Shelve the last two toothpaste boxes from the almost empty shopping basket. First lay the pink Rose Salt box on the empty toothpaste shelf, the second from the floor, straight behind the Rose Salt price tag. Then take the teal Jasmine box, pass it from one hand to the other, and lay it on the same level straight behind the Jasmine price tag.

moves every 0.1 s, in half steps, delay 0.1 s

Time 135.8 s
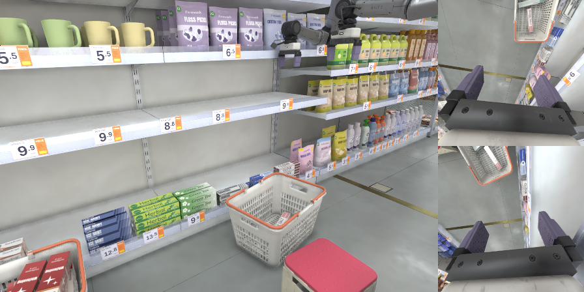C520 R595516600500600500445500583094e663477644 L628508520500600500445500583094e678465456

hold
R501506498501502498500 L503500499503500499500
R500516494502506494500 L506500496505500498500
R502536484505512491500 L510498489510500497500
R501558475509520486500 L518498481515500495500
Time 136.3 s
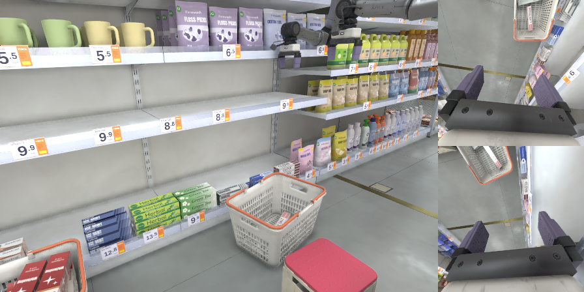C520 R595519599504600502448500586094e662479642 L629508519501600504445498583094e680465454

R505574470516526485500 L529498472522500493500
R507578469522526487500 L539498463525500494500
R512578468527526491500 L547498453528500500500
R515574471529524496500 L552502445526500505500
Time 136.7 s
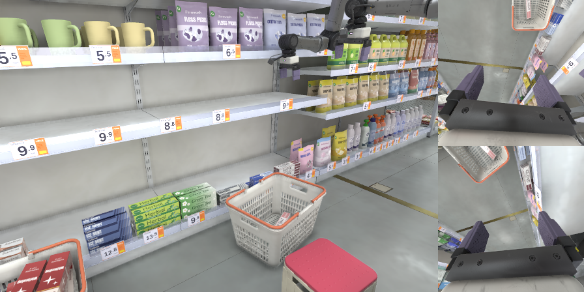C520 R596537592515597517467489594094e658484629 L638507511504597523445483581094e692465445

R515570476531524503500 L557506438519500511500
R516564478529524508500 L557510438513500516500
R518560481525524513500 L558514440504502518500
R517558483521526518500 L560516441497504520500
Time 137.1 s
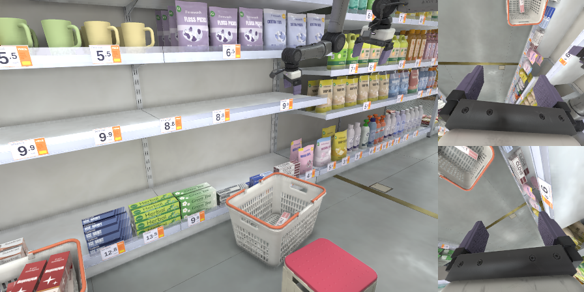C520 R599550587514593533484469594094e658487618 L649509498493595530448471580094e713461434

R520558486513528522500 L563516444492506521500e592462463
R524558487506530524500 L565518445486508520500e588458468
R524558492496530522500 L563516449482510519500
R525558494489530519500 L561516454479510518500
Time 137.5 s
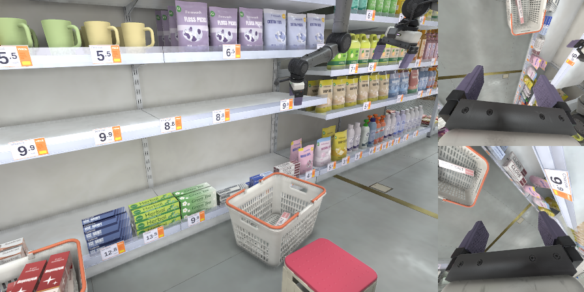C520 R604562585506594533510466594094e664488611 L662512487481596521457472586094e732452427

R527556497483530517500 L557514459477512517500
R527554495480530514500 L554514462476512514500
R525550496477530511500 L551510465474512512500
R522546497475528510500 L546510468475512510500
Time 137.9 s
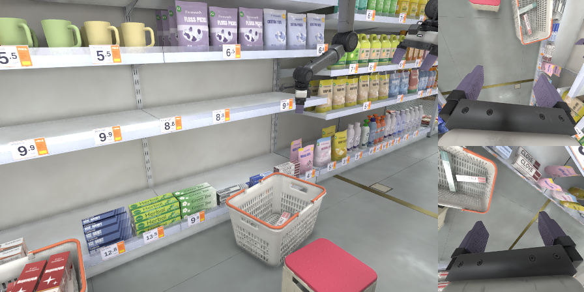C520 R610574584503598518533482593094e670488609 L673515479472596506467484593094e745446426

R520542499476528508500 L540508472476510508500
R520538499476526506500 L534506476476506506500
R515530499481522506500 L523504483482504504500
R508518501486516503500 L513504488489504502500
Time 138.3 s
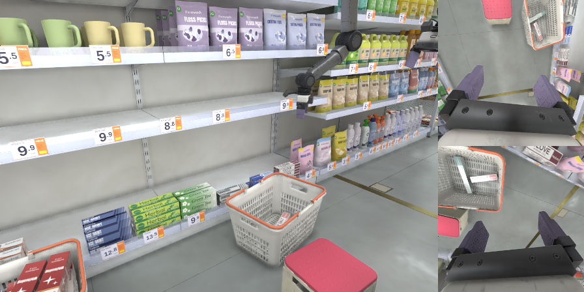C520 R613581584500600503549497587094e674487608 L679516474468595494472497596094e751444426

R502508501493508502500 L507502494494502500500
R500504500
hold
R501500498500500500500
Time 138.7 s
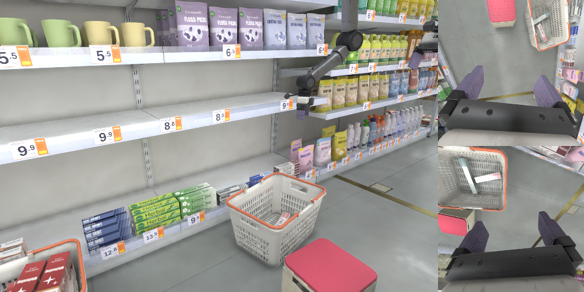C520 R613582584500600501551499586094e674487608 L680516474468595492473499596094e752443426

hold
hold
hold
B502500496
B506500490
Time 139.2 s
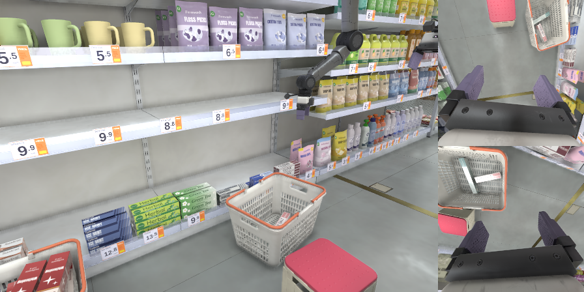C520 R613582584500600501551499586094e674487608 L680516474468595493473499596094e751443426

B510500483
L497500497 B515500476
B519500469
B523500462
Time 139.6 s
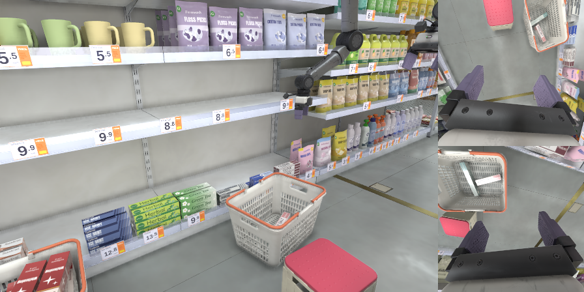C520 R610582586500600501558499582094e673487606 L668516472468595495481499598094e738443420

B528501456
B533503449
B537505444
B541506439
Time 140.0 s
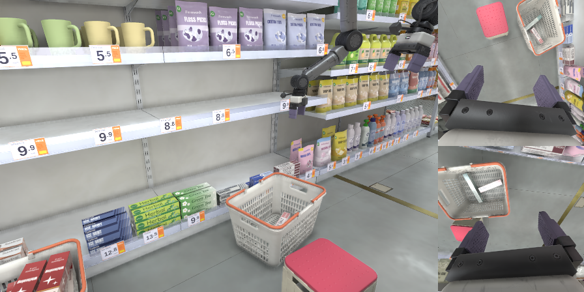C520 R605582590500600501569500572094e670487602 L644516468467595500495499600094e708443407

B546508434
B550512429
B554516425
B557520421
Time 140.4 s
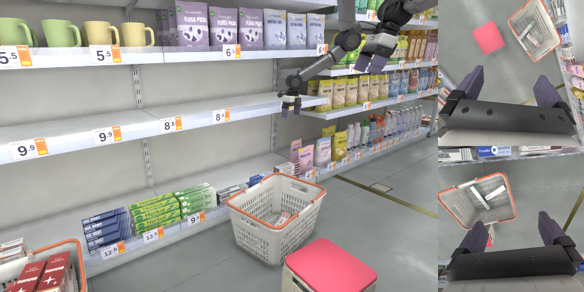C520 R599582593500600501581499559094e664487592 L616516466468595506513499599094e662443394

B559524419
B561529416
B561534414
B560539412
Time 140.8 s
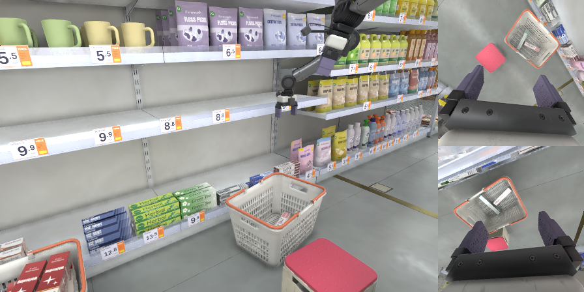C520 R591581593500600501593500538094e655487575 L578516465470595513536499593094e606443384

B559543411
B557547410
B553550410
R500500500 B548552411
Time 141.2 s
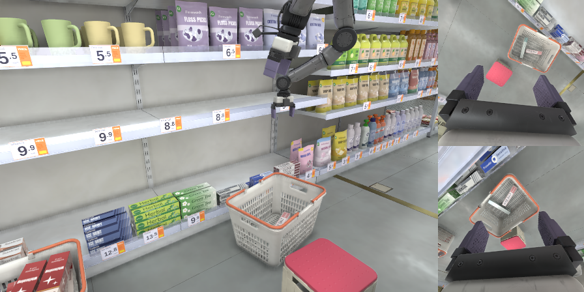C520 R586581587500600501599500513094e643487554 L540516466474595520559499581094e547443381

B544554412
B540556414
B534555417
B529554420
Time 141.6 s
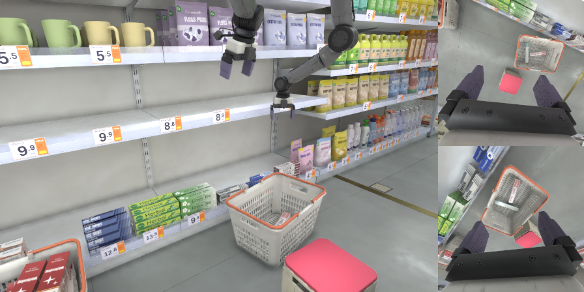C520 R583581574500600500599500485094e631487530 L507516471481595526579499561094e495443386

B524552423
B519549427
B515546431
B512542436
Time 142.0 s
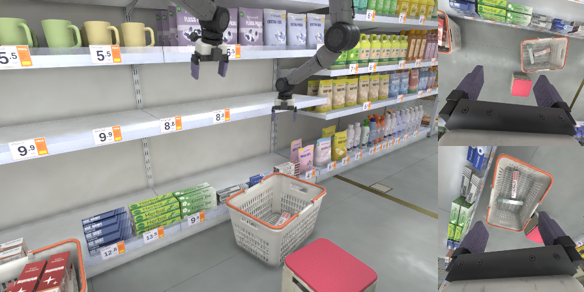C520 R584581562501600500594499465094e620487509 L488516477487595530590499544094e457443397

B509538441
B506533447
B504529453
B502525459
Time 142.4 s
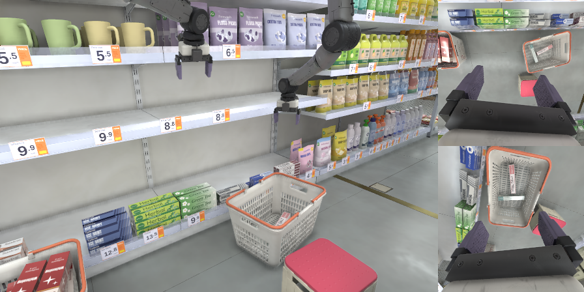C520 R585581553501600500588499453094e613487493 L478516482491595531595499531094e434443408

B501521466
B501516473
B500512479
B500508486
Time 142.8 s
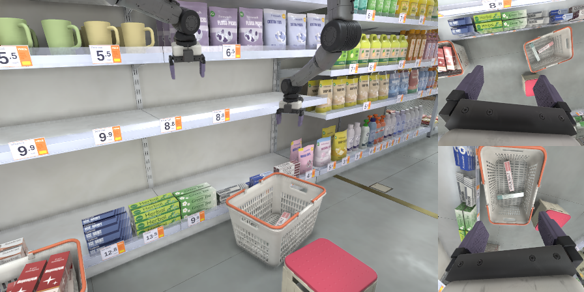C520 R586581547501600500584500446094e608487485 L473516485494595532597499523094e423443415

B500504493
hold
hold
hold
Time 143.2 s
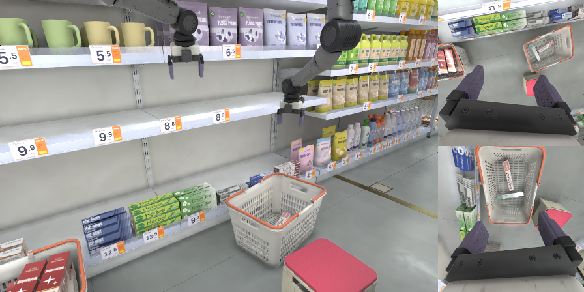C520 R587581546501600500583499445094e608487484 L473516485494595532597498522094e422443416

hold
hold
R500502500 L500502500
R500510500e500510500 L500510500e500510500
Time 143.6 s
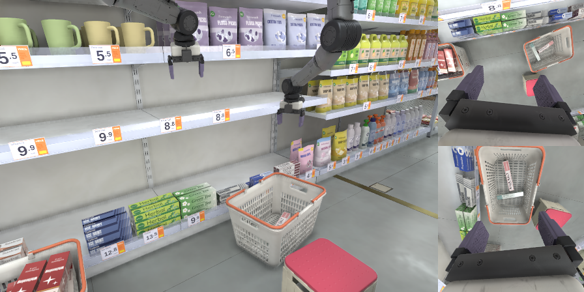C520 R586582546501600500583499445094e608487484 L473517485494595532597499522094e422443416

R500520500e500520500 L500520500e500520500
R500528500e501532498 L500530500e500530500
R500536500e501538498 L500536500e500538500
R500544500e500544500 L500544500e500544500
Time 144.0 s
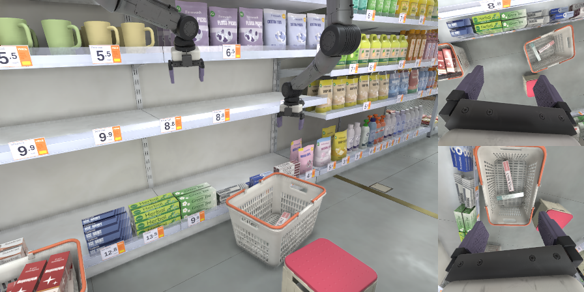C520 R586587546501600500583499445094e608493484 L473522485494595532597499522094e422449416

R500552500e498546506 L500552500e502548501
R500554500e498544506 L500554500e502548501
R500548500e499544504 L502548501e502546501
R500542500e500542500 L500542500e500542500
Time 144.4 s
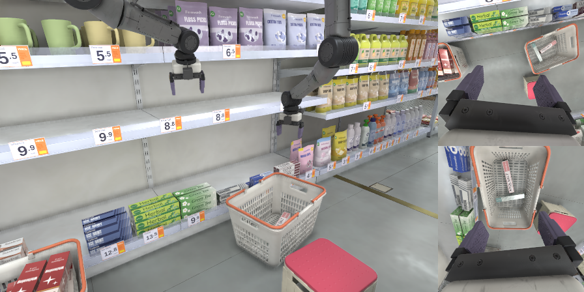C520 R586599546501600500583499445094e607502485 L473534485494595532597499522094e422459416

R500542500e500542500 L500542500e500542500
R500544500e500544500 L500544500e500544500
R500542500e501544498 L500542500e500544500
R500544500e500544500 L500542500e500544500
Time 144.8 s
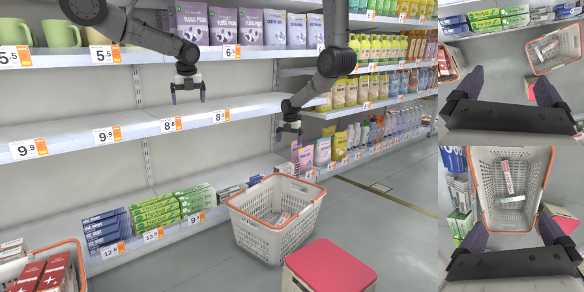C520 R586607546501600500583499445094e607511485 L473542485494595532597499522094e422468416

R500542500e501542498 L500542500e500542500
R500544500e500544500 L500544500e500544500
R500542500e501544498 L500544500e500544500
R501544498e500544500 L500544500e500544500
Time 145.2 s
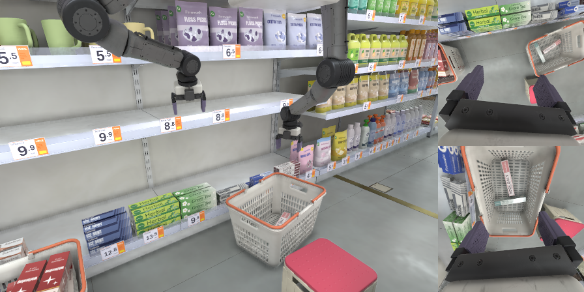C520 R586617546501600500583499445094e607520485 L473552485494595532597499522094e422477416

R500542500e500544500 L501542498e500542500
R500544500e499544502 L500544500e500544500
R499542502e500544500 L500542500e500542500
R500544500e500544500 L500542500e500544500
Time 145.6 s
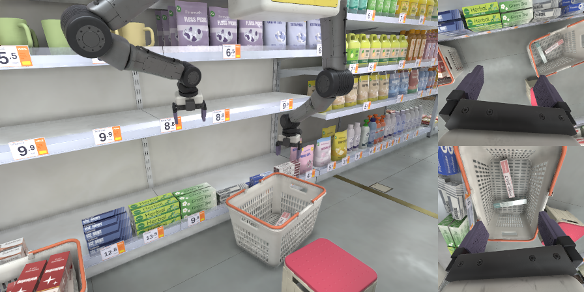C520 R586625546501600500583499445094e607529485 L473560485494595532597499522094e422486416

R500542500e500544500 L500542500e500544500
R501544498e500544500 L500544500e500544500
R500544500e500542500 L500544500e500544500
R500542500e500544500 L500542500e500542500
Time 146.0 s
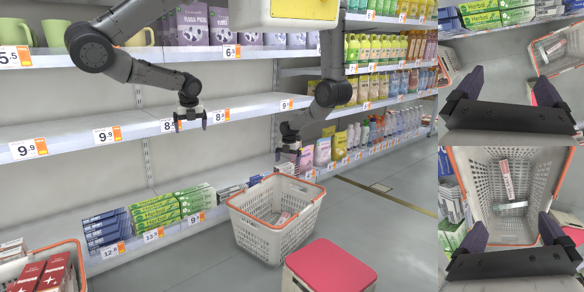C520 R586634546501600500583499445094e607538485 L473569485494595532597499522094e422495416

R499542502e500544500 L500544500e500544500
R500542500e500544500 L500542500e500544500
R500544500e500544500 L500542500e500544500
R500542500e501544498 L500540500e500542500
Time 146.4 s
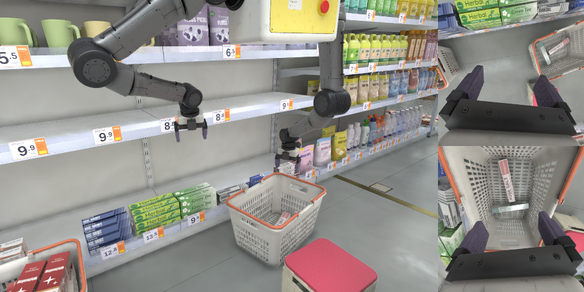C520 R586644546501600500583499445094e608547485 L473579485494595532597499522094e422504416

R500536500e502542494 L500536500e498540499
R500528500e503536492 L500528500e498534499
R501518498e502524494 L500518500e498522499
R500508500
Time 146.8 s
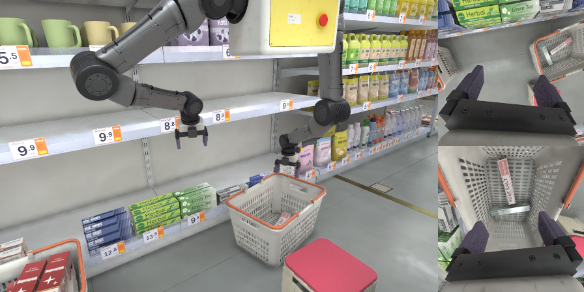C520 R587649546501600500583499445094e608554484 L473584485494595532597498522094e422511416

hold
hold
hold
hold
hold
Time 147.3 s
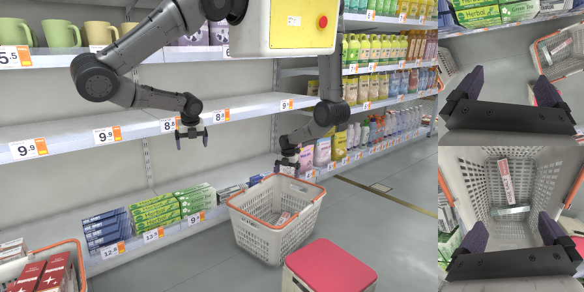C520 R586649546501600500583499445094e608554484 L473584485494595532597499522094e422511416

R500506500 L500506500
R500514500e500514500 L500514500e500514500
R500524500e501526498 L500524500e500526500
R500534500e501538496 L500534500e498536499
R500542500e500542500 L500542500e500542500
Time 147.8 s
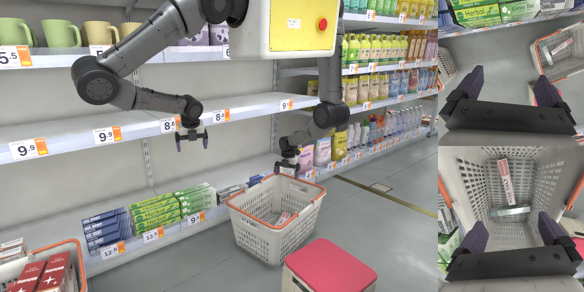C520 R586652546501600500583499445094e608559484 L473587485494595532597499522094e422515416

R500552500e499546504 L500552500e502548501
R500556500e497546508 L500556500e504550501
R500552500e499544504 L500552500e502548501
R500544500e500544500 L500546500e500544500
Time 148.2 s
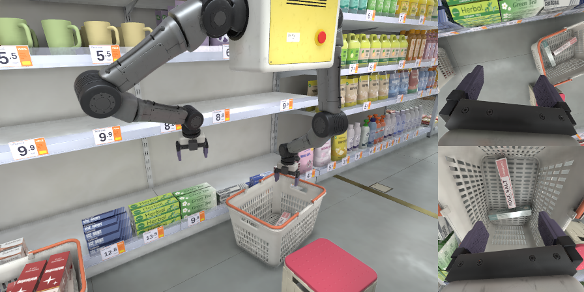C520 R586663546501600500583499445094e607568485 L473598485494595532597499522094e423525416

R500542500e500544500 L500544500e500544500
R500546500e500544500 L500544500e500544500
R500544500e500544500 L500542500e500544500
R500542500e501544498 L500542500e500544500
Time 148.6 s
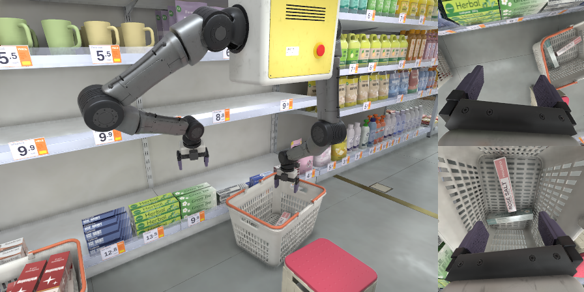C520 R586673546501600500583499445094e607577485 L473607485494595532597499522094e423534416

R500544500e500544500 L500544500e500544500
R500544500e500544500 L500544500e500544500
R500544500e500544500 L500544500e500544500
R500540500e501542498 L500542500e500542500
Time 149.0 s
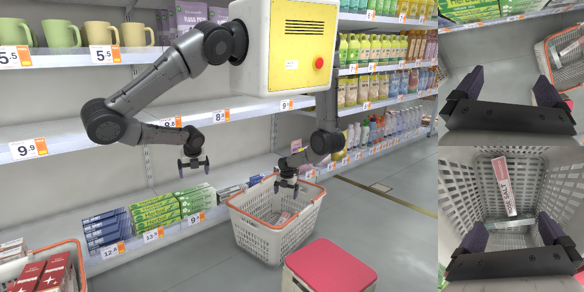C520 R586682546501600500583499445094e607587485 L473617485494595532597499522094e423543416

R500542500e500542500 L500542500e500542500
R500544500e500542500 L500544500e500542500
R500544500e500542500 L500542500e500542500
R500542500e501542498 L500542500e500542500
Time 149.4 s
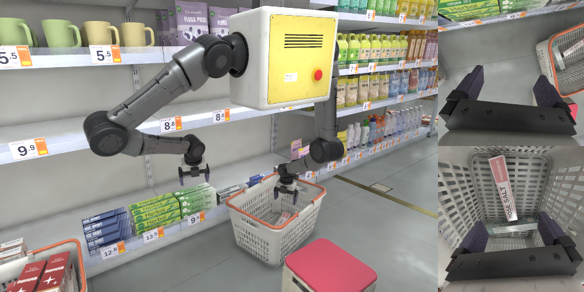C520 R586690546501600500583499445094e607595485 L473625485494595532597499522094e423552416

R500540500e501542498 L500542500e500542500
R500540500e501542498 L500540500e500542500
R500542500e500544500 L500542500e500542500
R500542500e500544500 L500542500e500542500
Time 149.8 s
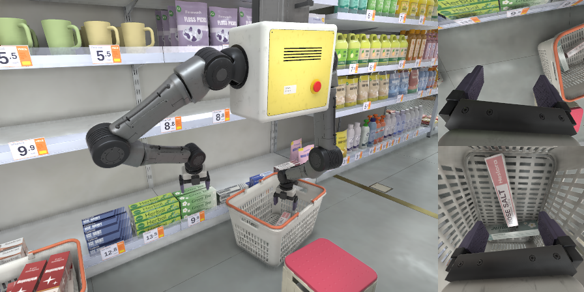C520 R586699546501600500583499445094e608604485 L473634485494595532597499522094e422561416

R500538500e501542496 L500538500e498542499
R500530500e503540492 L500528500e496536499
R501518498e502526494 L500518500e498524499
R498508499
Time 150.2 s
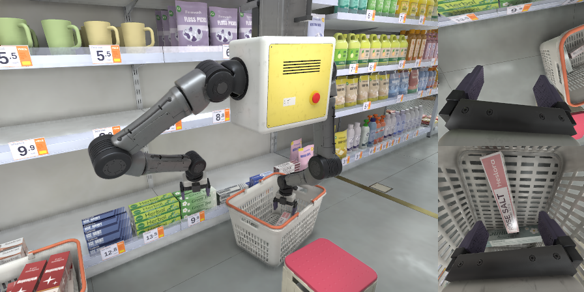C520 R587706546501600500583499445094e608612484 L473641485494595532597498522094e422568416

hold
hold
hold
hold
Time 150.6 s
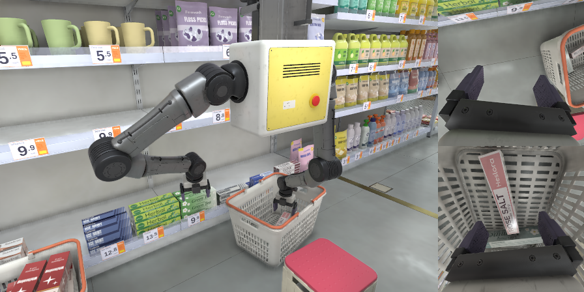C520 R586706546501600500583499445094e608612484 L473641485494595532597499522094e422568416

R500508500503500499483
R498516499506498496500
R491530501511498493500
R489542502517496489500
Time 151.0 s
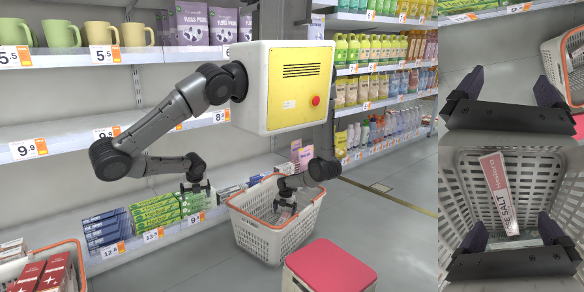C520 R586708546503600503584499445084e606612485 L473641485494595532597499522094e422568416

R486550503521496489500
R487548502521496489500
R489534500515498493500
R494520500508498495500
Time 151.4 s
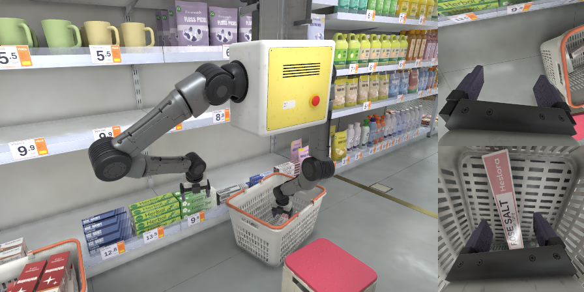C520 R583718547510598517585500447077e600613488 L473641485494595532597499522094e422568416

R499510502
hold
hold
hold
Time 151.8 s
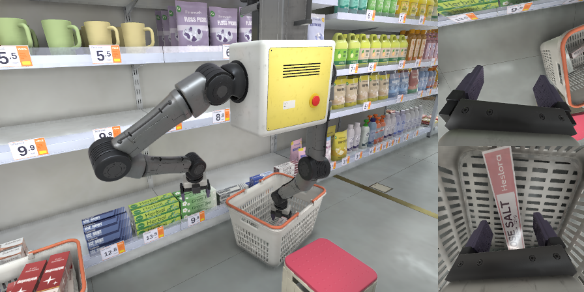C520 R583720547512597519585500448077e598613489 L473641485494595532597499522094e422568416

R499512497
R498528495
R497548497
R497558497502500501460
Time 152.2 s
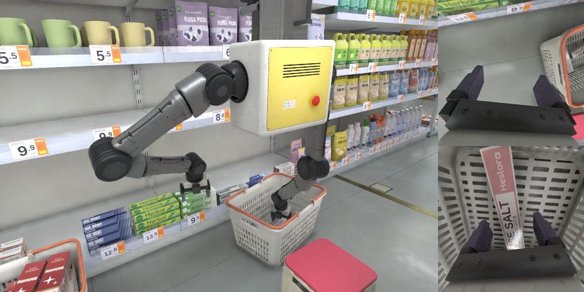C520 R583724546512598519585500448077e596614494 L473641485494595532597499522094e422568416

R498550499
R498532499
R501516498
hold
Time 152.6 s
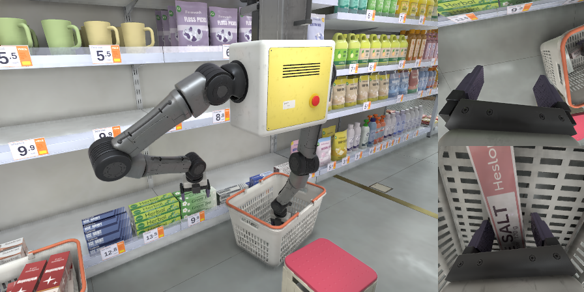C520 R582733546511597520585501448061e592614506 L473641485494595532597499522094e422568416

hold
hold
hold
hold
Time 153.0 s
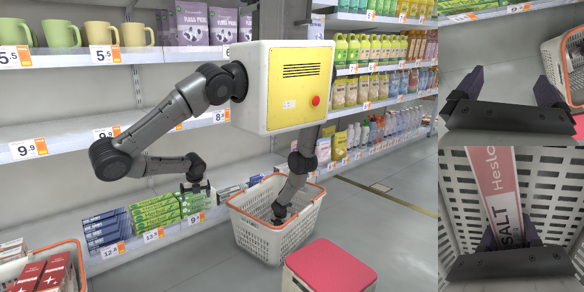C520 R582733546512597520585500448041e592614506 L473641485494595532597499522094e422568416

R497494501503496499496
R499482502506490500500
R502464501514484503500
R509446499520478503500
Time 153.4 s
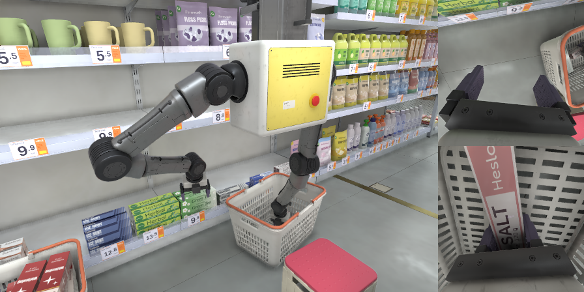C520 R582729547510596525588503453041e595614498 L473641485494595532597499522094e422568416

R513432500522472504500
R513426505521468506500
R510424514521466508500e589482443
R506422519519466507500e596480465
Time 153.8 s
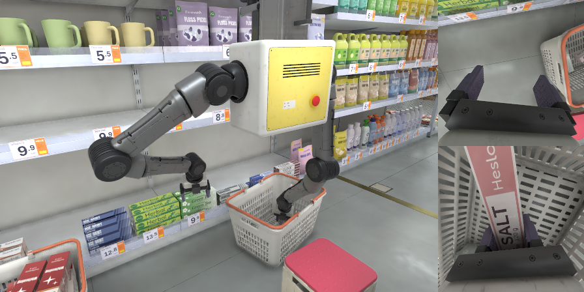C520 R584713547498591541597513477040e610611481 L473641485494595532597498522094e422568416

R504424523514464507500e600478488
R504428523511462506500e602476507
R503432520507462505500e603476527
R502434518503462503500e601472543
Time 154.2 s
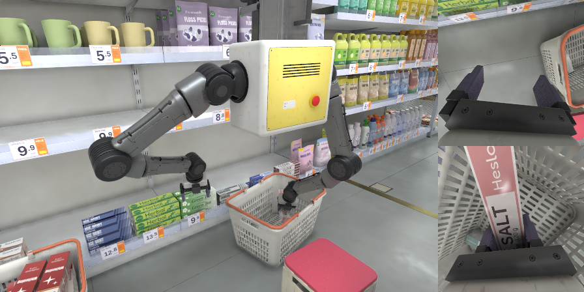C520 R585700551485588545599517501040e630606481 L473641485494595532597498522094e422568416

R501438515499460502500e596468557
R500442513496460501500
R499446508494462500500
R501448504494462498500
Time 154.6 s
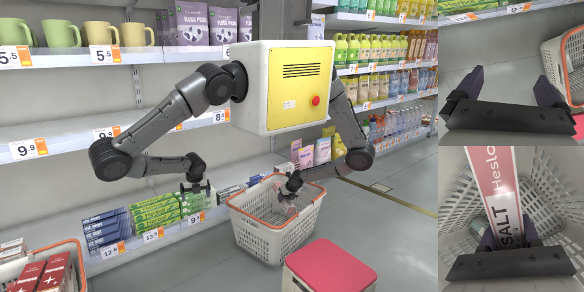C520 R585688553473589537594517528040e649599493 L473641485494595532597498522094e422568416

R504450501493462495500
R504450501494462493500
R501448503494462493500
R499446504496462494500
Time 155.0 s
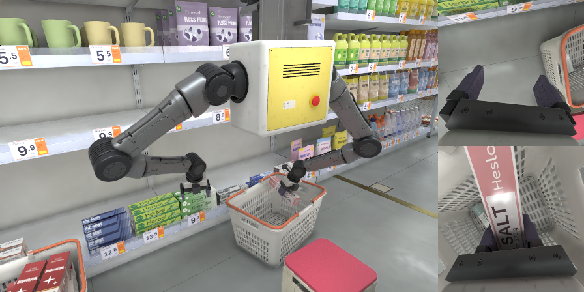C520 R586677552468592524584516552040e661591508 L473641485494595532597498522094e422568416

R496444505497462497500
R492442505499462497500
R486440510501460498500
R483438513503460499500
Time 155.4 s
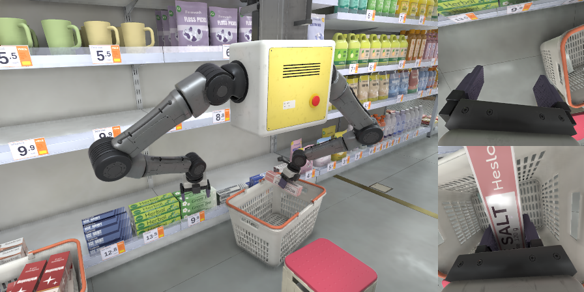C520 R584665553465593514567514573040e667582523 L473641485494595532597498522094e422568416

R479432518504462499500
R474428518504462499500
R468424522506462500500
R465420526506462500500
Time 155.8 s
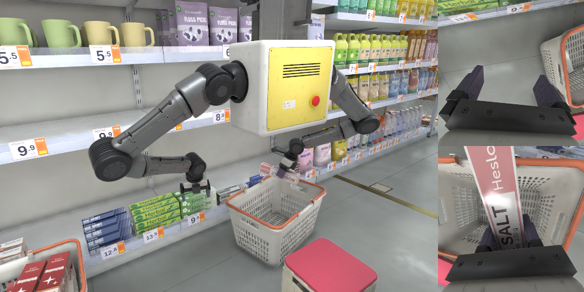C520 R578649558463592506541511590040e668574536 L473641485494595532597499522094e422568416

R461412531506462500500
R459406532504462499500
R458402534503464499500
R460400532501466498500
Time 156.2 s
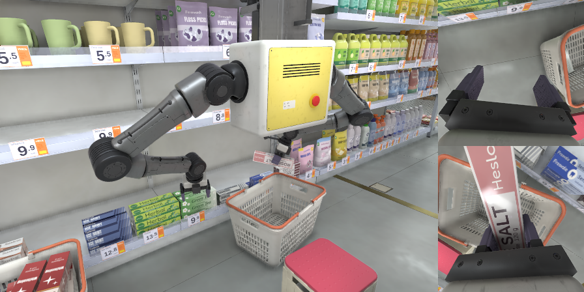C520 R570629564463593499516507598040e666567549 L473641485494595532597499522094e422568416

R464398529497470497500
R468396524495470496500
R471396521493472495500
R472394518491472497500
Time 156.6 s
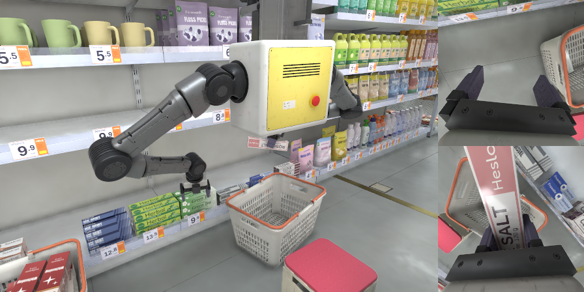C520 R564608569467594488496511599040e660563559 L473641485494595532597499522094e422568416

R474390512491472497500
R476390508492474497500
R476390506495474496500
R478390507497476497500
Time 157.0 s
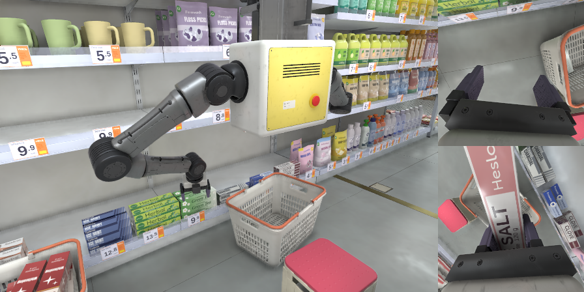C520 R560588571472594479479516597040e652560569 L473641485494595532597499522094e422568416

R476390508503480499500
R474392507506484502500
R469398508509490503500
R469408510512496502500e451454546
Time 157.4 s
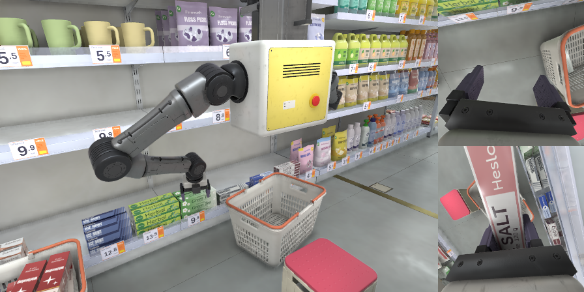C520 R553563573474595480468511594040e641555579 L473641485494595532597499522094e422568416

R473432509510500502500e465456536
R483458506508502503500
R490482503
hold
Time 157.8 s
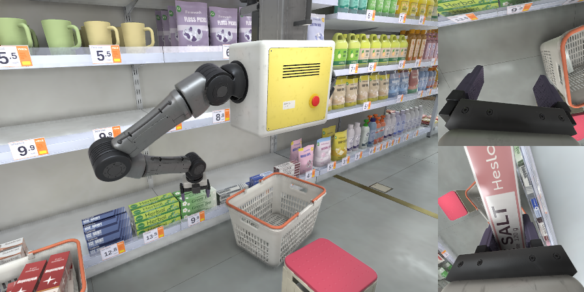C520 R550556574473595485468506595040e635549584 L473641485494595532597499522094e422568416

hold
R500498500
R497498501502500501500
R490496505504500501500
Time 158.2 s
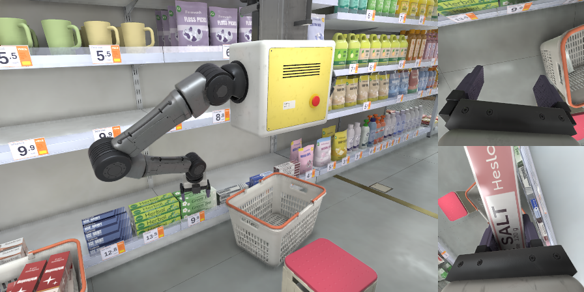C520 R550556574473595486468505595040e635549584 L473641485494595532597499522094e422568416

R478496507508498501500e479488511
R461492513518496502500e467474520
R446488521530494507500
R436484523536494511500
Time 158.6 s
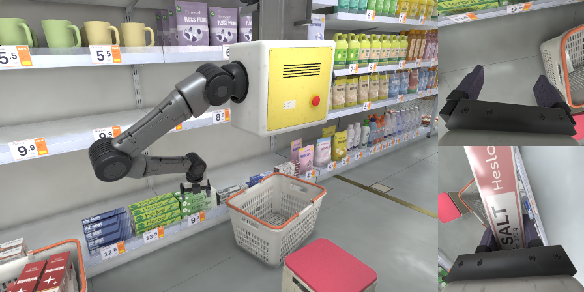C520 R543554576472596496466494594040e628546587 L473641485494595532597499522094e422568416

R433484525538494514500
R432486524538494514500
R430490523537492516500
R427500524534490517500
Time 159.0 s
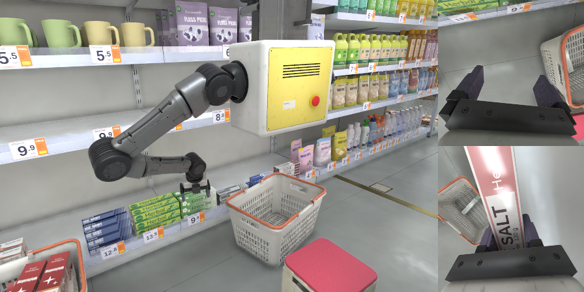C520 R527552582461590522463463585040e617546591 L473641485494595532597499522094e422568416

R425516526529490515500
R428534523516490508500
R434544516502492501500
R445542505486496493500
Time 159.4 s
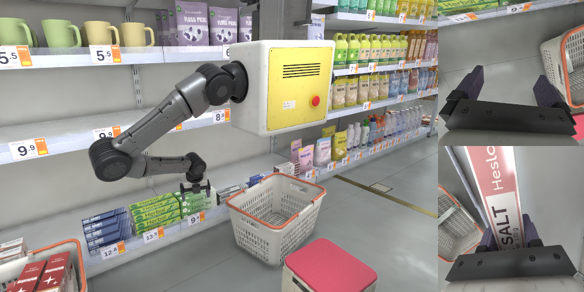C520 R514557586456586528460454579040e607550591 L473641485494595532597499522094e422568416

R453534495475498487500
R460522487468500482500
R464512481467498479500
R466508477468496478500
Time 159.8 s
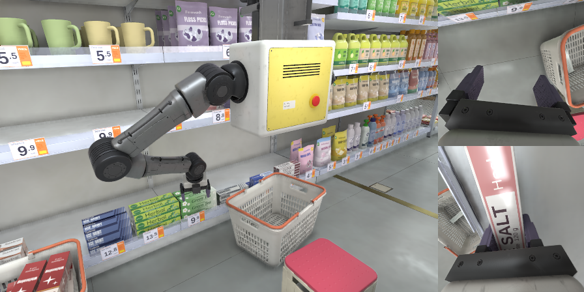C520 R505563584467594509455476586040e595552590 L473641485494595532597499522094e422568416

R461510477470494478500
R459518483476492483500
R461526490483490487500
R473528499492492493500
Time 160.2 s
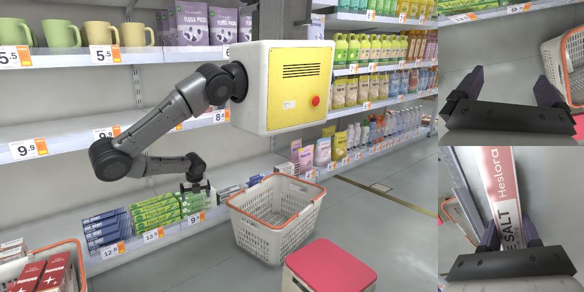C520 R497566581479597490448498586041e583552589 L473641485494595532597499522094e422568416

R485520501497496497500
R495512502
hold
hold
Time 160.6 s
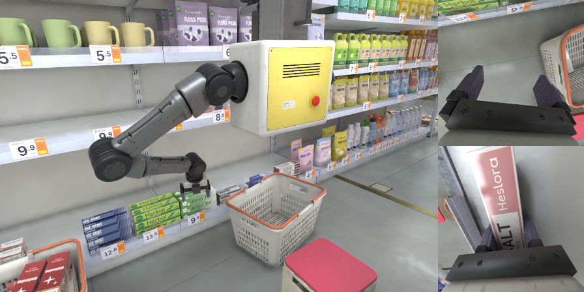C520 R495569581481597488447500585041e581552588 L473641485494595532597498522094e422568416

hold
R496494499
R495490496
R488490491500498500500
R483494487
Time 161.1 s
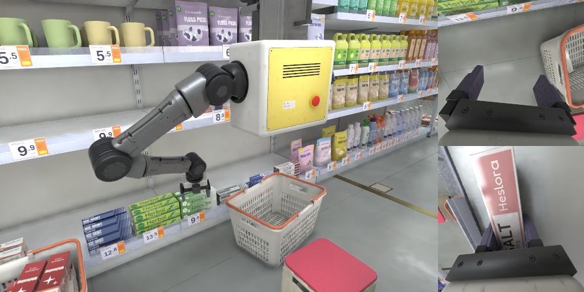C520 R494568580481597488447500585041e579552588 L473641485494595532597499522094e422568416

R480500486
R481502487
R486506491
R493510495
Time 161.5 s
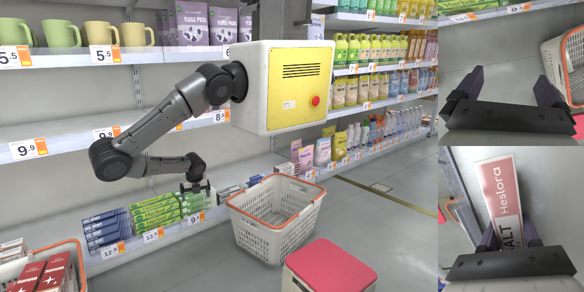C520 R491568578481597488446500584041e576551587 L473641485494595532597499522094e422568416

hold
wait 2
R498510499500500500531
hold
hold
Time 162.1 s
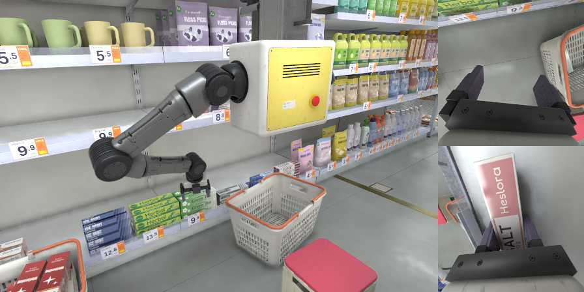C520 R490568578481597488446500584041e575551587 L473641485494595532597498522094e422568416

hold
hold
hold
hold
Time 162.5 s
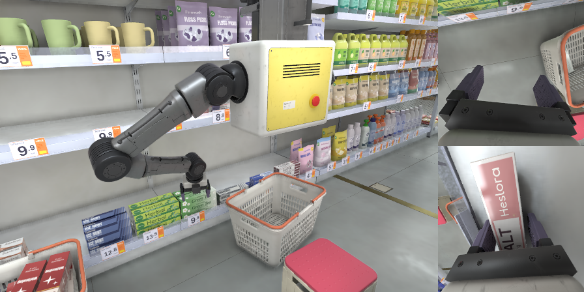C520 R490569577481597488446500584067e575552587 L473641485494595532597499522094e422568416

R502500501
hold
hold
hold
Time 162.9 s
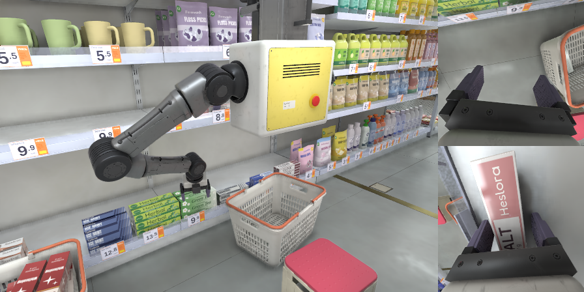C520 R490569577481597488446500584072e575552587 L473641485494595532597499522094e422568416

R502494501501502504500
R503484503502504511500
R507472505503506522500
R509466505502508530500
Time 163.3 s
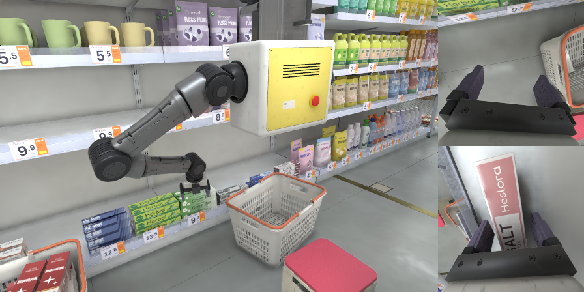C520 R491565578470595490449493586072e579553588 L473641485494595532597499522094e422568416

R509462503502510535500
R511460500503510537500
R512462496503512539500
R515466493503514537500
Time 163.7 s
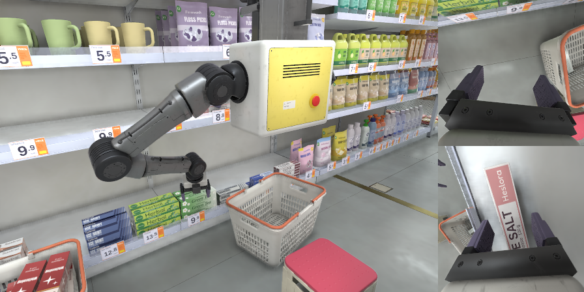C520 R493558578448586495458480589072e589556588 L473641485494595532597498522094e422568416

R523472483500516534500
R534478470496518528500
R546492455491518512500
R555504443487514495500
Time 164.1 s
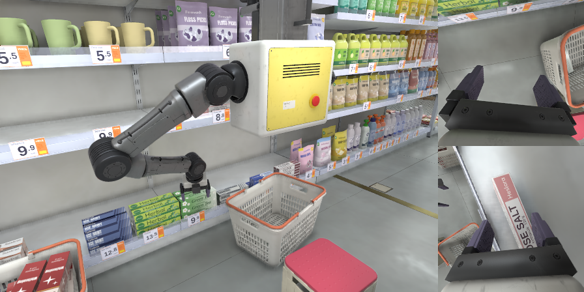C520 R501554571434575501475476594072e598562586 L473641485494595532597498522094e422568416

R559510438479506482500
R559512437473500475500
R558520440472498473500
R556534446472498471500
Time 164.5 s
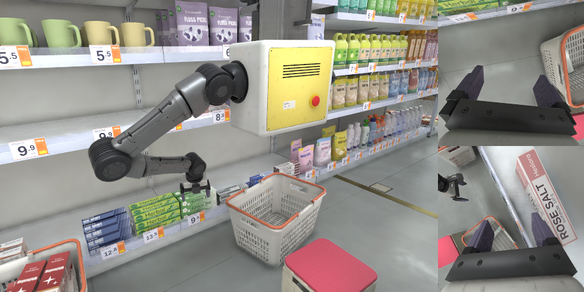C520 R511556559444582490474495597072e602563586 L473641485494595532597499522094e422568416

R550562457472502471500
R544588467476508472500
R536606477484514475500
R530612481489518477500
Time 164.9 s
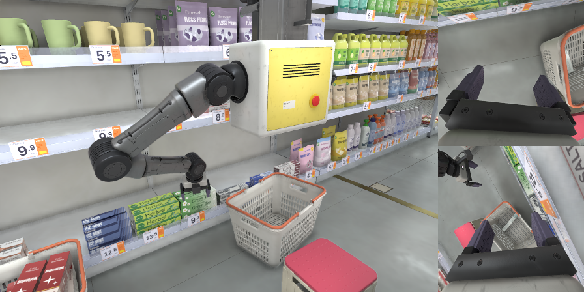C520 R521572552460589478480515597072e609569581 L473641485494595532597499522094e422568416

R530614483494520481500
R530614481496520482500
R534610476500520483500
R536608473502520484500
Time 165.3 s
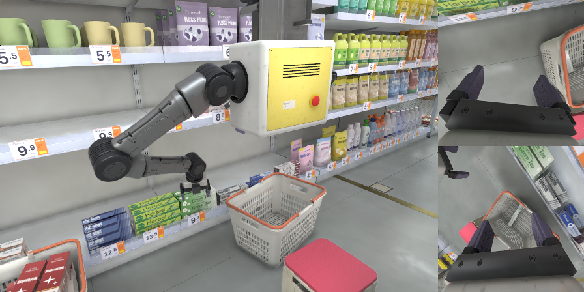C520 R528598547470593481499520598072e617578574 L473641485494595532597499522094e422568416

R536606471501520485500
R536608471501520485500
R536606471501520485500
R536608471502520484500
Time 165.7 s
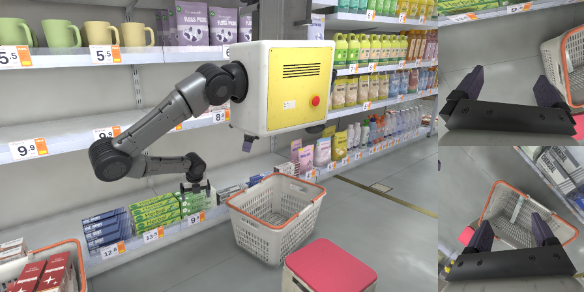C520 R534618542476596485513519597072e625586564 L473641485494595532597499522094e422568416

R534608472503520486500
R532610471503520486500
R532608471503518486500
R533608474504516484500
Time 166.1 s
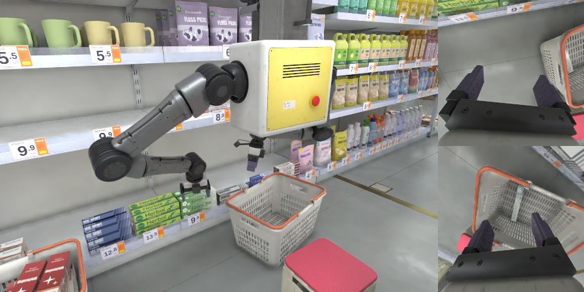C520 R541640536484598489528515595072e629592555 L473641485494595532597499522094e422568416

R533608474503516486500
R533608474502516488500
R535608474502514488500
R535608474502514488500
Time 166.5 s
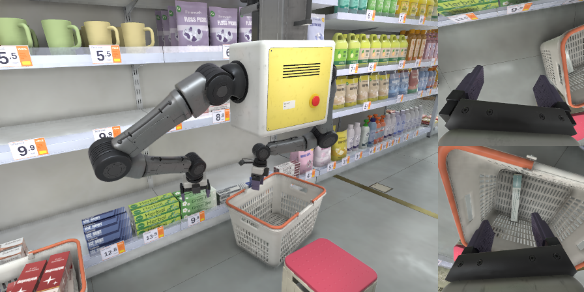C520 R548663530493599492540510591072e630598545 L473641485494595532597499522094e422568416

R533608474502514488500
R533610474502512488500
R531608473502510490500
R530608475501512492500
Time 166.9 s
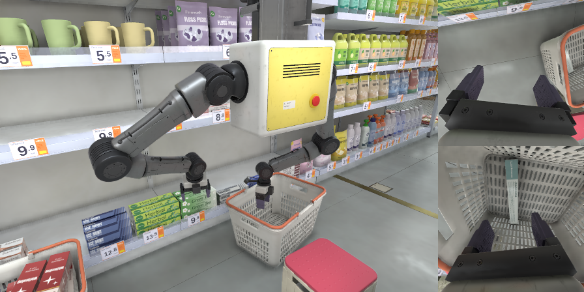C520 R555686525501600493548506587072e627603536 L473641485494595532597499522094e422568416

R530608477501512492500e467524462
R530608477501510492500
R527602478501508492500
R527594478501508492500
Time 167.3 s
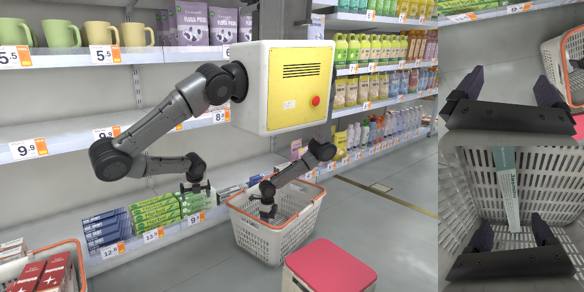C520 R561711519507600493555502583072e619608527 L473641485494595532597499522094e422568416

R522568480502506494500
R518542485501504496500
R511518493
hold
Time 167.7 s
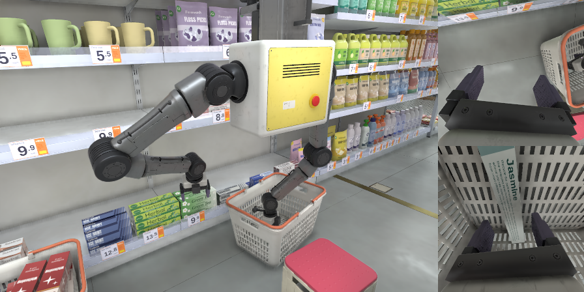C520 R564719516509599494558500582072e613611522 L473641485494595532597499522094e422568416

hold
hold
hold
hold
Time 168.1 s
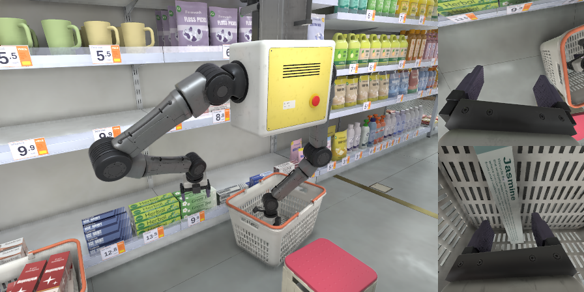C520 R564719517509599494557500582072e614611522 L473641485494595532597499522094e422568416

R500514500
R501528503
R499544504501500503500
R499554504501500503462
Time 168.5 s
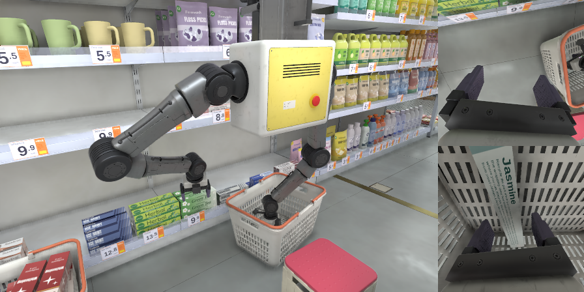C520 R564724517508599494557500582072e609612520 L473641485494595532597499522094e422568416

R498548499
R498532499
R500514500
hold
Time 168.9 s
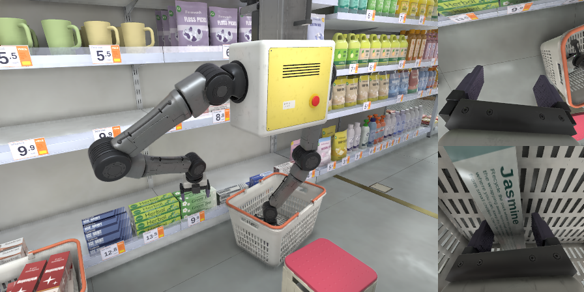C520 R564731517508600494557500582063e599613517 L473641485494595532597499522094e422568416

hold
R502500501
hold
hold
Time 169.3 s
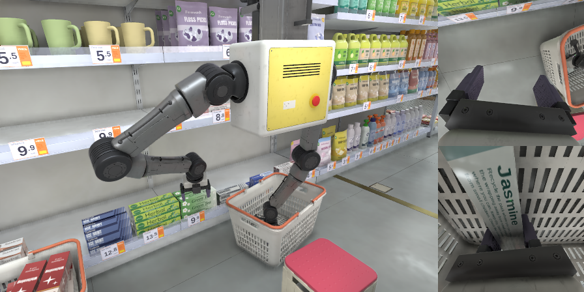C520 R564731517508600494557500582037e599613517 L473641485494595532597499522094e422568416

R498500499500500500494
hold
hold
R500496500500500500506 L502502501499504504496
R498492499500498500500 L502502501497508508500
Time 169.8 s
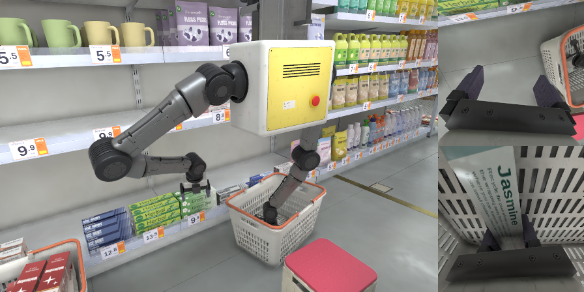C520 R564731517508600494557500582037e599613517 L473641485494595532598499521094e422569416

R497482501498494499500 L505504504495514515500
R499472504498492499500 L510506508492520523496
R499456504498490499500 L514506514489524526500
R499444504500488500500e556488533 L517504517487526525496
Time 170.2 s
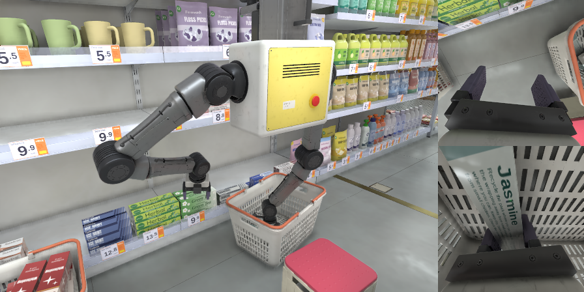C520 R563725517509599494553501585037e606612520 L475642486484595528599514508086e424574421

R499438504500486500500 L518500520485528524500
R499436504500488500500 L520498520483528524496
R495434502500488500500 L521494525480528520500
R496434501500488500500 L525492526479530516496
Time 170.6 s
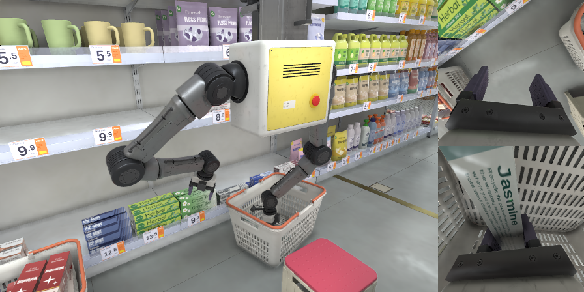C520 R563712518509599495545500589037e617609527 L479642490474594521594530486078e428581431

R497434503500488500500 L528488529477530511500e513522571
R498434506500490500500 L530486530476530508497e512518572
R496434505500488500500 L531484533476532506500e513514571
R494436504499488502500 L531486531476532502500e514512567
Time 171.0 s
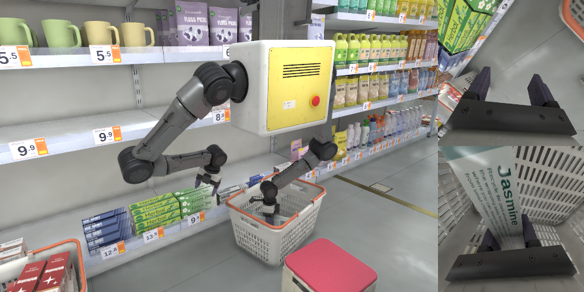C520 R563698519510599496537500593037e624606532 L485639496471595512586531460071e431585446

R493436502499486502500 L534484529477532498500
R491436501499486504500 L535484528477532494500
R489436500499484504500 L535484528478532490500
R485436501497482503500 L534484529481532489500
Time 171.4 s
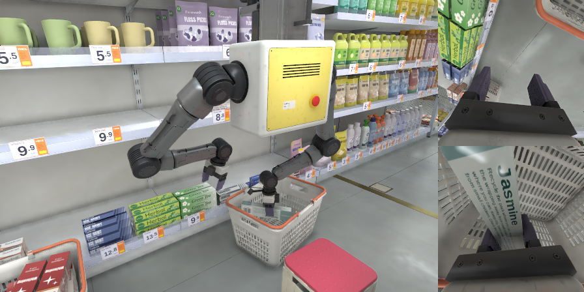C520 R561683519508600496526502597037e629602536 L493636503477597501573518434071e434586458

R480436503496482505500e503484533 L535484528482532485500
R477438504493482506500 L537484526483532483500
R474438507493482506500 L537484526486532480500
R474440507493482506500 L540486525489530477500
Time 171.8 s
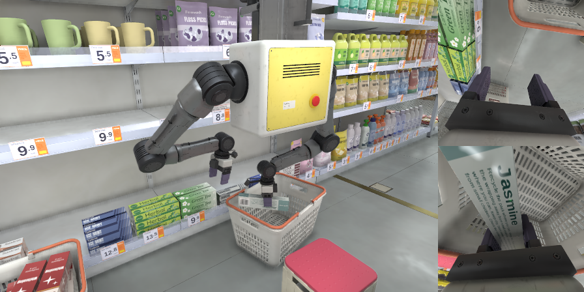C520 R557672520505600493514506599037e629599543 L500633508487599495560504420071e436586468

R472440507495482507500 L540486525490530475500
R472440507495482507500 L538486525493528474500
R473440509495482507500 L539486527495528473500
R474440512495484507500 L539488527498526470500
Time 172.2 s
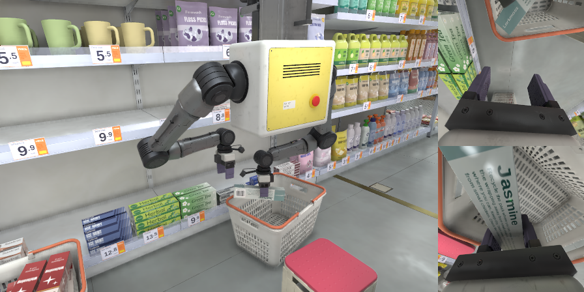C520 R551659521501600490501510600037e627597548 L508630513504599490541489409071e437585473

R477442511495484507500 L540488530503526469500
R478444509497486508500 L538488531505524468500
R483454506498488506500 L536488530509522469500
R488462504499490504500 L530490530510518472500
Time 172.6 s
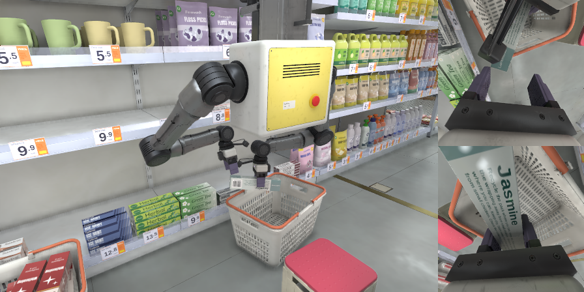C520 R546647524498599488489512599037e625595553 L517627520526596491519486403071e438584476

R492474504499494502500 L521494523508512479500
R495484502499496502500 L513496516505508487500
R497492501 L506498507505504493500
hold
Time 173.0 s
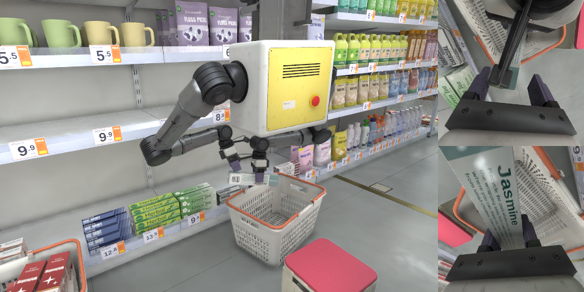C520 R546644524497599487487512598037e625594555 L519626523534594493513488402071e439584476

L500500500
L500500500
L500502500
L503508499
L506518500
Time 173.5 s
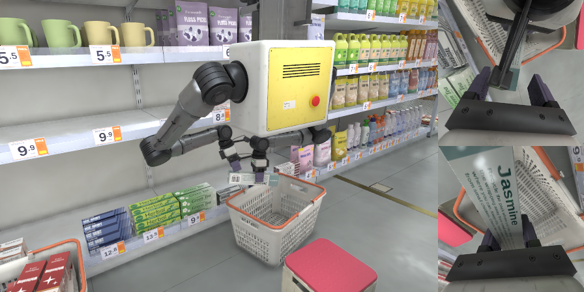C520 R546644524497599488487512598037e625594555 L519627523534594493513488402071e439585476

L511536500
L515552499
L518554498499500497500
L518548498501500498463
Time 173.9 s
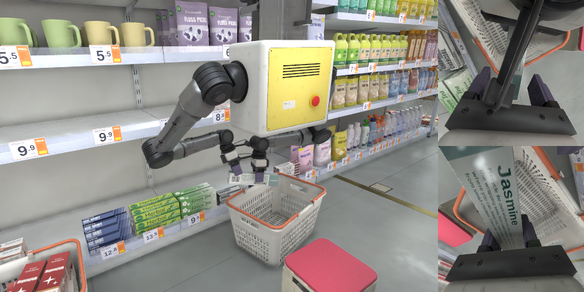C520 R545644524497599487487512598037e625594555 L522635522534594493513488402071e442588475

L511534498500500500500
L507522498
hold
hold
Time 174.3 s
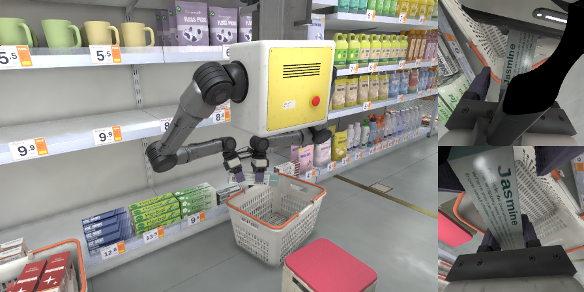C520 R546644524497599487487512598037e625594555 L524641522534594493513487402069e445590474

L500500500
hold
hold
hold
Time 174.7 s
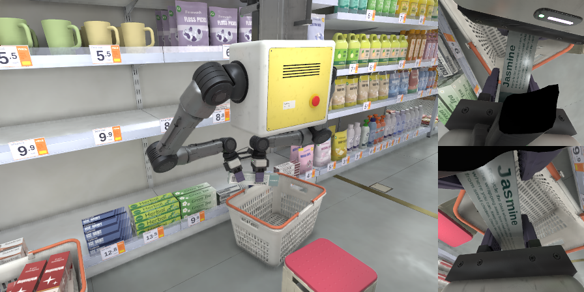C520 R546644524497599487487512598037e625594555 L524641522534594493513487402037e445590474

hold
R498500499500500500536 L499500502500498500495
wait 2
R501498498
hold
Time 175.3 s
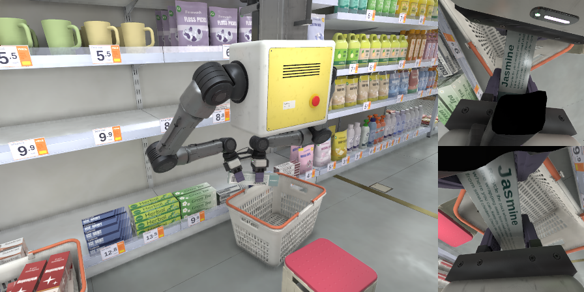C520 R545644524497599487487512598052e625594555 L524641522534594493514488402036e445590474

hold
hold
hold
hold
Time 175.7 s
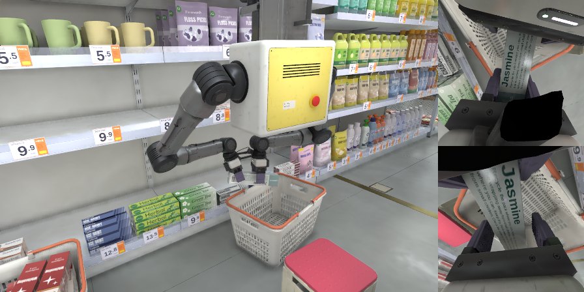C520 R546644524497599487487512598073e625594555 L524641522534594493514488402036e445590474

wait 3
R499492502
R501478504
R500458506 L491498501
R501438509 L477498500500496500500
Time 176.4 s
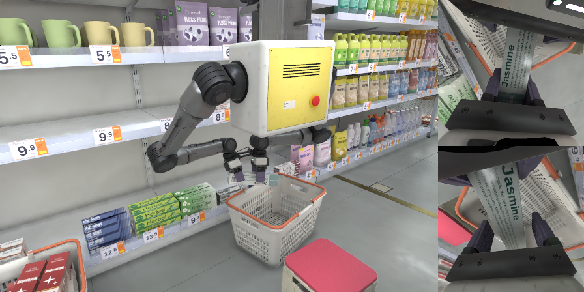C520 R546640524497599487487512598073e625593556 L524641522534594493514488402036e444590474

R501432509 L451496499499490497500
R500446506 L420492496497484497500
R499470502 L397486490498480495500
R498488499 L389482483498480493500
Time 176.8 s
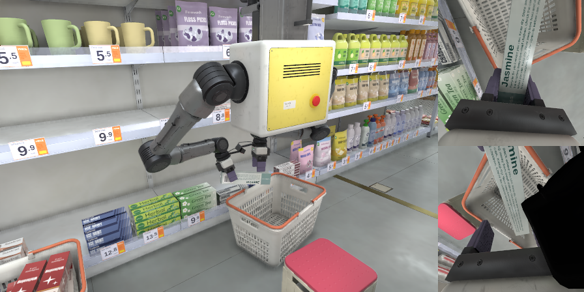C520 R546629526497599487487512598073e624591559 L509640522537593495523486404036e435586466

L389476477499480491500
L393470473502480490500
L397464469503480491500
L398460465506482489500
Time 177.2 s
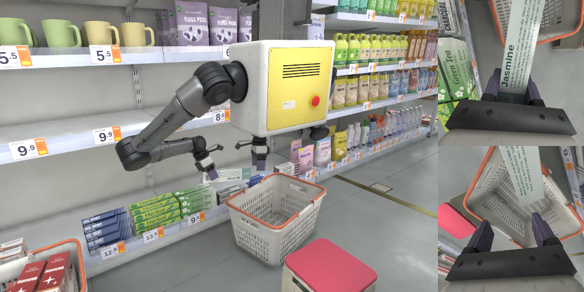C520 R546629526497599487487512598073e624591559 L487634516543590502536485408036e423575449

L400454459508482490500
L403448456510482491500
L410444454512484491500
L415440454514486492500
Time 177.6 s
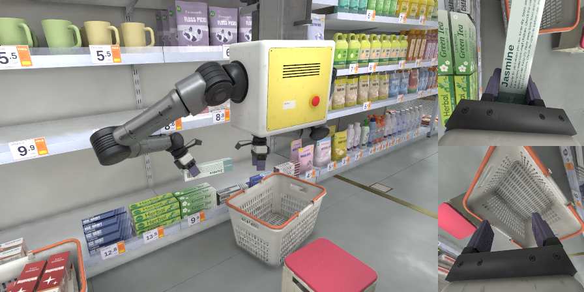C520 R546629526497599487487512598073e624591559 L467624508548587513546488412036e414560429

L419434453513486494500
L422430450514486497500
L427426448513488498500
L428424446513490500500
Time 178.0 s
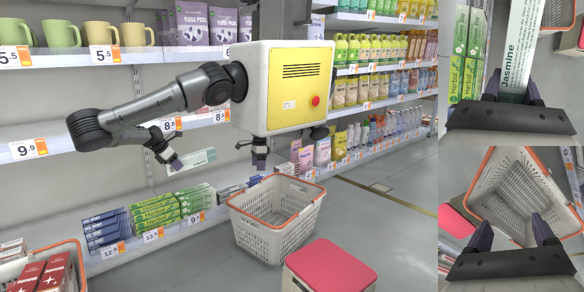C520 R546629526497599487487512598073e624591559 L451609498548584526554495416036e412541411

L433422446512490502500
L436422442511492506500
L437422441508492507500
L437422441504492506500
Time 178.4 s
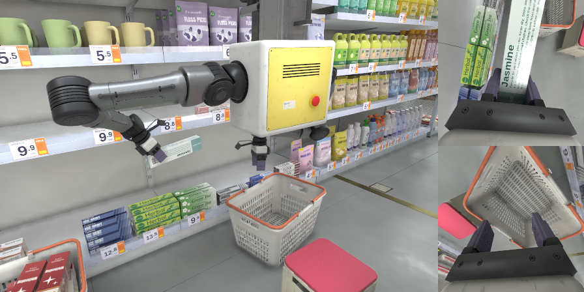C520 R546629526497599487487512598073e624591559 L435591485542583536560504420036e416518397

L435420444501492504500e541416445
L431418451499492504500
L428416465499490504500
L427414480497490503500
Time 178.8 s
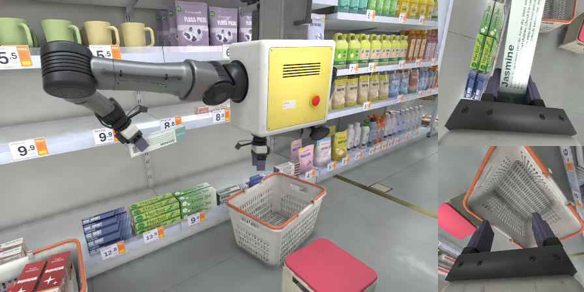C520 R546629526497599487487512598073e624590559 L423576476538584538564505423036e424503387

L429412491497490503500
L432412501499490504500
L444424503499490504500
L463446503499492504500
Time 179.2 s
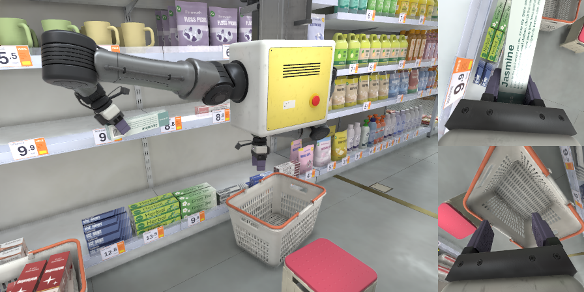C520 R546629526497599487487512598073e624590559 L409559475533586539569506428036e427500385

L482470504
L493488502500498500500
hold
L500500500
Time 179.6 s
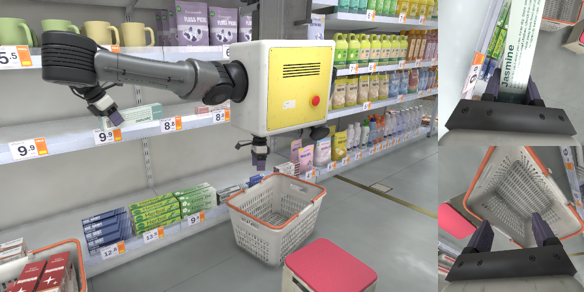C520 R546629526497599487487512598073e624590559 L406555476531587539571506430036e426500385

hold
L494496504502500501500
L484490513504498501500
L471480528511496506500
L454468545519492511500
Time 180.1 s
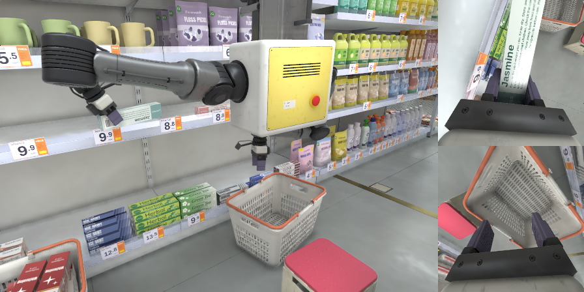C520 R546629526497599487487512598073e624590559 L402552480528586543572512431036e425502386

L439466556526492516500
L431476562528492517500
L429492561526496516500
L432508558520498514500
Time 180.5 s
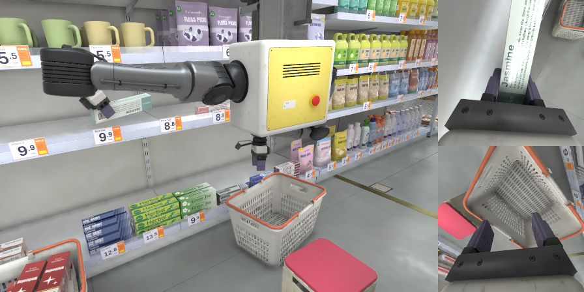C520 R546629526497599487487512598073e624590559 L388549492517579559572531438036e420509391

L436524553514500509500
L440536548508502507500
L443544541501506503500
L446550531491510497500
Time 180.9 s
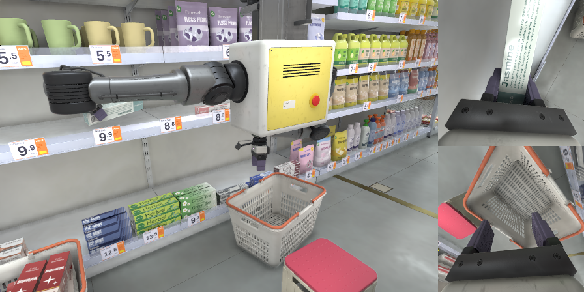C520 R546629526497599487487512598073e624590559 L376556501516577562569536437036e413521402

L457544514482512491500
L470528493474514489500
L477512477469518485500
L476506468468520484500
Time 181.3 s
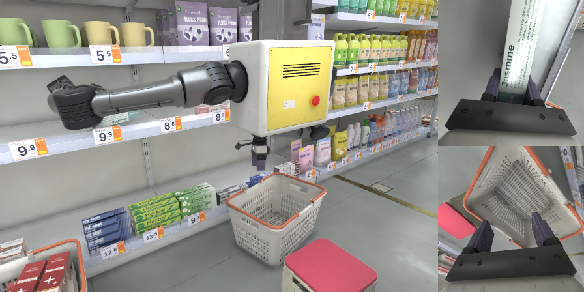C520 R546629526497599487487512598073e624590559 L370561500527584547565520427036e409530415

L472510471471518485500
L470518483477518487500
L475524493484514492500
L483522500491510497500
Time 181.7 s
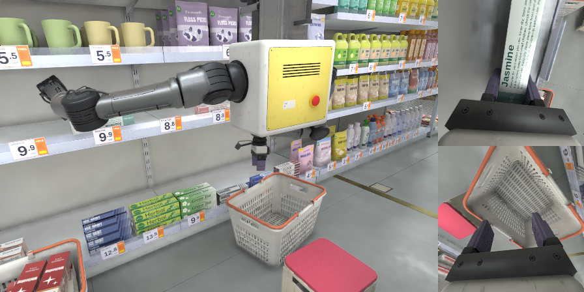C520 R546629526497599487487512598073e624590559 L365565497539588528556502417036e407534429

L491514501496506499500
hold
L498502499
hold
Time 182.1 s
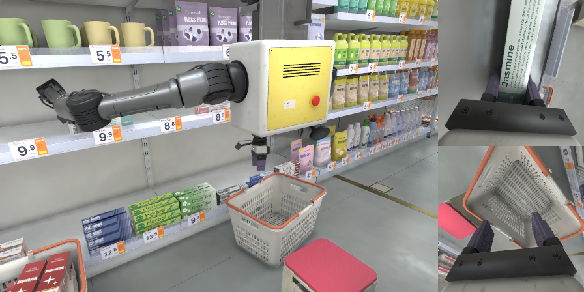C520 R546629526497599487487512598073e624590559 L364567497540588525554500416036e406535431

hold
L500500500500500500530
hold
hold
L500498500
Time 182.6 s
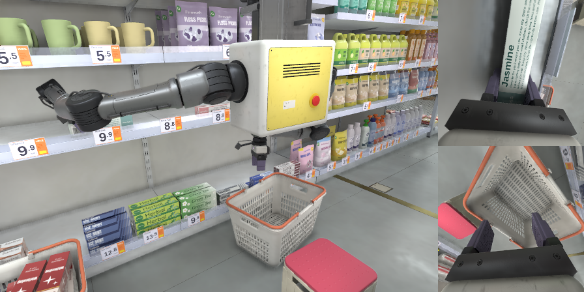C520 R546629526497599487487512598073e624590559 L363567497539588525554500416039e406535431

hold
hold
hold
hold
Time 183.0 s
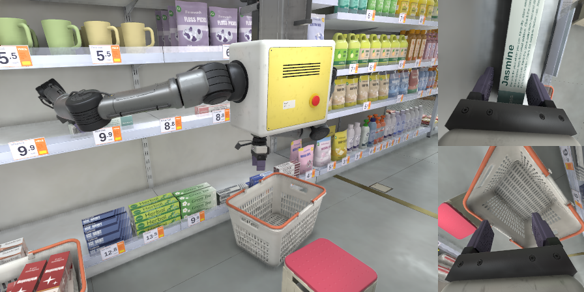C520 R546629526497599487487512598073e624590559 L363567497539588525554500416066e406535431

L502498501503498499500
L502492501507498498500
L504486501513496498500
L508476501523494500500
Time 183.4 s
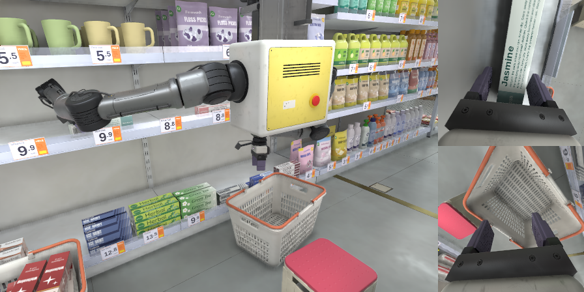C520 R546629526497599487487512598073e624590559 L364566497540587529555503416066e407535429

L514470503530490498500
L516464504535490498500
L520462503535490498500
L521458501537490499500
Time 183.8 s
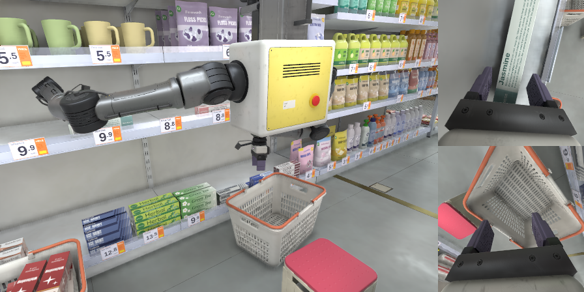C520 R546629526497599487487512598073e624590559 L367558498538577552561522424066e409533418

L527462491532492499500
L536468473526494499500
L544480456517496500500
L547494443506498502500
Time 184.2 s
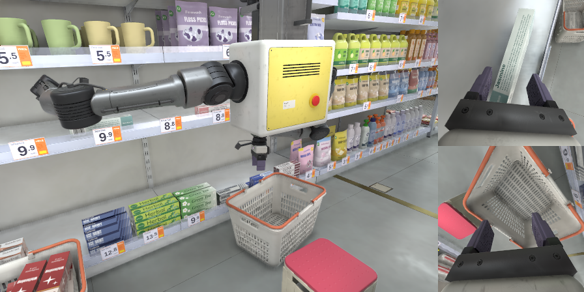C520 R546629526497599487487512598073e624590559 L373552494536566566564534431066e413521402

L549506437498500506500e541410434
L549510437493500508500
L551510438495496509500
L556508435496494511500
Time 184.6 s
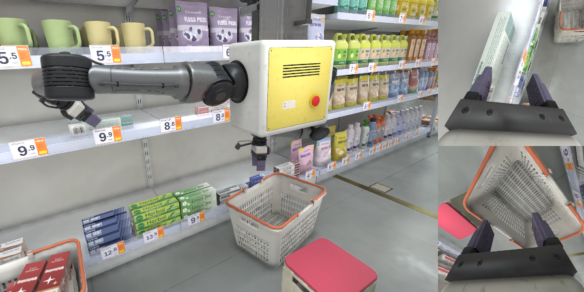C520 R546629526497599487487512598073e624590559 L384553480531569566564536432066e422504390

L550506439497494509500e555446448
L536504454e540476461
L520502475499500502500
hold
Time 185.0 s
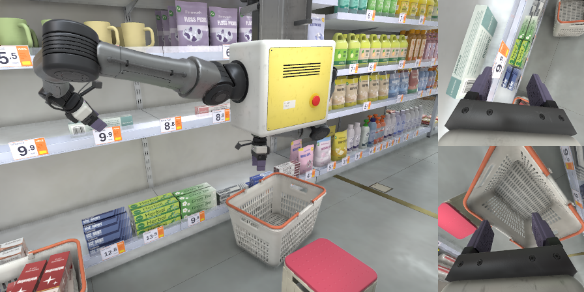C520 R546629526497599487487512598073e624590559 L392554471526571566564538433066e431496382

hold
hold
hold
hold
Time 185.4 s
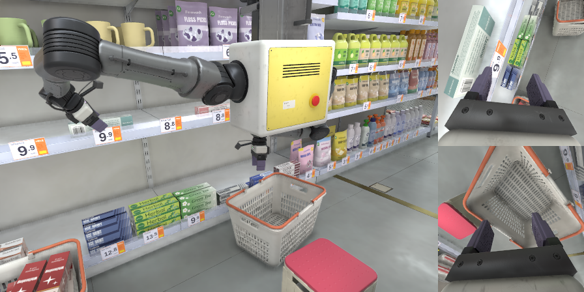C520 R546629526497599487487512598073e624590559 L392554471526571566564539433066e431496382

hold
hold
hold
hold
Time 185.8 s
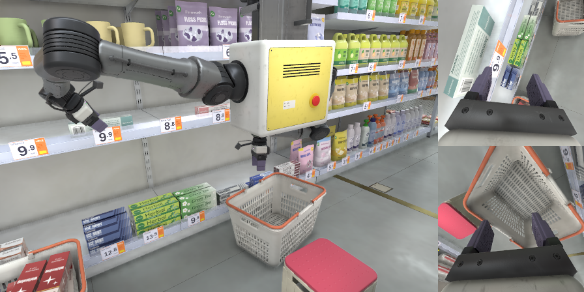C520 R546629526497599487487512598073e624590559 L392554471526571566564539433066e431496382

hold
hold
hold
hold
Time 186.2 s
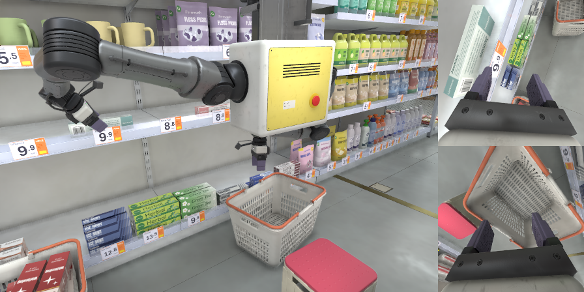C520 R546629526497599487487512598073e624590559 L392554471526571565564539433066e431496382

hold
hold
hold
hold
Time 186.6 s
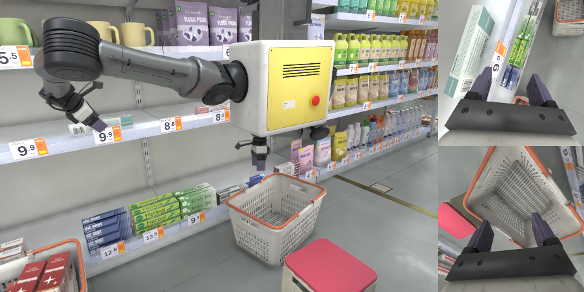C520 R546629526497599487487512598073e624590559 L392554471526571565564539433066e431496382

done
